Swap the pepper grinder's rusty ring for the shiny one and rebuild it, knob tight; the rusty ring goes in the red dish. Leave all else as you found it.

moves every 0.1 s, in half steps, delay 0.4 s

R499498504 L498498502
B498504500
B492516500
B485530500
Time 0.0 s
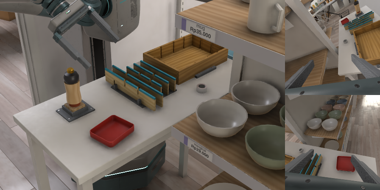C533 R470637525569566470442525423128e351609588 L614646627465549420428540556128e604667737

B479541501
R500490512 B476546501
B477545501
B481537500
B488524500
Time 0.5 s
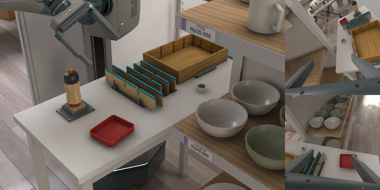C533 R470638534569566470442526423128e351609595 L614646635465549420428540557128e605667744

hold
hold
hold
hold
hold
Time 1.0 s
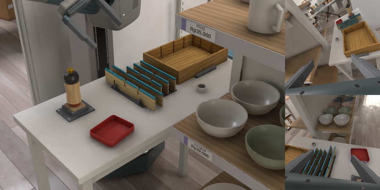C533 R471636557569566469442525423128e352609618 L615646659465548420427540556128e605667768

hold
hold
hold
hold
hold
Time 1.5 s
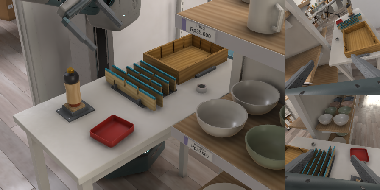C533 R471637556569566470442525423128e352609618 L615646658465549420427540556128e605667767

hold
R481500492507506509492
R461502483515512520484
R444504475520516530500
R438506472522518533491
R438506472525520535500
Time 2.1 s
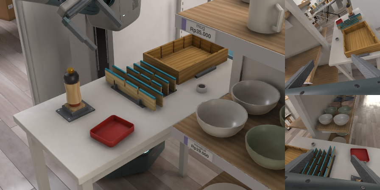C533 R471637556569566470442525423128e352609618 L615646658465549420427540556128e605667768

R438506474525522535491
R441506477525522535500
R443506479525520535491
R447506481525520535500
R449508482525520535493
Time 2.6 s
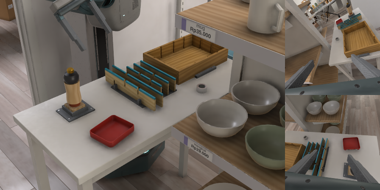C533 R461639550551582474429523433103e358598617 L615646658465549420427540556128e605667768

R454508484522520533500
R454512486522518531492
R454522486522518531500
R456530488520516530500
R469526492515512520500
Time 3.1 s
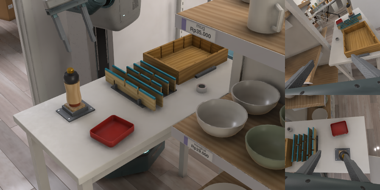C533 R449641545525596485415514449078e370584612 L615646658465549420427540556128e605667768

R483512496505506511500
hold
hold
hold
R498498502500500500500
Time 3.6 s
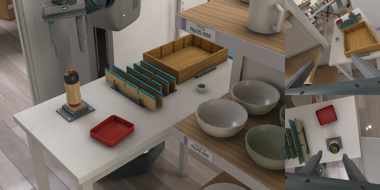C533 R440646541502600499408501462070e381577606 L615646657465549420427540556128e605667768

R500500502500524500474
R498498502500566500500
R501498504500606500500
R499496504500626500500
R499496504500632500500
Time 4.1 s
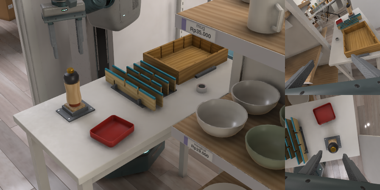C533 R439646541500600500407500462070e382576605 L615646658465549420427540556128e605667768

R498496502500634500500
R500498502498636500500
R500498502498636500500e572444525
R500496502498634500500e550464516
R498496502500634498500e525484505
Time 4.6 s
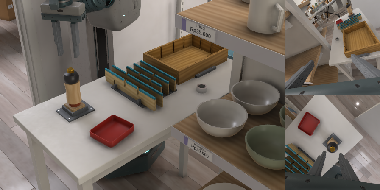C533 R439646541500600500405500532044e390566610 L615646658465549420427540556128e605667768

R498498502500634498500e508496499
R496498502500634500500e504500498
R498508502500610500497e495508491
R500526498500568500500e483524478
R499548496500528500496e465542464
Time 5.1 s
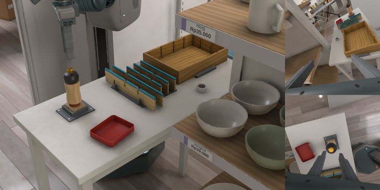C533 R439646541500600500477500597044e402556615 L615646658465549420427540556128e605667768

R499564492e458552455
R499564494500500500497e469544460
R500552498
R500534502
hold
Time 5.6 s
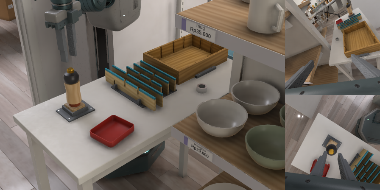C533 R439650541500600500544500590037e399559613 L615646658465549420427540556128e605667768

hold
hold
hold
hold
hold
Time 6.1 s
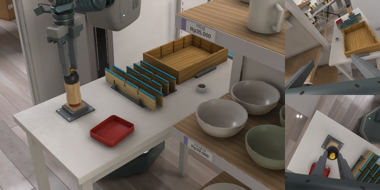C533 R439661540500600500545500590034e395565607 L615646658465549420427540556128e605667768

R499494504
hold
hold
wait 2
R498498502500500500466
hold
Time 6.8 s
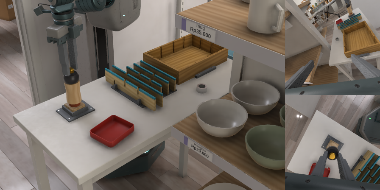C533 R439661540500600500544500590034e395565607 L615646658465549420427540556128e605667768

hold
hold
R499498504500476500500
R501498504500434500500
R501498504500394500500
R501498504500372500500
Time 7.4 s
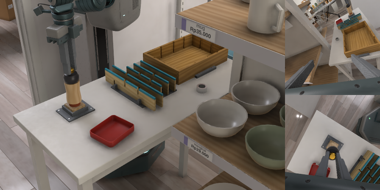C533 R439661540500600500544500590022e394565607 L615646658465549420427540556128e605667768

R499498504500366500500e444572471
R499496504500364500500
R501498504500364500500
R500498502502364500500
R501498504502366500500
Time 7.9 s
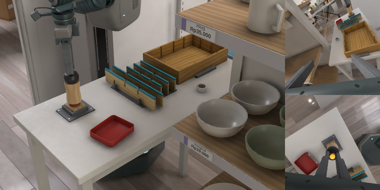C533 R439661540500600500486500599022e388572605 L615646657465549420427540556128e605667768

R499496504502366500500
R499496504500366498500
R499496504500366498500
R501496504500366500500
R501496504500364500500
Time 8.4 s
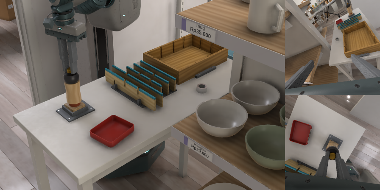C533 R439661540500600500408500540022e378587599 L615646658465549420427540556128e605667768

R500496502500364500500
R500496502502364500500e493558475
R501496504502366500500
R501496504502366500500
R501496504502366500500
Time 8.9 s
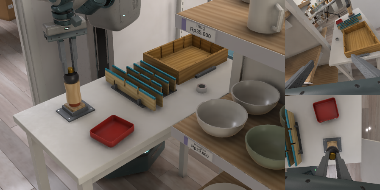C533 R439660540500600500417499444022e374598595 L615646657465549420427540556128e605667768

R499496504502364500500
R499496504502364500500
R499496504500364500500
R499496504500366500500
R499496504500366500500
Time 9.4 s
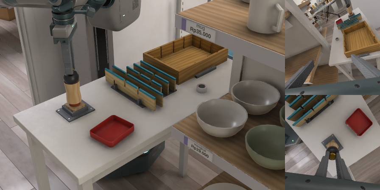C533 R439660540500600500503500400022e373609591 L615646657465549420427540556128e605667768

R499496504502366500500e506534483
R498496502502368502500
R500496502500368502500e507506491
R501496504500368502500
R499496504500386500500
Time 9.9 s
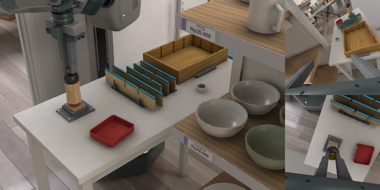C533 R439660540500600499586499450022e372616589 L615646658465549420427540556128e605667768

R499496504500428500500
hold
hold
hold
hold
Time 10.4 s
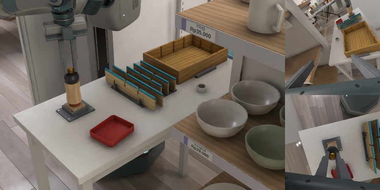C533 R439660540500600500592500539022e373618587 L615646658465549420427540556128e605667768

R498496502500546500510
R498496502500592500500
R498496502500628500500
R499498504500636500500
R501498504500640500500
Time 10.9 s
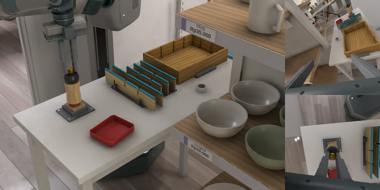C533 R439660540500600500589500545023e373619587 L615646658465549420427540556128e605667768

R498498502500640500500
R500496502500640500500
R498498502500640500500
R498498502498640500500e504466514
R500498502498640498500
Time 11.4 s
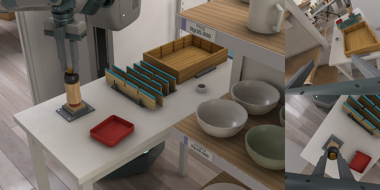C533 R439660540500600500589500455032e373613589 L615646658465549420427540556128e605667768

R500496502498640498500
R500496502500640498500
R498496502500640500500
R499498504500638500500
R498498502500638500500
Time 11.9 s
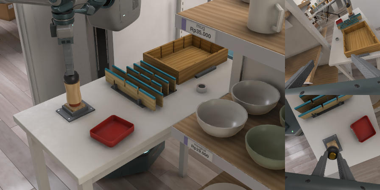C533 R439660540500600500506500400032e373605592 L615646658465549420427540556128e605667768

R499496504500640500500
R498496502500640500500
R500496502498640500500
R500498502498640500500
R500498502498640500500
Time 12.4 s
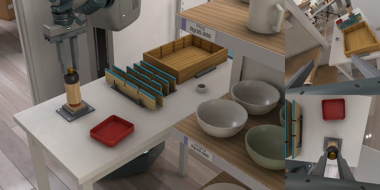C533 R439660540500600500423500436032e376594597 L615646658465549420427540556128e605667768

R498498502500640500500
R498496502500640500500
R498496502500640500500e555438521
R498496502498638500500
R500496502498638500500
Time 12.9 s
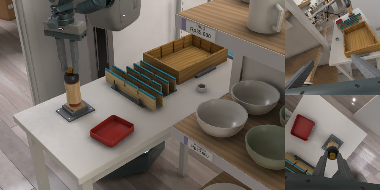C533 R439660540500600500406500535032e382580602 L615646658465549420427540556128e605667768

R500498502500638500500
R500498502500640500500
R498498502500632500500e582450514
R498496502498594500500
hold
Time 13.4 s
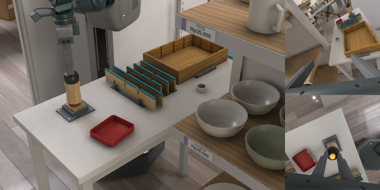C533 R439660540500600500493500600032e395566607 L615646658465549420427540556128e605667768

hold
hold
hold
R498498502500500500500
R499498504500476500468e472518489
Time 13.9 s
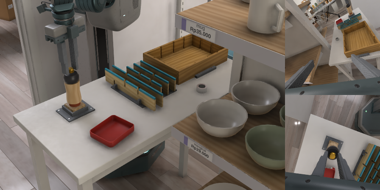C533 R439660539500600500561500579032e409556611 L615646658465549420427540556128e605667768

R499498504500430500500
R498498502500390500500
R498498502500368500500
R500498502500362500500e422568472
R500498502500362500500
R500496502500360500500
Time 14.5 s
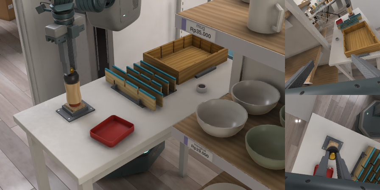C533 R439660540500600500550500587023e405558610 L615646658465549420427540556128e605667768

R498496502502360500500
R500496502500360500500
R499496504500362500500
R501496504500362500500
R499496504500360500500
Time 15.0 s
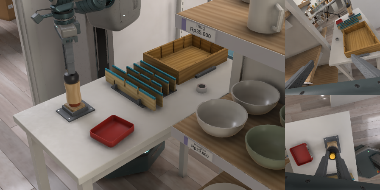C533 R439660540500600500462500593023e388572605 L615646658465549420427540556128e605667768

R501496504502360500500
R498496502502360500500
R498496502500360500500
R498496502500360500500
R499496504500360500500
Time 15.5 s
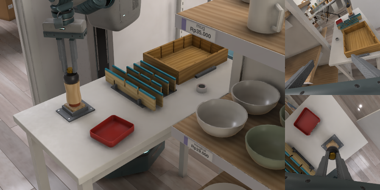C533 R439660539500600500400500503023e378586600 L615646658465549420427540556128e605667768

R501496504500360500500
R501496504500360500500
R500496502500360500500
R498496502500360500500
R499496504500362500500
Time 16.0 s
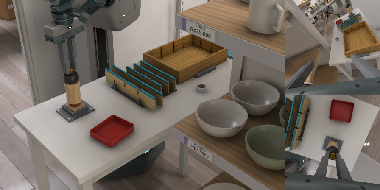C533 R439660539500600500447500415023e374599595 L615646658465549420427540556128e605667768

R499496504500362500500
R501496504500360500500
R500496502500360500500
R498496502500360500500
R499496504500360500500e506538481
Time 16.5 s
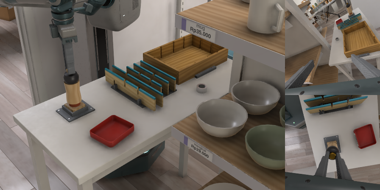C533 R439660539500600500547500412023e373609591 L615646657465549420427540556128e605667768

R499496504500360500500
R501496504500384500500
R500496502500430500500
R498496502500470500500
hold
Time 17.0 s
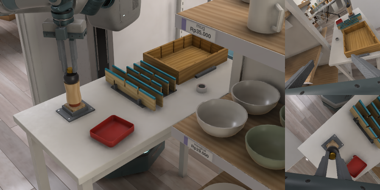C533 R439660539500600500600500496023e373616588 L615646658465549420427540556128e605667768

R499496504
hold
R501496504500508500510
R500496502500546500509
R498496502500590500500
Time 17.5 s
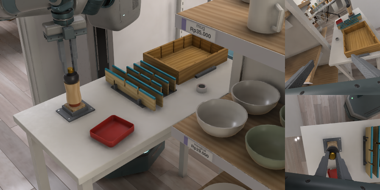C533 R439660539500600500589500546023e373620586 L615646658465549420427540556128e605667768

R498498502500624500500
R499498504500636500500
R499498504500640500500
R500498502500640500500e503474508
R498498502500640500500
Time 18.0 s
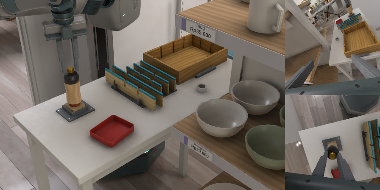C533 R439660539500600500597500525032e373618587 L615646658465549420427540556128e605667768

R500498502500640498500
R498498502500640500500
R498496502500640500500
R501498504500638500500
R501496504498640500500e506460515
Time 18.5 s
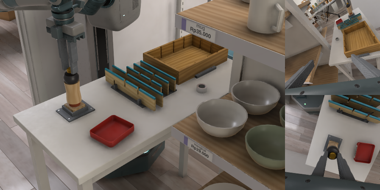C533 R439660539500600500571500430032e373612589 L615646658465549420427540556128e605667768

R501498504498640500500
R498498502498640500500
R498498502500640498500
R498496502500640498500
R500496502500640500500
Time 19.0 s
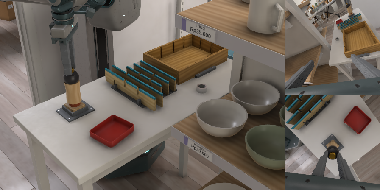C533 R439660540500600501475501403032e374603593 L615646658465549420427540556128e605667768

R500498502500638500500
R500498502498638500500
R498498502498640500500
R499496504498640500500
R499496504500640500500
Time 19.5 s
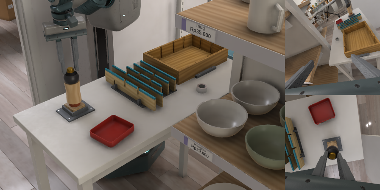C533 R439660539500600500407500464032e376591598 L615646658465549420427540556128e605667768

R498498502500640500500
R500498502500640500500e557438519
R498498502500640500500
R498496502500638500500
R498496502500638500500
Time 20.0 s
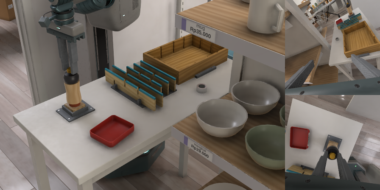C533 R439660540500600500429500570032e384576603 L615646658465549420427540556128e605667768

R500496502498632500500
R500496502498594500500
hold
R498498502
hold
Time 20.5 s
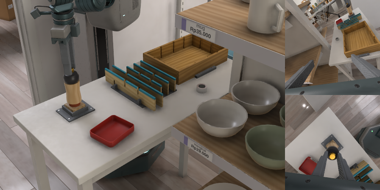C533 R439660540500600501525499597032e398563608 L615646658465549420427540556128e605667768

hold
R499498504500500500500
R501498504500476500468e479516491
R499498504500430500500e441542481
R498498502500390500500
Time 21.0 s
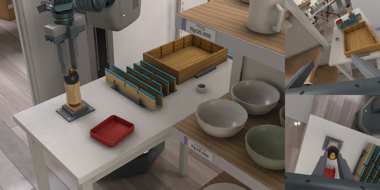C533 R439660539500600500562500579032e406557610 L615646658465549420427540556128e605667768

R498498502500368498500
R498498502500362500500
R500498502500360500500
R500498502500360500500e441574467
R500496502500362500500
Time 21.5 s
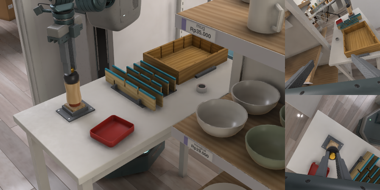C533 R439660540500600500533500594022e398562608 L615646658465549420427540556128e605667768

R498496502500362500500
R499496504500362500500
R501496504500360500500
R501496504500360500500
R500496502500360500500
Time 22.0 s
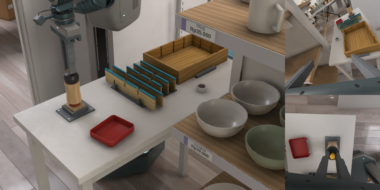C533 R439660539500600500435500576022e384577603 L615646657465549420427540556128e605667768

R498496502500360500500
R498496502500360500500
R499496504500360500500
R499496504500360500500
R499496504500360500500
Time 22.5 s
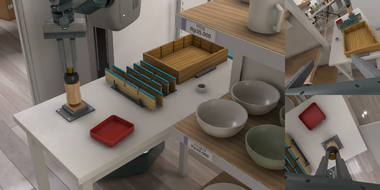C533 R439660539500600500402500482022e376591598 L615646657465549420427540556128e605667768

R501496504500360500500e499554474
R500496502500360500500
R500496502500360500500
R498496502500360500500
R499496504500360500500
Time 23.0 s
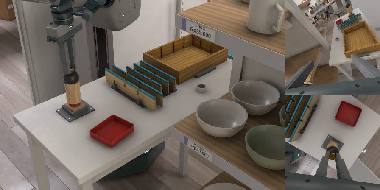C533 R439660539500600500466500406022e373603593 L615646657465549420427540556128e605667768

R499496504500360500500
R499496504500360500500
R501496504500360500500
R500496502500360500500
R500496502500360500500
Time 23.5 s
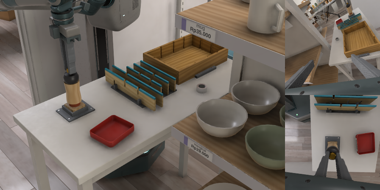C533 R439660539500600500564500424022e372613589 L615646657465549420427540556128e605667768

R499496504500386500500
R499496504498430500500e507518489
hold
R498496502500492500500
hold
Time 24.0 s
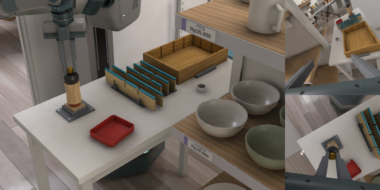C533 R439660539500600500598500518022e373618587 L615646657465549420427540556128e605667768

hold
R501496504500546500510
R501496504500592500500
R499496504500628500500
R498498502500638502500
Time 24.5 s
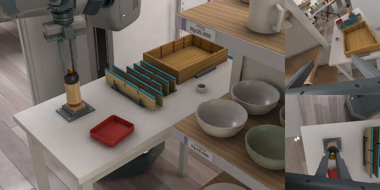C533 R439660539500600500589500546022e373621586 L615646658465549420427540556128e605667768

R498498502500640500500
R500498502500640500500e503476506
R500498502500640500500
R498498502500640500500
R498498502500640500500
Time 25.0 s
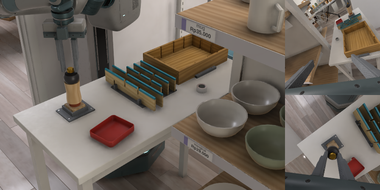C533 R439660540500600500599500485032e373617587 L615646658465549420427540556128e605667768

R499498504498640500500
R499496504498640500500
R501498504498638500500
R500496502500640498500e506460515
R500498502500640498500
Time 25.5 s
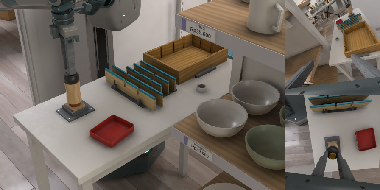C533 R439660539500600501546501411032e373610590 L615646657465549420427540556128e605667768

R498498502500640500500
R498498502500640500500
R498496502498640500500
R500496502498640500500
R501498504498638500500
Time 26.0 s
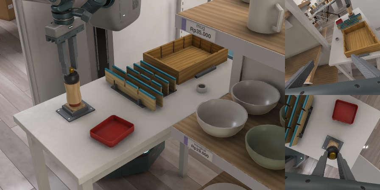C533 R439660539500600500438500422032e374601594 L615646658465549420427540556128e605667768

R499498504500638500500
R498498502500640500500e533442520
R498496502500640500500
R498498502500640500500
R498498502498640500500
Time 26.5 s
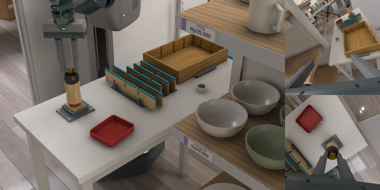C533 R439660539500600500401500515032e378588599 L615646658465549420427540556128e605667768

R500496502498640500500
R500496502498640500500
R501496504500638500500
R498498502500632500500e571446517
R498498502500592500500
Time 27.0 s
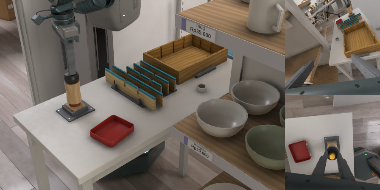C533 R439660539500600501463499593032e386574604 L615646657465549420427540556128e605667768

R498496502500548498500
hold
hold
hold
R500498502
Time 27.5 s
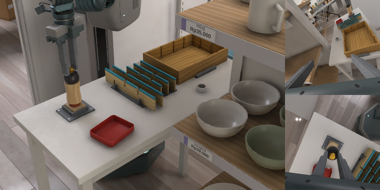C533 R439660540500600500556500583032e401561609 L615646658465549420427540556128e605667768

hold
hold
hold
R501498504
hold
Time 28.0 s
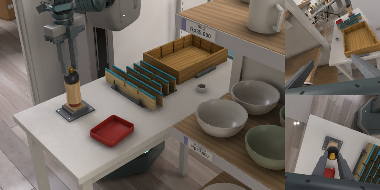C533 R439660540501600500562499579032e401560609 L615646658465549420427540556128e605667768

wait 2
R498498502498454500468
R498498502500408500500e437552478
R498498502500374500500e411582467
R498498500500364500500
R498498502500360500500
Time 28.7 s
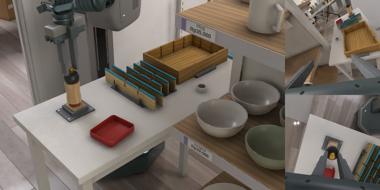C533 R439660540501600500561499579032e401560609 L615646658465549420427540556128e605667768

R500498502498360500500
R500498502498360500500
R500498502500360498500e458574469
R500498502500360498500
R501498504500362498500
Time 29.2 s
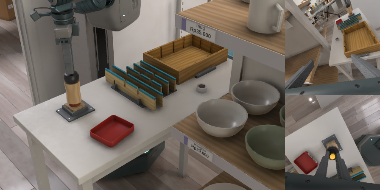C533 R439660540500600501482499598022e386574604 L615646657465549420427540556128e605667768

R501498504500366500500
R501498504500368500500e487546479
R500498502500368500500
R500498502500366498500
R498498502500362498500
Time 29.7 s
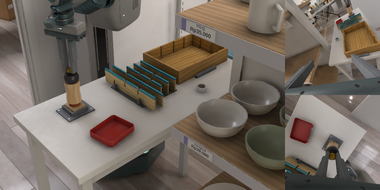C533 R439660539500600500406500534022e377589598 L615646657465549420427540556128e605667768

R499498504500360498500
R501498504500360500500
R501498504500360500500
R500498502500360500500
R498498502502360500500
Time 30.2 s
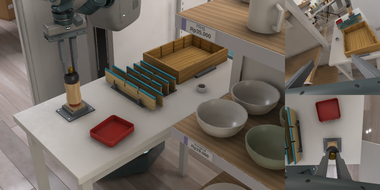C533 R439660539500600500421500439022e374599594 L615646658465549420427540556128e605667768

R498496502500360500500
R499496504500360500500
R501496504500360500500
R501496504500360500500
R500496502500360500500
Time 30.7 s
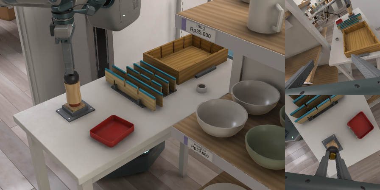C533 R439660539500600500513500401022e373609591 L615646658465549420427540556128e605667768

R498496502500360500500e506534483
R498496502500360500500
R499496504500364500500
R501496504500398500500
R501496504498444500500
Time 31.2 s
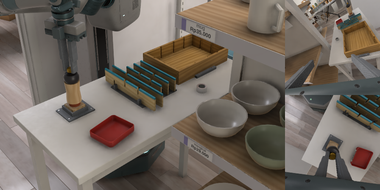C533 R439660540500600500593500462022e373616588 L615646657465549420427540556128e605667768

hold
R500496502500494500500
hold
hold
hold
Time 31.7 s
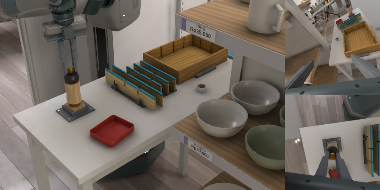C533 R439660540500600500591500542022e373621586 L615646657465549420427540556128e605667768

hold
R499498504498544500510
R499498504498588500500
R498498502500620500500e497488506
R498498502500628500500
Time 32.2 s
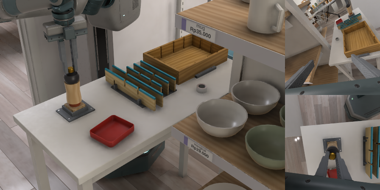C533 R439660539500600501588500547022e374621585 L615646657465549420427540556128e605667768

R498498502500630498500
R498496502500630500500
R499496504500630500500
R500496502500630500500
R498498502500632500500
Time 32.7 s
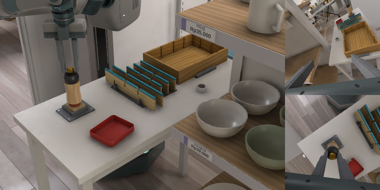C533 R439660540500600500599500489032e373618587 L615646658465549420427540556128e605667768

R498498502498632500500e501472510
R499498504498630500500
R501496504498630500500
R501496504500630498500
R498496502500630498500
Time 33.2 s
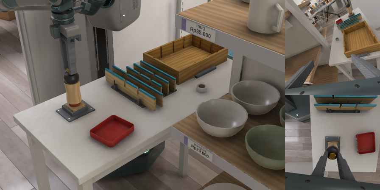C533 R439660539500600501547501412032e373612589 L615646658465549420427540556128e605667768

R498498502500630498500
R498498502500630500500
R500498502500632500500
R498496502500632500500
R498496502498630500500e518450518
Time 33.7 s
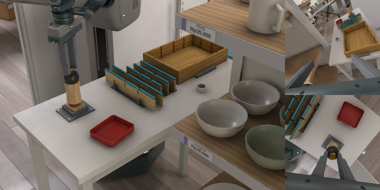C533 R439660540500600500453500412032e373604593 L615646658465549420427540556128e605667768

R498496502498630500500
R499498504500630500500
R499498504500630500500
R498498502500630500500
R500496502500630500500
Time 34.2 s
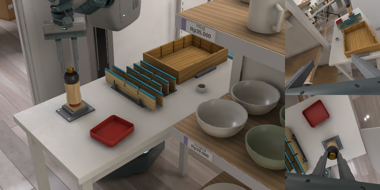C533 R439660539500600500400500490032e376593597 L615646658465549420427540556128e605667768

R500496502500632500500
R498496502500632500500e547440520
R498496502498630500500
R498498502498622500500
R499498504500586500500
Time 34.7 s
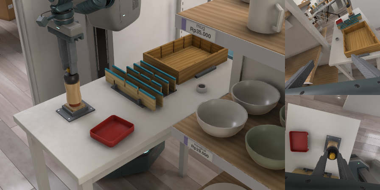C533 R439660540500600500436500577032e382580602 L615646658465549420427540556128e605667768

R499498504500546500500
hold
R498498502
hold
R500496502
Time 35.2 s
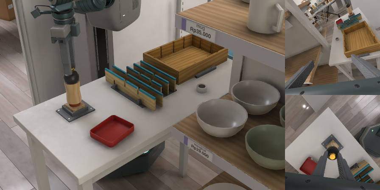C533 R439660540500600500521500598032e393567607 L615646658465549420427540556128e605667768

R500496502500474500468
R500496502500430500500
R498498502500390500500e447558477
R498498502500370498500
R499496504500364498500
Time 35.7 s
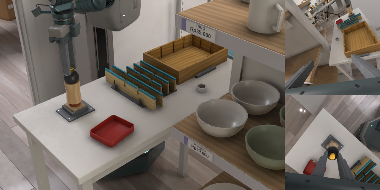C533 R439660540500600500528500596032e394566607 L615646658465549420427540556128e605667768

R501496504500362500500
R501496504500360500500
R500496502500360500500
R498496502500360500500
R498496502500362500500
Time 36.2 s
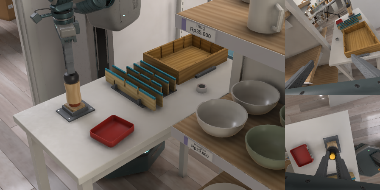C533 R439660539500600500457500590022e384577603 L615646657465549420427540556128e605667768

R499496504500362500500
R501496504500362500500
R501496504500360500500
R501496504500360500500e490560473
R498498502500360500500
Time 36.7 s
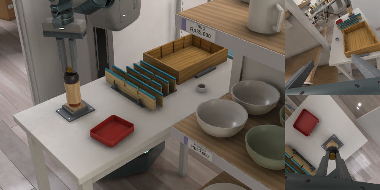C533 R439660539500600500400500508022e376591598 L615646657465549420427540556128e605667768

R498498502500362500500
R498498502500362500500
R499496504500362500500
R499494504500386500500
R498490502500430502500e505510491
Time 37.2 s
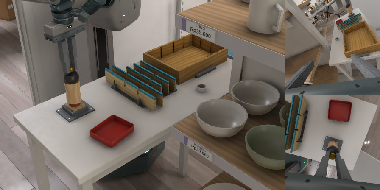C533 R439660540500600500443500418022e373603593 L615646658465549420427540556128e605667768

R498488502e508490497
R500486502e506478503
R501486504500498500500e505478505
hold
hold
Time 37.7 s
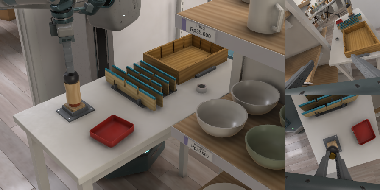C533 R439659540500600500528500404022e373611590 L615646657465549420427540556128e605667768

hold
R491486495500504500500e505480505
R482478486500510500500e507464511
R470484472498520500500e505466511
R460500459498530498500e503482506
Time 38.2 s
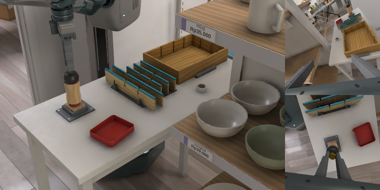C533 R439657540500600500532500405022e373607591 L615646658465549420427540556128e605667768

R446520444498538500500
R439536435498542500500
R435554434498542500500
R440568437498542500500
R451576450498540500500
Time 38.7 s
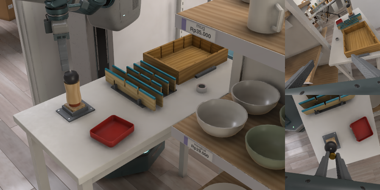C533 R436655536500600500525500403022e374602593 L615646658465549420427540556128e605667768

R463580462498540500500
R475582475498540500500
R482584484498540500500
R489588491498542500500
R491592493500542500500
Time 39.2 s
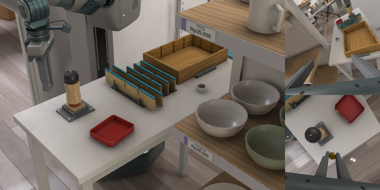C533 R422668521501600500491500400022e374605591 L615646658465549420427540556128e605667768

R496586497500538500500
R496574499500530500500
R498556502498520500500
R498538502
R498520502
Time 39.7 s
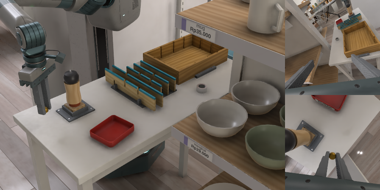C533 R418687517501600500461500408022e374609590 L615646658465549420427540556128e605667768

R498510502500500500517
hold
R500498502
hold
R500492502
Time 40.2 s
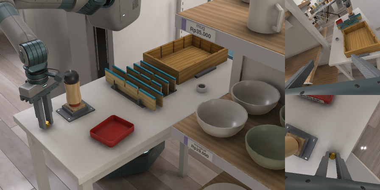C533 R418700516500600499448499414022e375611588 L615646658465549420427540556128e605667768

R500474502498502500500
R500452502496506499505e493490511
R500426502491518495500e487480522
R502412504487528492505e482470531
R504406503485536490500e481462537
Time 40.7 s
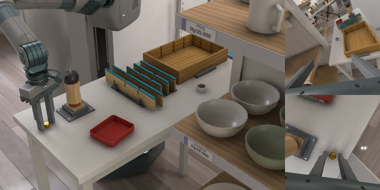C533 R418700516500600499448500414039e375611588 L615646658465549420427540556128e605667768

R507410505483538490504e481460539
R509416507483540490500
R509420509483540490503
R512424513485538490500
R516424518485536490505
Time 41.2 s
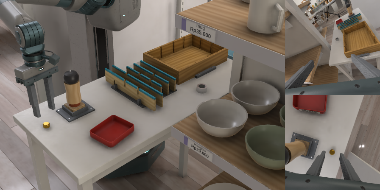C533 R419684516504600491434496425053e372606593 L615646658465549420427540556128e605667768

R526420527485536490500
R533416540483536490504
R545424553483538490500
R550436562483538490504
R553454564483538490500e503456542
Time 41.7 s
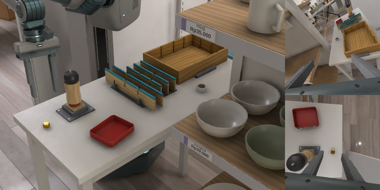C533 R422667518506597477415493447061e368597602 L615646658465549420427540556128e605667768

R550466560485538490504e495484525
R543482553484538488500e489508509
R536494546484538488503e490516497
R529514537485534490500e497510492
R521528525487530492500
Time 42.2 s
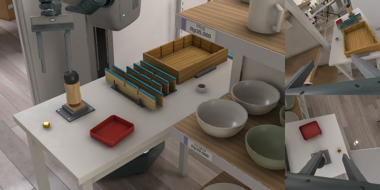C533 R432653530504593463404494474073e368584614 L615646658465549420427540556128e605667768

R512526517491520495500
hold
hold
hold
hold
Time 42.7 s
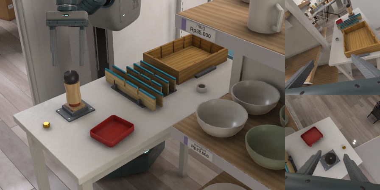C533 R439655538499588452400499500076e367585615 L615646658465549420427540556128e605667768

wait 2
R498512502500500500497
R498528502
R498544502500500500495
R499548504500500500492
R499542504
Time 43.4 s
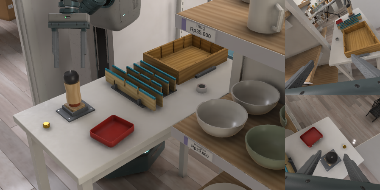C533 R439656538499587451400500503076e367585614 L615646658465549420427540556128e605667768

R501530504
R498518502
R500506502
hold
R498498502500500500460
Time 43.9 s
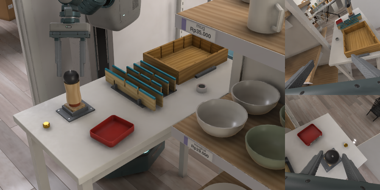C533 R439666538499588452400500503065e367587612 L615646657465549420427540556128e605667768

R498496502500500500460
R498496502500500500460
R498496502500500500490
R498494502500500500490
R501476504500500500490
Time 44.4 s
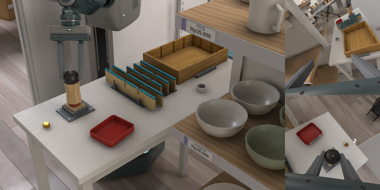C533 R439667538499588452400500503049e367588611 L615646658465549420427540556128e605667768

R501454504
R501428504
R504416503498498500500
R533430504498490498500
R563462504500484500500
R585512503500482500500
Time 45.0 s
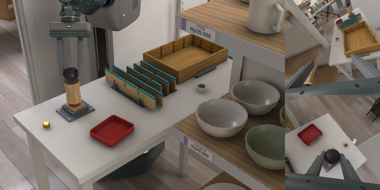C533 R439663538498588452400500503049e367587612 L615646657465549420427540556128e605667768

R591552500500482500500
R591578502500484498500
R589586505500486498500
R585592505500486498500
R577598504500486500500
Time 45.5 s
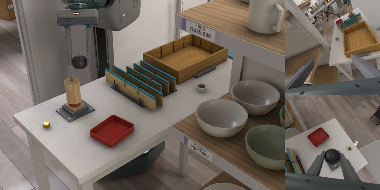C533 R450655539502588452400499494049e371584610 L615646658465549420427540556128e605667768

R565604504500486498500e547560423
R551608504500486498500e538562435
R533596504498488498500
R517578506498490500500
R507546505500494500500
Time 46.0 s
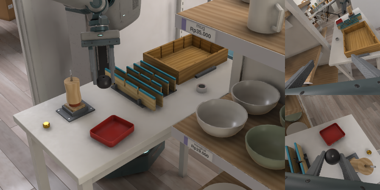C533 R468675539507588452401499484049e382592592 L615646657465549420427540556128e605667768

hold
hold
R498498502
hold
hold
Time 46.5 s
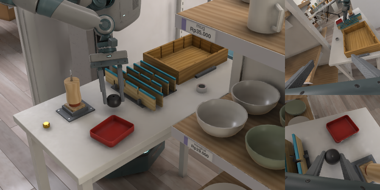C533 R474693539511587453403500477049e387603582 L615646657465549420427540556128e605667768

hold
hold
R498496502
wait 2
R498510502
R498522502498500500500
R498530502
R501526504
R499518504
R498508502500500500518
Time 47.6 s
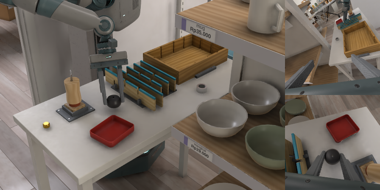C533 R474693539511588453403500477049e387603581 L615646658465549420427540556128e605667768

R498502502
hold
hold
R500494502
R500476502
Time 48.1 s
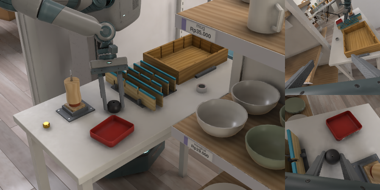C533 R474699539511587453403500477051e388607580 L615646657465549420427540556128e605667768

R498452502
R496418502498502500500
R494392503498506500503e492446531
R490376503498510498500
R484372502498514498500
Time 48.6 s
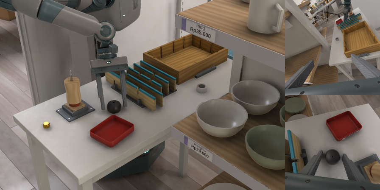C533 R474697539511587453403500477067e388606580 L615646657465549420427540556128e605667768

R472376502500514500500
R458380499500514500500
R437392498498514500500
R417408499498514500503
R397434497498514500500
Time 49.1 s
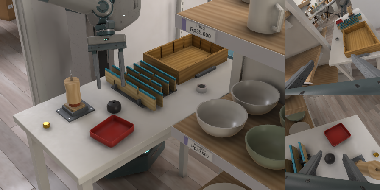C533 R472677539509587451402500482070e385595587 L615646658465549420427540556128e605667768

R384462495498514500500
R384504495498514500500
R395540495498516500503
R427560497498514500500
R460562499498510500500
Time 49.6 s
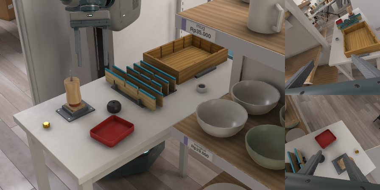C533 R456654538504586450400500493073e376587602 L615646658465549420427540556128e605667768

R484542502
R494522503500504502500
R499504504
hold
hold
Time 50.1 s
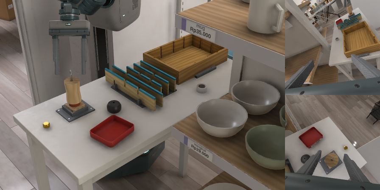C533 R439663537500586448400501502076e366590612 L615646658465549420427540556128e605667768

hold
R500514502500500500497
R500530502500500500491
R500548502
R498554502
R499546504
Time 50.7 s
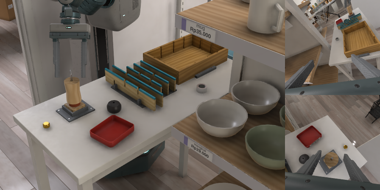C533 R439665537498586449400500503076e366590611 L615646658465549420427540556128e605667768

R499534504
R500518502
R500506502500500500497
hold
R498498502500500500460
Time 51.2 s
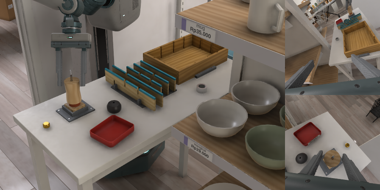C533 R439674537498586449400500503067e366593608 L615646657465549420427540556128e605667768

R498498502500500500460
R498498502500500500490
R498498502500500500490
R498494502500500500490
R498476502
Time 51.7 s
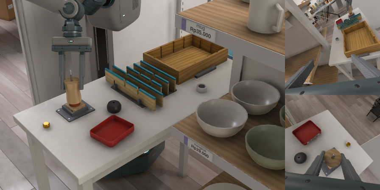C533 R439677537498586449400500503049e367594607 L615646658465549420427540556128e605667768

R498450502e502478516
R499424504e503468524
R501404504
R501396504
R500394502
R498394502
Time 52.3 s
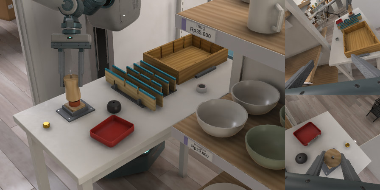C533 R439672537498586449400500503049e366593608 L615646657465549420427540556128e605667768

R499400496e503492506
R504430465e506520469
R507468429500498500500
R511510398
R512540386498498500500
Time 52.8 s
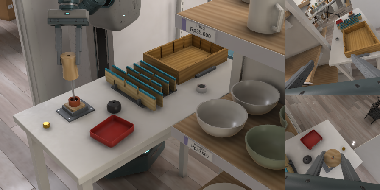C533 R439651537498586449400500503049e367586614 L615646658465549420427540556128e605667768

R512558388
R508568392496498501500
R508582404
R508596418498498500500
R506610437
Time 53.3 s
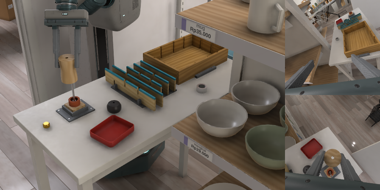C533 R441647522499587450400500502049e371591604 L615646657465549420427540556128e605667768

R504616455498498500500
R503606473
R501586490498498500500
R500550498
R500522502
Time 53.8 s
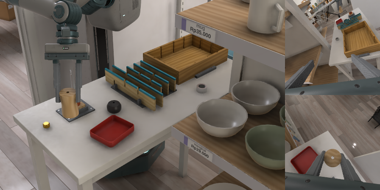C533 R443668500499586450400500501049e377602590 L615646657465549420427540556128e605667768

hold
hold
hold
R499510504
R499520504
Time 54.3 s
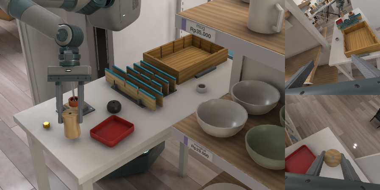C533 R443683497500586449400500500049e379607586 L615646658465549420427540556128e605667768

R499526504
R498524502
R498516502
R498508502500500498518
hold
hold
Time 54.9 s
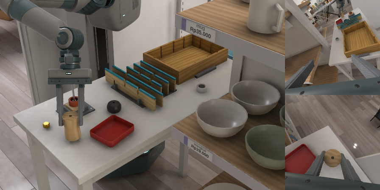C533 R443686497500586449400500500049e379608585 L615646658465549420427540556128e605667768

hold
R500494502
R500478502
R499458506
R497438521
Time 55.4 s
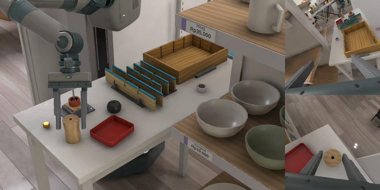C533 R443689497500586449400501500067e379609585 L615646658465549420427540556128e605667768

R495432541
R491454572
R488482598500502500497
R488506614e468470548
R487516621502504500500
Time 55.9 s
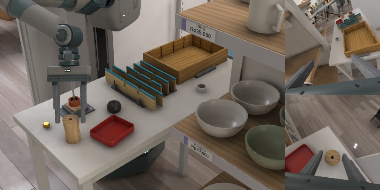C533 R443683498500586449400501500067e379607586 L615646657465549420427540556128e605667768

R487520621
R487520617
R489518600502502500500
R492514580
R496508549
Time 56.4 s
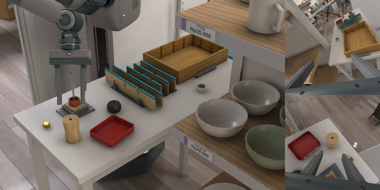C533 R441680520500586448400501502064e372599597 L615646658465549420427540556128e605667768

hold
R499500508
hold
hold
hold
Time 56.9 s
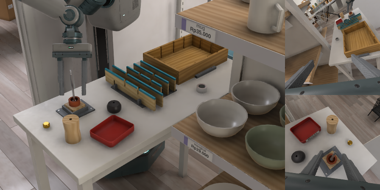C533 R439683537499586449400501503064e367595605 L615646658465549420427540556128e605667768

R499516504500500502494
R499534504500500502489
R501544504
R500538502
R500522502
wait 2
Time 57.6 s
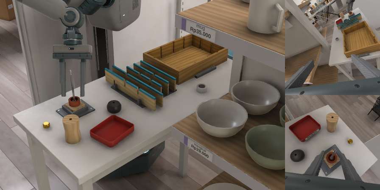C533 R439686538499586449400500503053e367596604 L615646658465549420427540556128e605667768

R498498502500500500460
R498498502500500500460
R498498502500500500460
hold
R498494502
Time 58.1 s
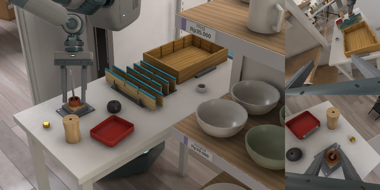C533 R439691538498586449400500503053e368598602 L615646658465549420427540556128e605667768

R498474502
R498448502
R500422502
R501404504
R500394502
R500392502
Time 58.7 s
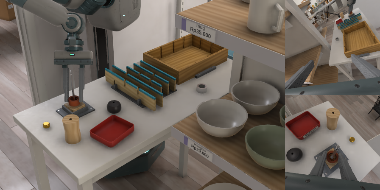C533 R439689538498586449400500503038e368598602 L615646657465549420427540556128e605667768

R500392502
R502396500
R516414486500498500500
R534440469500494500500
R558488448498488500500
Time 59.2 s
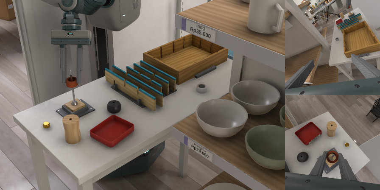C533 R439669538498586450400500503038e367591609 L615646658465549420427540556128e605667768

R572530434498486500500
R579562427498484498500
R581572425498486498500e560550402
R581576427498486498500
R580578429498486500500
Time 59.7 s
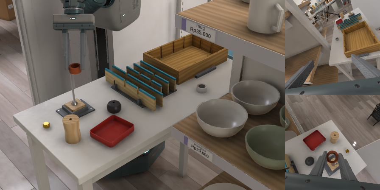C533 R444655533500587450400499500038e370587608 L615646658465549420427540556128e605667768

R580580431498486498500
R576582434498484498500
R561576444498488498500
R545566460
R525540479498496500500
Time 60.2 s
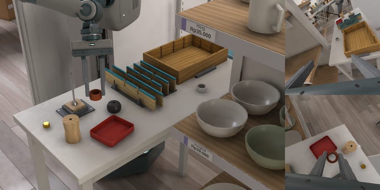C533 R462671517505586450401499489038e383598588 L615646657465549420427540556128e605667768

R511518493
hold
hold
hold
hold
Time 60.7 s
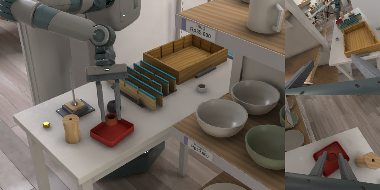C533 R474687505509586450402499481038e392614575 L615646657465549420427540556128e605667768

R501520504500500498500
R501542506
R501554506
R499548504
R498532502
R498516502500500500517
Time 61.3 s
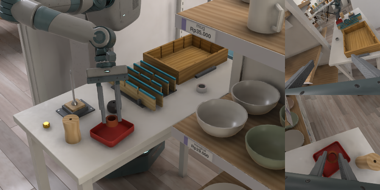C533 R475689505509586450402500481038e392615574 L615646658465549420427540556128e605667768

hold
hold
hold
R498494502
R499472504
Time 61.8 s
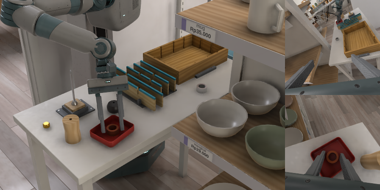C533 R475698505510586450402500481055e392619573 L615646657465549420427540556128e605667768

R503446506
R518416516500494498500
R538402531500486498503e502484504
R567414552500478500500e517498492
R588438569500474502500
R594466575502476502500
R588482569502480500500e548494478
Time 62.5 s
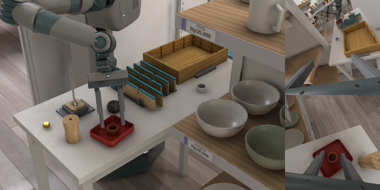C533 R476691506510586450402500480055e392617574 L615646657465549420427540556128e605667768

R585490568500482498500e553452489
R594490575500480498500
R605490583500478498500
R612492588502478498500
R614494590502478498503
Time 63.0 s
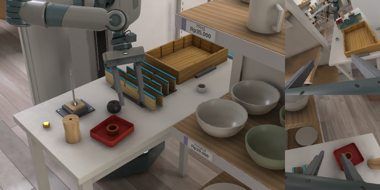C533 R491679517517586453406500466058e398617570 L615646658465549420427540556128e605667768

R614494590502478498500
R614492590502478498500
R614492590502478500500
R614492590500476500500
R614498590500476498500
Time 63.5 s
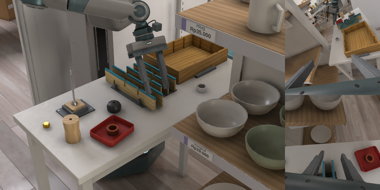C533 R515677535524586456413500451061e415600570 L615646658465549420427540556128e605667768

R612510588500474498503
R605532583502472498500
R590554571502472498500
R561568549502476498500
R534566528502484498500
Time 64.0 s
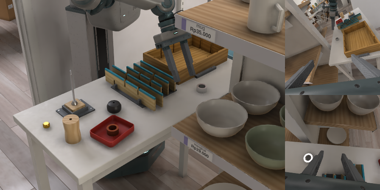C533 R537676552530587460421499439061e440587573 L615646658465549420427540556128e605667768

R514542512500490498500
hold
R500502502
hold
hold
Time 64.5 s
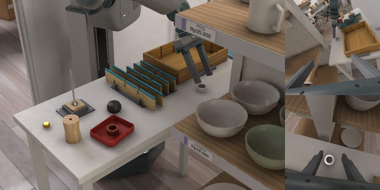C533 R557688568537587467434500425064e458587574 L615646658465549420427540556128e605667768

R498498500
hold
hold
R498498500
hold
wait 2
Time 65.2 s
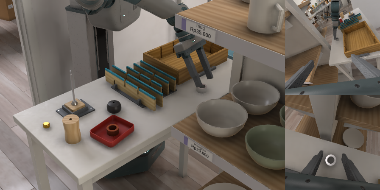C533 R558690568539586468436500424064e460589573 L615646658465549420427540556128e605667768

R495518509500500502493
R492536515500500502489
R492546515
R495542509
R497526504
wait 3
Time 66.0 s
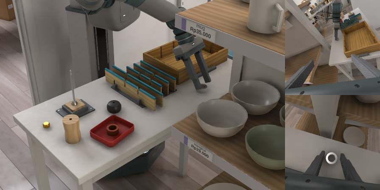C533 R557695569538587468436500424053e461591572 L615646658465549420427540556128e605667768

hold
R500498502500500500460
R500498502500500500460
R498498502500500500460
R498498500500500500490
R498494500500500500490
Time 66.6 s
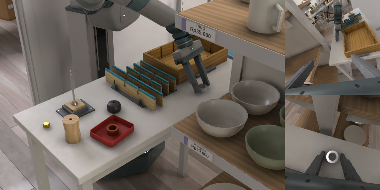C533 R556699570538587468436500424053e463593571 L615646658465549420427540556128e605667768

R498474500500502500490
R494448501500506500500
R481416496500512500500
R463396491500520500500
R435396482500526500500
R412410477500530500500
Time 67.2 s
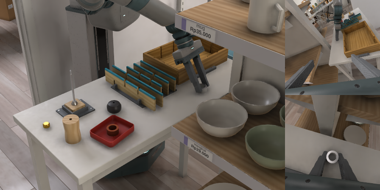C533 R556698570538587468435500424039e462592572 L615646658465549420427540556128e605667768

R391430472500530500500
R381448469500528500500
R375458468498526502500
R373466468498524502500
R373468468498524502500e385538497
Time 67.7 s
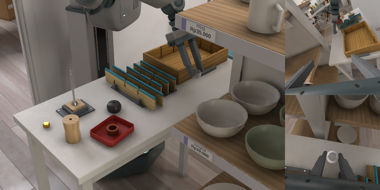C533 R547679567533587463425501434039e449583575 L615646658465548420427540556128e605667768

R371468466500526502500
R371468466500526502500
R373468466500526502500
R381470471498524502500e403578500
R392474474498520502500e417586499
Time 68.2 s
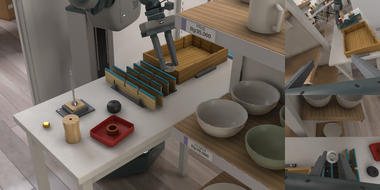C533 R521669560526587457414501449039e423586575 L615646658465549420427540556128e605667768

R402476476498518502500e431584499
R408478477498518502500e439554512
R413478479498518502500e440502534
R406476478498520502500e433460559
R392470476500522502500e425450574
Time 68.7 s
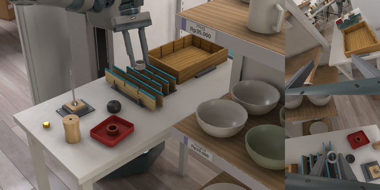C533 R495663553518587454407501465039e398603575 L615646658465549420427540556128e605667768

R379468471500524502500e420458581
R373468470500524500500
R371468468500526502500
R369470470500530502500
R377478471498530502500
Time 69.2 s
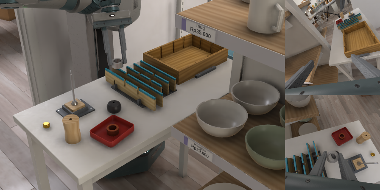C533 R478659548512587452403500476039e383605584 L615646658465549420427540556128e605667768

R398492479498524500500
R425502483
R459504493500508500500
R482500498
hold
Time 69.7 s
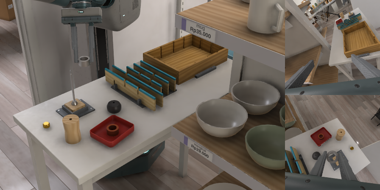C533 R451653541503587451400500495039e367600602 L615646658465549420427540556128e605667768

hold
hold
hold
hold
hold
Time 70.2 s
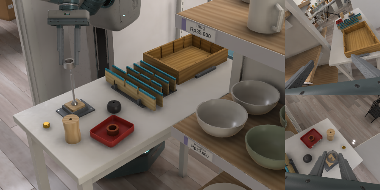C533 R439653538498587451400500504039e363600607 L615646657465549420427540556128e605667768

R501496504
hold
hold
R501498504
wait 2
R498520502
R498548502498500500500
R498582502
R498606502
R499618504
R499620504
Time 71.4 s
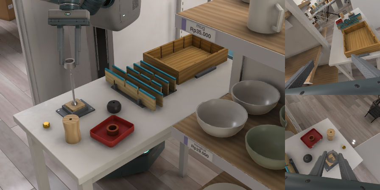C533 R439654538498587451400500504039e363600607 L615646658465549420427540556128e605667768

R501604504
R501586504
R501562504
R499544504
R499524504
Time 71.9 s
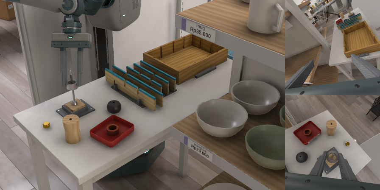C533 R439677538498587450400500504039e362605604 L615646657465549420427540556128e605667768

R498510502500500500516
hold
hold
hold
hold
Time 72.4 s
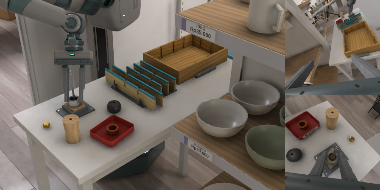C533 R439691538498587450400500504039e364609601 L615646657465549420427540556128e605667768

hold
R500474502
R500446502
R498410502
R499386504
R499370504
R500368500
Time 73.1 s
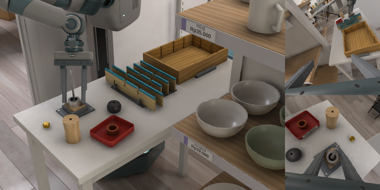C533 R439691538498587450400500504055e364609601 L615646657465549420427540556128e605667768

R502384484500498500500e508482501
R504412465500498500509e516492484
R507466432500498500500
R510514406498496500505
R512550390
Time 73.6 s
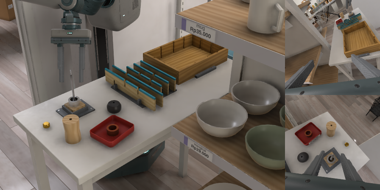C533 R439667538498587450400500504055e362603606 L615646658465549420427540556128e605667768

R512564386496496501504
R510568386
R510566390496496501503
R510558402
R508546422
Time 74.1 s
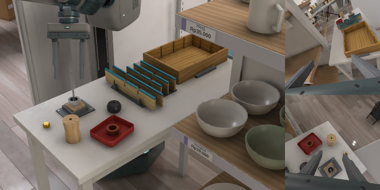C533 R441661523499587450400500502069e367605599 L615646658465549420427540556128e605667768

R504528453
hold
hold
hold
hold
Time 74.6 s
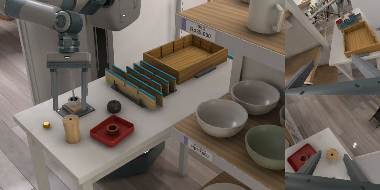C533 R443675500500587450400500500076e375614586 L615646657465549420427540556128e605667768

hold
R498514500500500500497
R496530501500500500492
R496548501
R496554502498500500497
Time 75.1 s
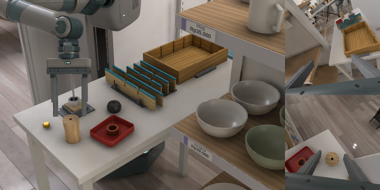C533 R443676497500586449400500500076e376615585 L615646658465549420427540556128e605667768

R498548502
R499534504
R498518502
hold
hold
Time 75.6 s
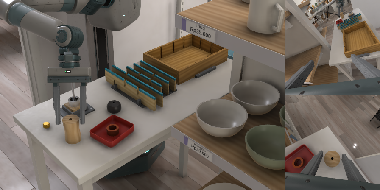C533 R443685497500586449400500500065e377616584 L615646657465549420427540556128e605667768

hold
R501496504500500498460
R501496504500500498460
R500496502500500500460
R500496502500500500490
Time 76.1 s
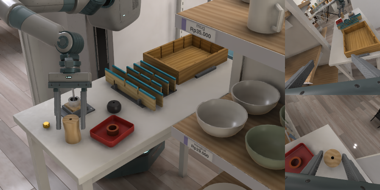C533 R443689497500586448400500500065e377616584 L615646658465549420427540556128e605667768

R500494502500500500490
R499474504500500500490
R497446506500502500500
R496412515500504500500e495494507
R495390525500506500500
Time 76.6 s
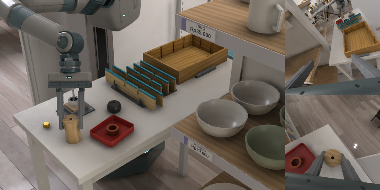C533 R443689497500586449400500500049e377616584 L615646657465549420427540556128e605667768

R496380545500508500500
R494382559500510500500
R490390578500510500500
R489400590500510500500
R488406598500510500500
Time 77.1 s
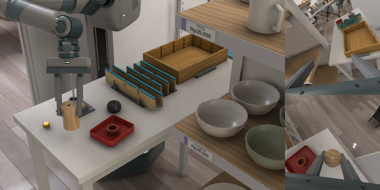C533 R442674500499586449400500502049e376615586 L615646658465549420427540556128e605667768

R489412602500510500500
R488418608500510500500
R488430608502512500500
R488464592502512500500
R491498568502510500500
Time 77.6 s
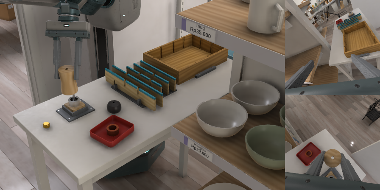C533 R441652517495586449400500510049e371606593 L615646658465549420427540556128e605667768

R495516539
hold
hold
hold
hold
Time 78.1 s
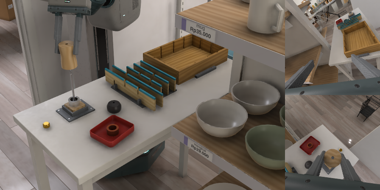C533 R438643536491586449402500517049e367599602 L615646658465549420427540556128e605667768

R500516502
R500536502
R500560502
R498572502
R498582502
R499584504
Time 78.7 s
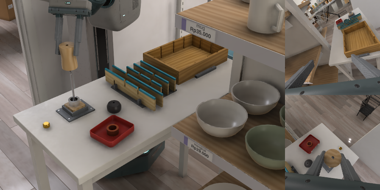C533 R438644537491586450402500518049e367599603 L615646658465549420427540556128e605667768

R499584504
R499580504
R501570504
R500554502500498500500
R500534502500490500500
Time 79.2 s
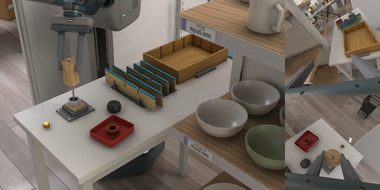C533 R438659536491586449402500518049e365603602 L615646658465549420427540556128e605667768

R500516502500480500500
R500506502500474500500
R502504504500472500500
R502502504500472500500
R502502504500472500500
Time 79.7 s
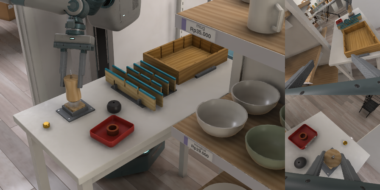C533 R438675537492586450401500516049e365606600 L615646657465549420427540556128e605667768

R502500502500476498500
R500500502500482498518
hold
hold
hold
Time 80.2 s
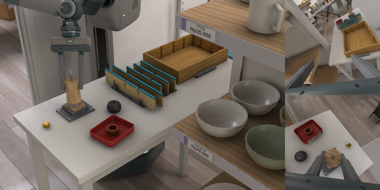C533 R439677537502586449400500496049e361607605 L615646658465549420427540556128e605667768

hold
hold
R498476502
R501450504e500496502
R502416504
R511394505500496502503
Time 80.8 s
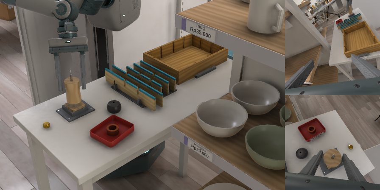C533 R439677537506586449401500488067e359607608 L615646658465549420427540556128e605667768

R535390506500494502500
R564404508500492502500
R594440508502494500500
R612480510502494500500
R616524509502494500500
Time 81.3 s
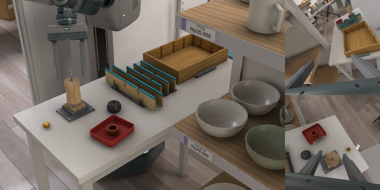C533 R440663537506586449401500487070e359605609 L615646658465549420427540556128e605667768

R608556510500494500504
R588584509500492500500
R566602508500492498500
R543614507502492498500
R527618507502494500500
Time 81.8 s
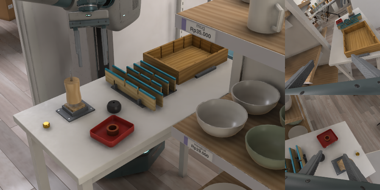C533 R461656538508587451402499483072e372603595 L615646657465549420427540556128e605667768

R515604504502494500500
R509584505500496500503
R502550504
R499522504500498500500
R498504502
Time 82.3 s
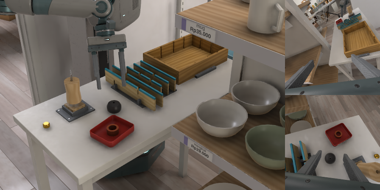C533 R473679539510587452403499478074e382612582 L615646657465549420427540556128e605667768

hold
hold
hold
hold
R498510502500500498496
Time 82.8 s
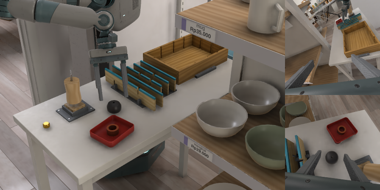C533 R474688539511587453403499476077e383615580 L615646658465549420427540556128e605667768

R498526500500500498490
R498540500
R498546502
R498538502
R498528502
R499516504
R498506502500500500497
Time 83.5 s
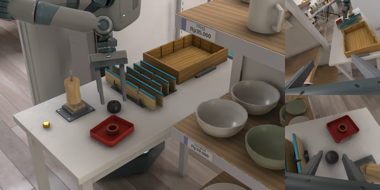C533 R474693539512587453403500476067e383615580 L615646658465549420427540556128e605667768

hold
R500498502
hold
hold
hold
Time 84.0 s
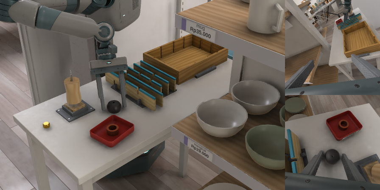C533 R474699539512587453403500476064e384617579 L615646658465549420427540556128e605667768

hold
R498496502500500500460
R498496502500500500460
R498496502500500500460
R498496502500500500490
R498486502500502500490
R498464502498502500490
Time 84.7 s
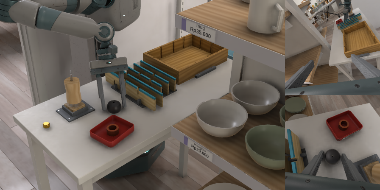C533 R474699539512588453403500476050e384617579 L615646658465549420427540556128e605667768

R498432502498506500500
R494404503500508500500
R488384502500512500500
R478376503500516500500
R466376502500518500500
R452380502500516500500
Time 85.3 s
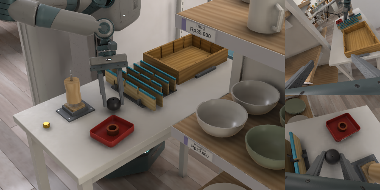C533 R474694539511587453403500477049e383616579 L615646657465549420427540556128e605667768

R434392500500514500500
R414408503500514500500
R397428501498514500500
R385446501498516500500
R389466500500516500500
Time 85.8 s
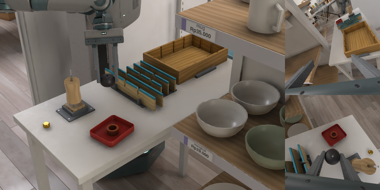C533 R469669539506588452401500488049e380610584 L615646657465549420427540556128e605667768

R405486502500514500500
R434500502
R464504503500504502500
hold
hold
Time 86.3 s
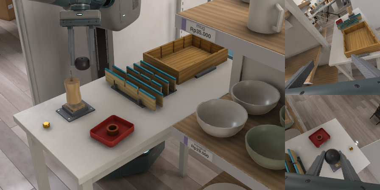C533 R447654539501587451400501499049e367601601 L615646658465549420427540556128e605667768

hold
hold
hold
R500502502
R500506502
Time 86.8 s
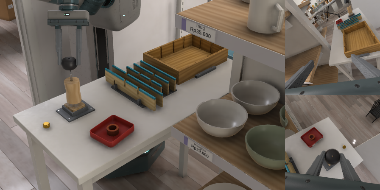C533 R439654538499588452400500502049e362601607 L615646657465549420427540556128e605667768

R500510502
R500512502
R500512502
R500512502
R498512502
R499512504
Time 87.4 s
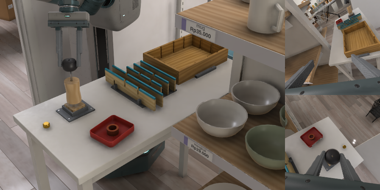C533 R439656538499588452400500503049e362601607 L615646657465549420427540556128e605667768

R499512504
R499510504
R498510502
hold
R500502502
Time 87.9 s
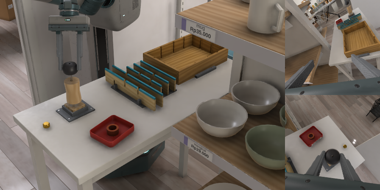C533 R439659538499588452400500502049e362602606 L615646658465549420427540556128e605667768

hold
hold
R498510502
R498524502
R498532502
R498530502
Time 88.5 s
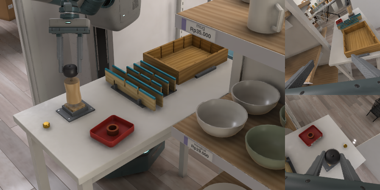C533 R439661538499588452400500502049e362603606 L615646658465549420427540556128e605667768

R501518504
R501508504500502500518
hold
R498498502
hold
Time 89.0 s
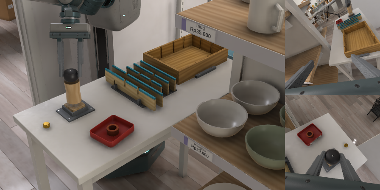C533 R439666538499587452400500502049e362604606 L615646657465549420427540556128e605667768

R498494502
R498472502
R496448501500498500500
R487436490506490501497
R475440477513480504500
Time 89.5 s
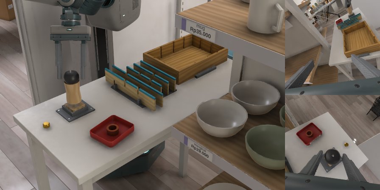C533 R439667538498588452400500503067e362604605 L615646658465549420427540556128e605667768

R460462459519470506497
R449488446521464507494
R437516433523462509500
R432536426524462511500e511536462
R437560433524462511500
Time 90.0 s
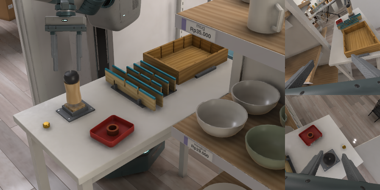C533 R437658536500589454400499498064e362602607 L615646658465549420427540556128e605667768

R447578446523464509495
R461588465523464509500
R471590480521462509497
R483594490524460511500
R485598496524460511500
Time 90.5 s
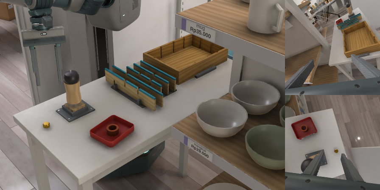C533 R424664521505596474405496468053e363608602 L615646657465549420427540556128e605667768

R490594499521466509500
R492582503517472508500e526534464
R497552504511482505500
R499524504504492503497
hold
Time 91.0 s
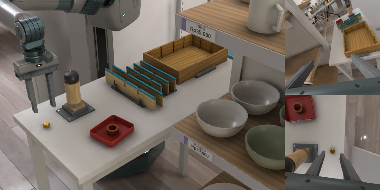C533 R419682517503600491417498444050e368615593 L615646658465549420427540556128e605667768

R499498504500500500500
hold
hold
hold
hold
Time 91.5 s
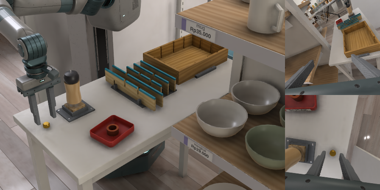C533 R418694517500600500425500434047e371619588 L615646658465549420427540556128e605667768

R498500500498486500500
R498506500498474500497
R498510500500464500500
R500510500500464500500
R500512500500466500500
R500514502498474500493
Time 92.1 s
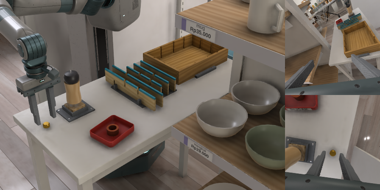C533 R418694517500600500428500430045e371619588 L615646658465549420427540556128e605667768

R498520502500482500500
R498522502500492500500
R498516502
hold
hold
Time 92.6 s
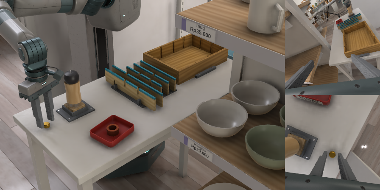C533 R418697516500600500446500416037e371620588 L615646657465549420427540556128e605667768

hold
R500496502500500500463
hold
R500498502
hold
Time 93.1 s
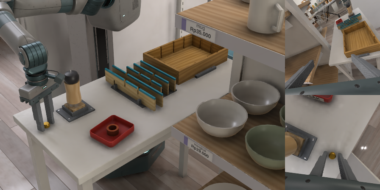C533 R418700516500600500449500414037e371621588 L615646658465549420427540556128e605667768

R498494502
R498474502498498500500
R501448504498492500500
R503414506500482500500e498496502
R505390507500472500500
R507376511500462500500
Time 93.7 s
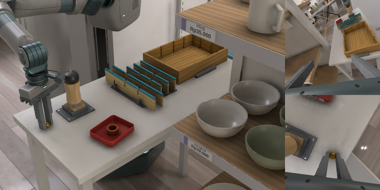C533 R418700516500600500449500414022e372621587 L615646658465549420427540556128e605667768

R510376517500458500500
R519380526500460500500
R527386537500464500500e514462500
R543396551500466502500e516432512
R555408566502468502500e519408522
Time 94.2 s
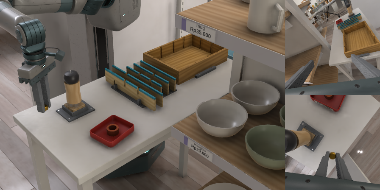C533 R419680517500600499465499406022e371619589 L615646658465549420427540556128e605667768

R568422578502466500500e517422520
R573436581502466498500e515434520
R566450574500470498500e513444521
R552462560500478498500e514454514
R533476540502486498500
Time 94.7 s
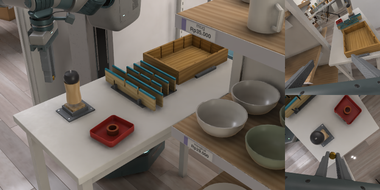C533 R427658527499600499491499400022e373608591 L615646657465549420427540556128e605667768

R517488520502494498500
hold
hold
hold
hold
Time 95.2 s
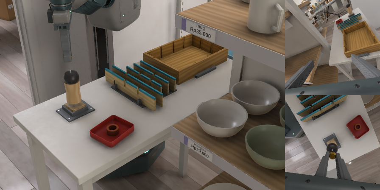C533 R439649540499600499510499400022e375596595 L615646658465549420427540556128e605667768

R498518502
R498536500
R498548500
R498546502
R499534504
R499522504
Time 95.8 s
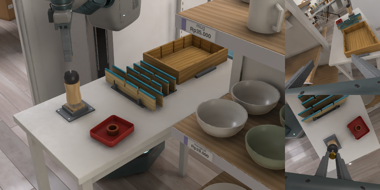C533 R439649540500600500510500400022e375596595 L615646658465549420427540556128e605667768

R498514502
R498512502
R498508502
hold
hold
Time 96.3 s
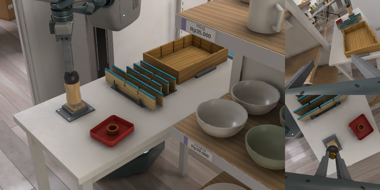C533 R439658539500600500510500400022e374599595 L615646657465549420427540556128e605667768

R500500502498546500500
R500500502498592500500
R498500502498626500500
R498500502498636498500
R498500502498640498500
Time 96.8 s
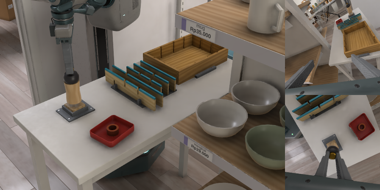C533 R439660539500600500510500400022e374600594 L615646658465549420427540556128e605667768

R498500502500640500500
R498500502500640500500
R498500502500640500500
R498500502500640500500
R498500502500638500500
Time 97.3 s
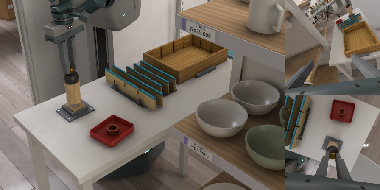C533 R439660539500600500433500426022e376590598 L615646658465549420427540556128e605667768

R498500502500638500500
R498500502500638500500
R498500502500640500500
R498500502500640500500
R498500502500640500500
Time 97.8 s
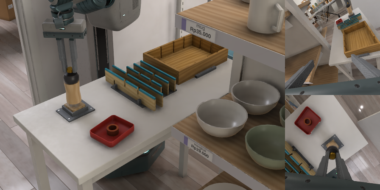C533 R439660540500600500402500521022e384576603 L615646658465549420427540556128e605667768

R496500502500638500500
R496500502500638500500e582454512
R498500502500638500500e555472505
R498500502500640500500e530490498
R498500502500632500500e512498496
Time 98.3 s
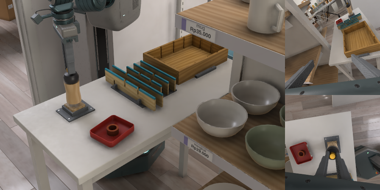C533 R439660539501600500468501595022e399562609 L615646658465549420427540556128e605667768

R498500502500592500500
R498500502500548500500
hold
hold
hold
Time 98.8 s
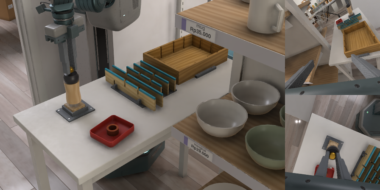C533 R439660539500600499565500576022e409556611 L615646658465549420427540556128e605667768

R499500504500452500510e464522490
R499500504500406500500e429544483
R499500504500370500500e404564474
R498498500500362500500
R498498500500360500500
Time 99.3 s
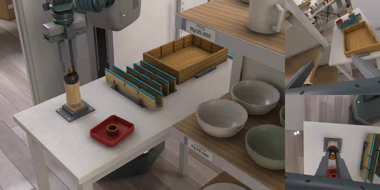C533 R439660539500600499580500560022e410555611 L615646658465549420427540556128e605667768

R500498502498360500500
R500498502498360500500e438572472
R501496504498360500500
R498498502500362502500
R498498502500362502500
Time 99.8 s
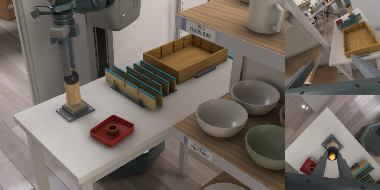C533 R439661539500600500508500600032e393567607 L615646658465549420428540556128e605667768

R500498502500360502500
R500496502500360500500
R498498502500360500500
R498498502500362500500
R499498504500360500500
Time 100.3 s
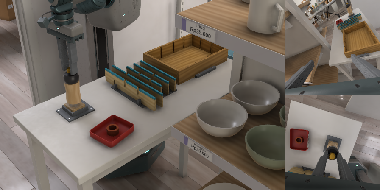C533 R439661539500600500418500557032e381582601 L615646658465549420427540556128e605667768

R501498504500360500500
R500498502498360500500
R500498502500360500500e493558475
R498498502500360502500
R498498502500360502500
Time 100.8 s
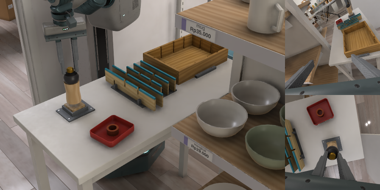C533 R439661539500600500410500457032e375595596 L615646658465549420427540556128e605667768

R499498504500362502500
R499498504500362500500
R499498504500360500500
R500498502500360500500
R500498502500360502500
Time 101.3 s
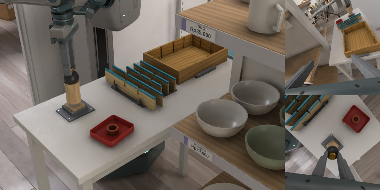C533 R439661539500600500492500400032e373607592 L615646657465549420427540556128e605667768

R500496502500360502500
R498498502500360500500
R498498502500368500500e504532485
R499498504500406500500
hold
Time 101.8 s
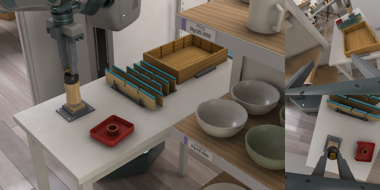C533 R439661539500600500582500443032e372614589 L615646658465549420427540556128e605667768

hold
hold
hold
R498498502498546500468
R498498502498592500500
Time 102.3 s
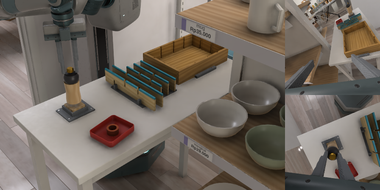C533 R439661539500600500598500519032e373619587 L615646657465549420427540556128e605667768

R498498502500626500500
R498498502500636500500
R498498502500638500500
R498498502500638500500e501476508
R498498502500638500500
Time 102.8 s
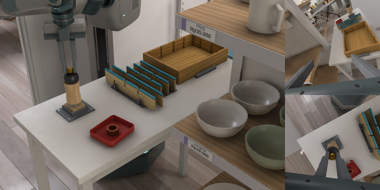C533 R439661540500600500600500500023e373618587 L615646658465549420427540556128e605667768

R498498502500638500500
R498498502500640500500
R498498502498640500500
R499498504498638500500
R499498504498638500500
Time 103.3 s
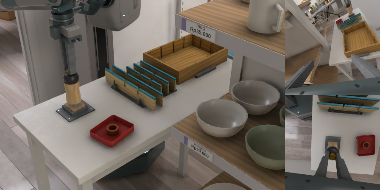C533 R439661539500600500553500415023e372612590 L615646658465549420427540556128e605667768

R498498502500638500500
R498498502500638498500e512456515
R498498502500638500500
R499498504498638500500
R499498504500640500500
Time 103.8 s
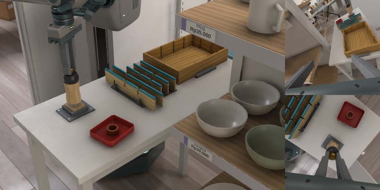C533 R439661539500600500463500407023e373603593 L615646658465549420427540556128e605667768

R499498504500638500500
R498498502500638500500
R500498502500638500500
R500498502500638500500e541438519
R498498502500638500500
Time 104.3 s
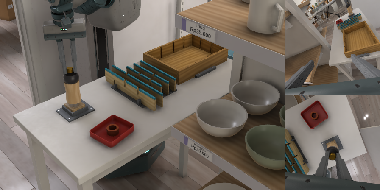C533 R439661539500600500400500495023e376591598 L615646657465549420427540556128e605667768

R498498502500638500500
R498498502500640500500
R500498502500638500500
R500498502500638502500e573436519
R500498502500638502500
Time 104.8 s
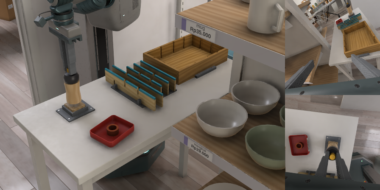C533 R439661539500600500445500583023e383578603 L615646658465549420427540556128e605667768

R498498502500632500500
R498498502500592500500
R498498502500548500500
hold
hold
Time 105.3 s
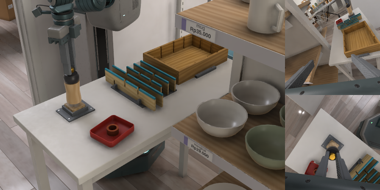C533 R439661539500600500534500594023e397563608 L615646658465549420427540556128e605667768

hold
hold
hold
R498498502500454500510
R498498502500406500500e443542483
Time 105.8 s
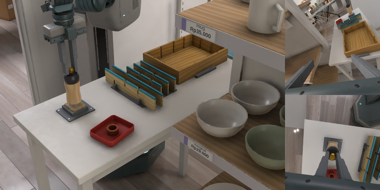C533 R439661539500600500576500565023e404558610 L615646658465549420427540556128e605667768

R498498502500372500500e416566474
R498498502500362500500e403588466
R498498502498362500500
R500498502498362500500e431586467
R500496502498362502500
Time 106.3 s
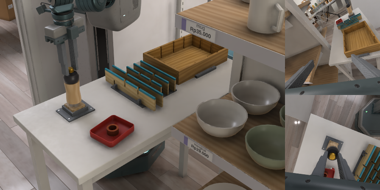C533 R439661540500600500551500586033e400561609 L615646658465549420427540556128e605667768

R500496502500360502500
R500498502500360502500
R498498502500360500500
R498498502500362500500
R499496504500362500500
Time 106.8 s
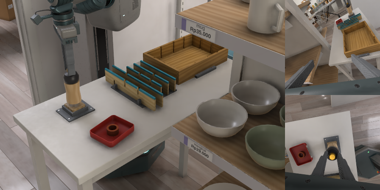C533 R439661539500600499452501588033e382579603 L615646658465549420427540556128e605667768

R501498504500364500500e487546477
R500498502500368500500
R498498502500368500500
R498498502500366500500
R498498502498362500500
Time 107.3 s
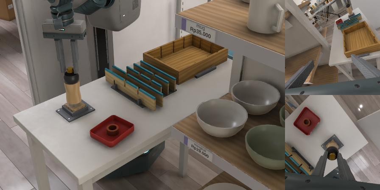C533 R439661539500600500400500503033e376592598 L615646658465549420427540556128e605667768

R501498504498362500500
R501496504498360502500
R501496504500360502500
R498498502500360502500
R498498502500360500500
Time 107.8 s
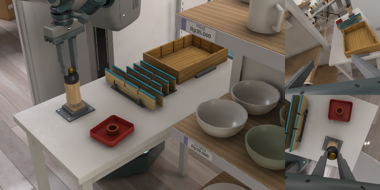C533 R439661539500600500445500417033e373602594 L615646657465549420427540556128e605667768

R498498502500360500500
R500496502500360502500e505542479
R500498502500360502500
R500498502500360502500
R498498502500362500500
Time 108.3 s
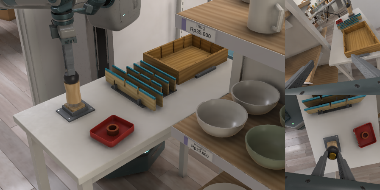C533 R439661539500600499544499410033e372611590 L615646657465549420427540556128e605667768

R499496504500364500500
R499496504500398500500
R499496504498442500500
R498498502
hold
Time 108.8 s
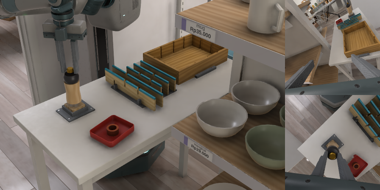C533 R439661539500600500600500493033e373618587 L615646657465549420427540556128e605667768

hold
hold
R500498502500548500468
R500498502500594500500e504492499
R499498504500628500500
R499498504500636500500
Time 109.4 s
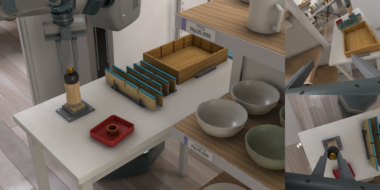C533 R439661539500600499596500528033e372620587 L615646658465549420427540556128e605667768

R498498502500638498500
R498498502500640498500
R498498502500640498500
R500498502500640498500e503472508
R500498502500640500500
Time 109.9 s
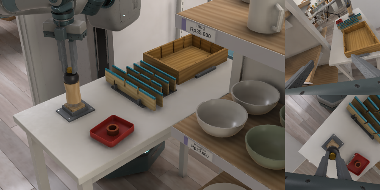C533 R439661539500600499594500466023e373617588 L615646658465549420427540556128e605667768

R500498502500640500500
R498498502498640500500
R498498502498640500500
R498498502498640500500
R498498502498640500500
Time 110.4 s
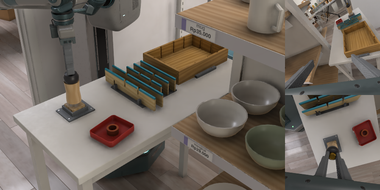C533 R439661539500600500528500404023e373610590 L615646658465549420427540556128e605667768

R498498502498640500500e512454517
R498498502498640500500
R498498502500640500500
R498498502500640500500
R498498502500640500500
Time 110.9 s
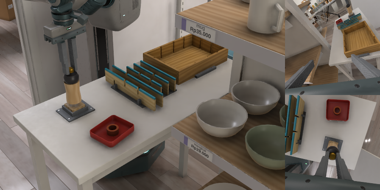C533 R439661539500600500424500435023e374600594 L615646658465549420427540556128e605667768

R498498502500640500500
R498498502500640500500
R498498502500640500500e541436521
R498498502500640502500
R498498502500640502500
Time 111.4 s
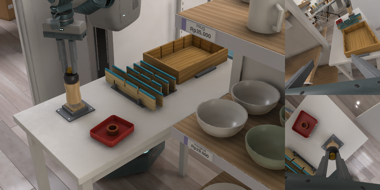C533 R439661539501600500406501534023e377588599 L615646658465549420427540556128e605667768

R498498502500640502500
R498498502500640500500e565436520
R498498502500638500500
R498498502500632500500
R498498502500592500500
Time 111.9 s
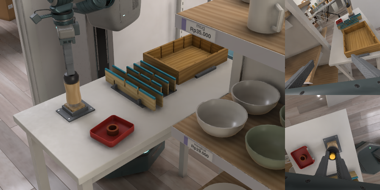C533 R439661539500600500482500598023e386574604 L615646658465549420427540556128e605667768

R498498502500548500500
hold
R498498502500504500500
hold
hold
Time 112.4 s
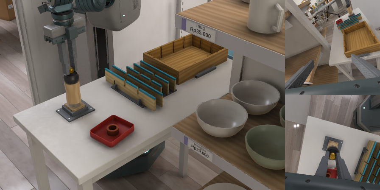C533 R439661539501600500567500574022e400561609 L615646658465549420427540556128e605667768

hold
R498498502500452500510
R498498502500406500500e445544481
R498498502500372500500
R498498502498364500500
R498498502498362500500
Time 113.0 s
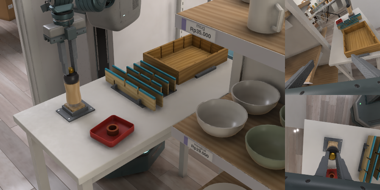C533 R439661539500600500576500565022e402560609 L615646658465549420427540556128e605667768

R501498504498360502500e444572471
R501498504500360502500
R500498502500360502500
R498498502500362500500
R500496502500362500500
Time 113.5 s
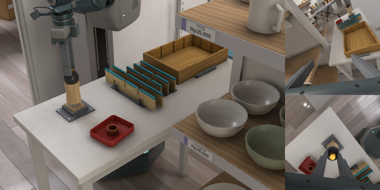C533 R439661539501600500502500600032e388571606 L615646657465549420427540556128e605667768

R500496502500360500500
R500498502500360500500
R498498502498360500500
R498498502498360500500
R499496504500360502500
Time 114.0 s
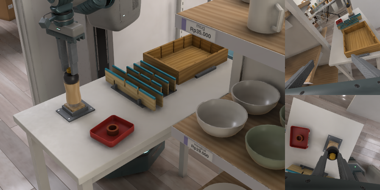C533 R439661539500600500415500552032e378586600 L615646657465549420427540556128e605667768

R501498504500360502500
R498498502500362502500
R498498502500362500500
R498498502500360500500e499550476
R499498504500360500500
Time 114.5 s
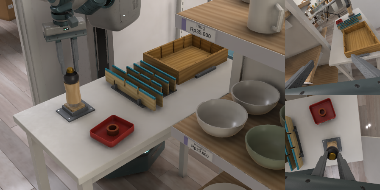C533 R439661539500600499413500452032e374599595 L615646658465549420427540556128e605667768

R501498504500360502500
R501496504500360502500
R500496502500360500500
R498496502500360500500
R498498502500360500500
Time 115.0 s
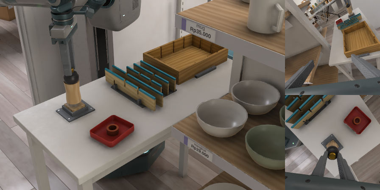C533 R439661539500600500498500400032e372609591 L615646658465549420427540556128e605667768

R498498502498360502500
R498498502498360502500e508532483
R501498504500368502500
R501498504500408500500
R498498502500452500500
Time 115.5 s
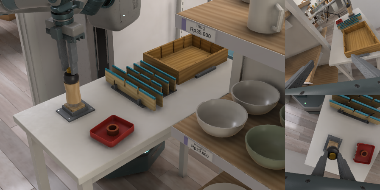C533 R439661539500600500585499448032e372616588 L615646658465549420427540556128e605667768

hold
hold
hold
hold
R501496504500546500468
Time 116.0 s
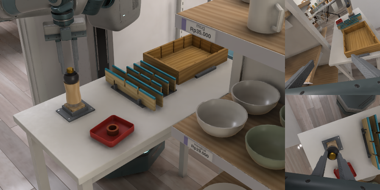C533 R439661539500600499596500527032e373621586 L615646657465549420427540556128e605667768

R501496504500592500500
R498496502500626500500
R498496502500636500500e501480506
R498496502500638498500
R498498502500638498500
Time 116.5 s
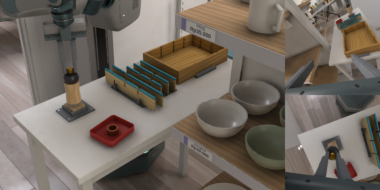C533 R439661539500600500597500523023e373620586 L615646658465549420427540556128e605667768

R500498502500638500500
R500498502498638500500
R500498502498640500500e501470510
R498498502498640498500
R498498502498638498500
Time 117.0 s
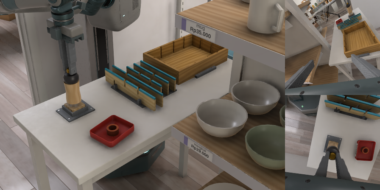C533 R439661539500600500566500425022e372615589 L615646658465549420427540556128e605667768

R498498502498638500500
R498498502500638500500
R498498502500638500500
R498498502500638500500e510454517
R498498502498638500500
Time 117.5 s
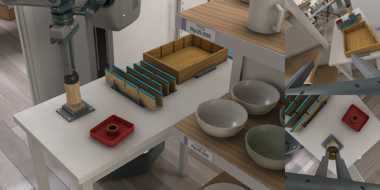C533 R439661539500600500468500405022e373608591 L615646658465549420427540556128e605667768

R498498502500638500500
R498498502500640500500
R498498502500640500500
R498498502500638500500e529442519
R498498502500638500500
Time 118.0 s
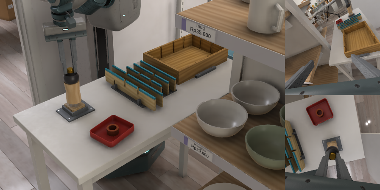C533 R439661539500600500402500479022e374597595 L615646658465549420427540556128e605667768

R498498502500638500500
R498498502500638500500
R498498502500638502500e551434520
R498498502500638502500
R498498502500638502500
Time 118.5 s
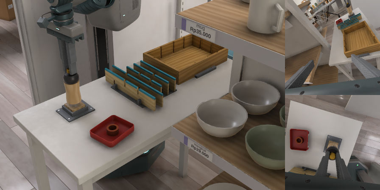C533 R439661539501600500432501573022e379585600 L615646658465549420427540556128e605667768

R499498504500638500500
R499498504500632500500e569440517
R498498502500592500500
R498498502500548500500
hold
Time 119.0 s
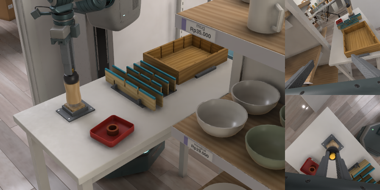C533 R439661539500600500528500596022e389570606 L615646658465549420427540556128e605667768

hold
hold
R498498502500456500510
R498498502500414500500
R498498502500382500500
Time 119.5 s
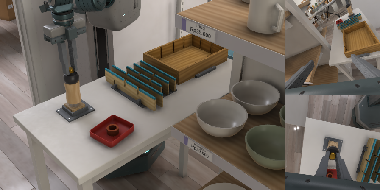C533 R439661539500600500572500569022e398562608 L615646658465549420427540556128e605667768

R498498502500372500500e442564475
R500498502498370502500
R500496502498370502500
R500496502498370500500
R501498504500370500500e458568471
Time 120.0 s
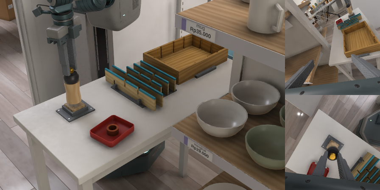C533 R439661539500600500531500595032e392567607 L615646658465549420427540556128e605667768

R499498504500370500500
R498498502500370502500
R498498502500370502500
R500498502500370500500
R500498502500368500500
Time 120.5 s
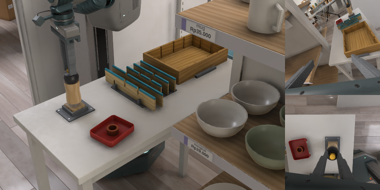C533 R439661539500600500438501579032e381581602 L615646658465549420427540556128e605667768

R498498502500368500500
R499498504500370500500
R501498504500370500500
R500496502498370500500
R500498502498370500500e497550476
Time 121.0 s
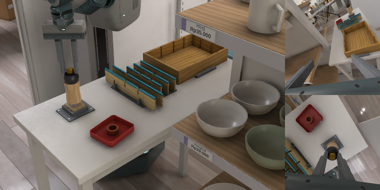C533 R439661539500600500400500492032e375594597 L615646658465549420427540556128e605667768

R498498502500370502500
R499498504500370502500
R498498502500370502500
R501498504500368500500
R501498504500368500500
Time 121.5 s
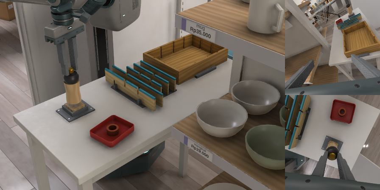C533 R439661539500600499450500413032e373604593 L615646658465549420427540556128e605667768

R498498502500370500500e503518490
R498496502500370500500e503508494
R498496502500370502500
R501498504500368502500e503504496
R500498502498376500500e502496500
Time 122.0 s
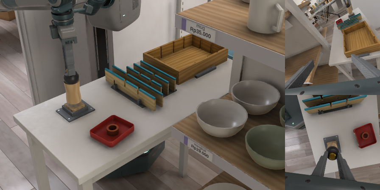C533 R439661539500600500536500407032e372612590 L615646658465549420427540556128e605667768

R498498502500412500500
hold
hold
hold
hold
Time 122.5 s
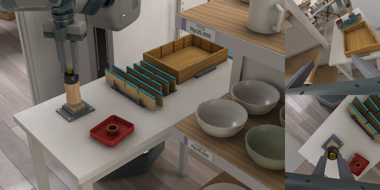C533 R439661539500600500599500484032e372614589 L615646657465549420427540556128e605667768

R501498504498544500468
R499498504498588500500
R499498504500622500500
R498498502500632498500
R498498502500634500500
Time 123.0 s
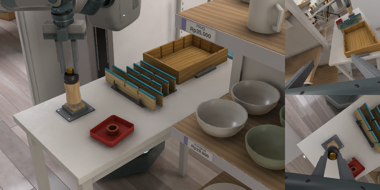C533 R439661539500600500600500495032e372613589 L615646658465549420427540556128e605667768

R500498502500634500500
R500498502500634500500
R500498502498634500500
R498498502498634500500
R498498502498632500500
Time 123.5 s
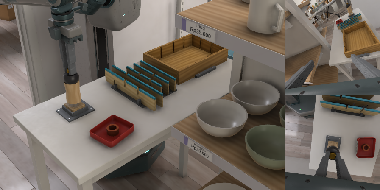C533 R439661539500600500559500419022e373607592 L615646658465549420427540556128e605667768

R498498502498632498500
R498498502498634500500
R498498502500634500500
R498498502500634500500
R498498502500634500500
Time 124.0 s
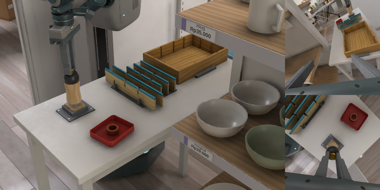C533 R439661540500600500464500407022e375596596 L615646658465549420427540556128e605667768

R498498502500634500500
R498498502500634500500
R498498502500628500500
R498498502500604502500
R498498502500576502500
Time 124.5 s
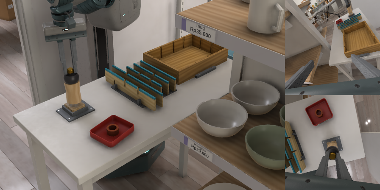C533 R439661540500600500402500480022e379584601 L615646658465549420427540556128e605667768

R498498502500554502500
R498498502500546500500
R498498502498544500500
R498498502500544500500
R498498502500544502500
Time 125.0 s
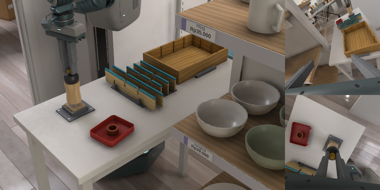C533 R439661539501600500417500556022e388572605 L615646658465549420427540556128e605667768

R498498502500544502500
R498498502500544500500
R498498502500544500500
R498498502500496500500
hold
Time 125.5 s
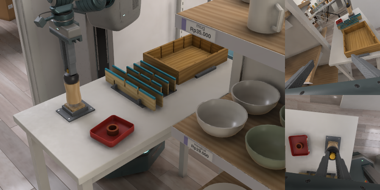C533 R439661539500600500440500580022e392567606 L615646658465549420427540556128e605667768

hold
hold
hold
R500498502500524500500e489512493
R500498502500548500500e476526489
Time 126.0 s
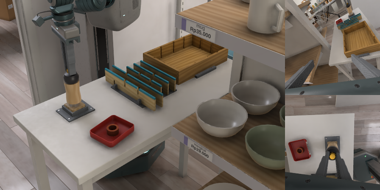C533 R439661539500600500449500586022e395565607 L615646658465549420427540556128e605667768

R498498502500568500500e466536484
R498498502500574500500e468536484
R498498502500574500500
R498498502500574500500e510492501
R501498504500574500500
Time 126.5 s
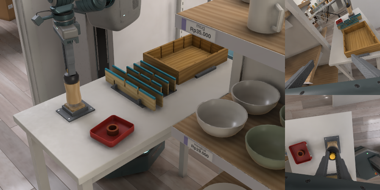C533 R439661539500600500457500590022e393567606 L615646658465549420427540556128e605667768

R501498504500572500500
R498498502500552500500
hold
R498498502
hold
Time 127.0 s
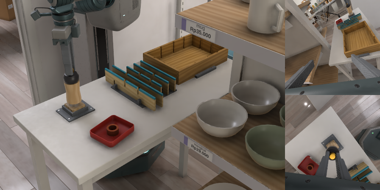C533 R439661539500600500515500599022e391569606 L615646658465549420427540556128e605667768

hold
R498498502500502500523
hold
hold
hold
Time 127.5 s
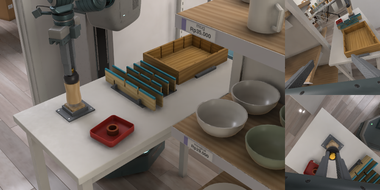C533 R439661539500600500531500595022e394566607 L615646658465549420427540556128e605667768

R501492504498500500506
R501476504
R499456504496500501508e498492512
R498438502486500500500e478494529
R498426502474500499508e457498544
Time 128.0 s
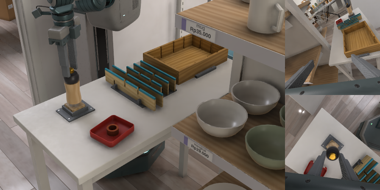C533 R439661539500600500532500595045e394566607 L615646657465549420427540556128e605667768

R499424508464500501500e441504556
R500424516460500501508e435510559
R500430528460500501500e431518559
R501438538460500501505e433524557
R501450542464500501500e438528550
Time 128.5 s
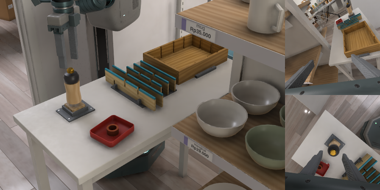C533 R439651539500600490532509594067e390565612 L615646657465549420427540556128e605667768

R501460542470500500500e449526539
R500474530482500500500e469518522
Re487508508
R499496504498500500500
hold
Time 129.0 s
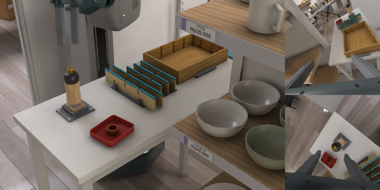C533 R439638546499592461531537587080e375569625 L615646658465549420427540556128e605667768

hold
hold
hold
hold
hold
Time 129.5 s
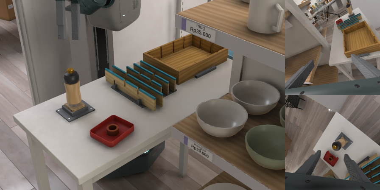C533 R439635548499590456531542585080e371571628 L615646658465549420427540556128e605667768

hold
hold
hold
hold
hold
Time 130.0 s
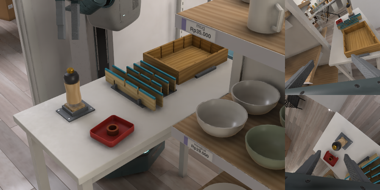C533 R439635548499590456531542585080e371571628 L615646658465549420427540556128e605667768

hold
hold
hold
hold
hold
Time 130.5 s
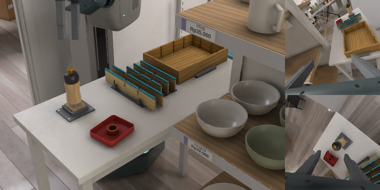C533 R439635548499590456531542585080e371571628 L615646658465549420427540556128e605667768

done
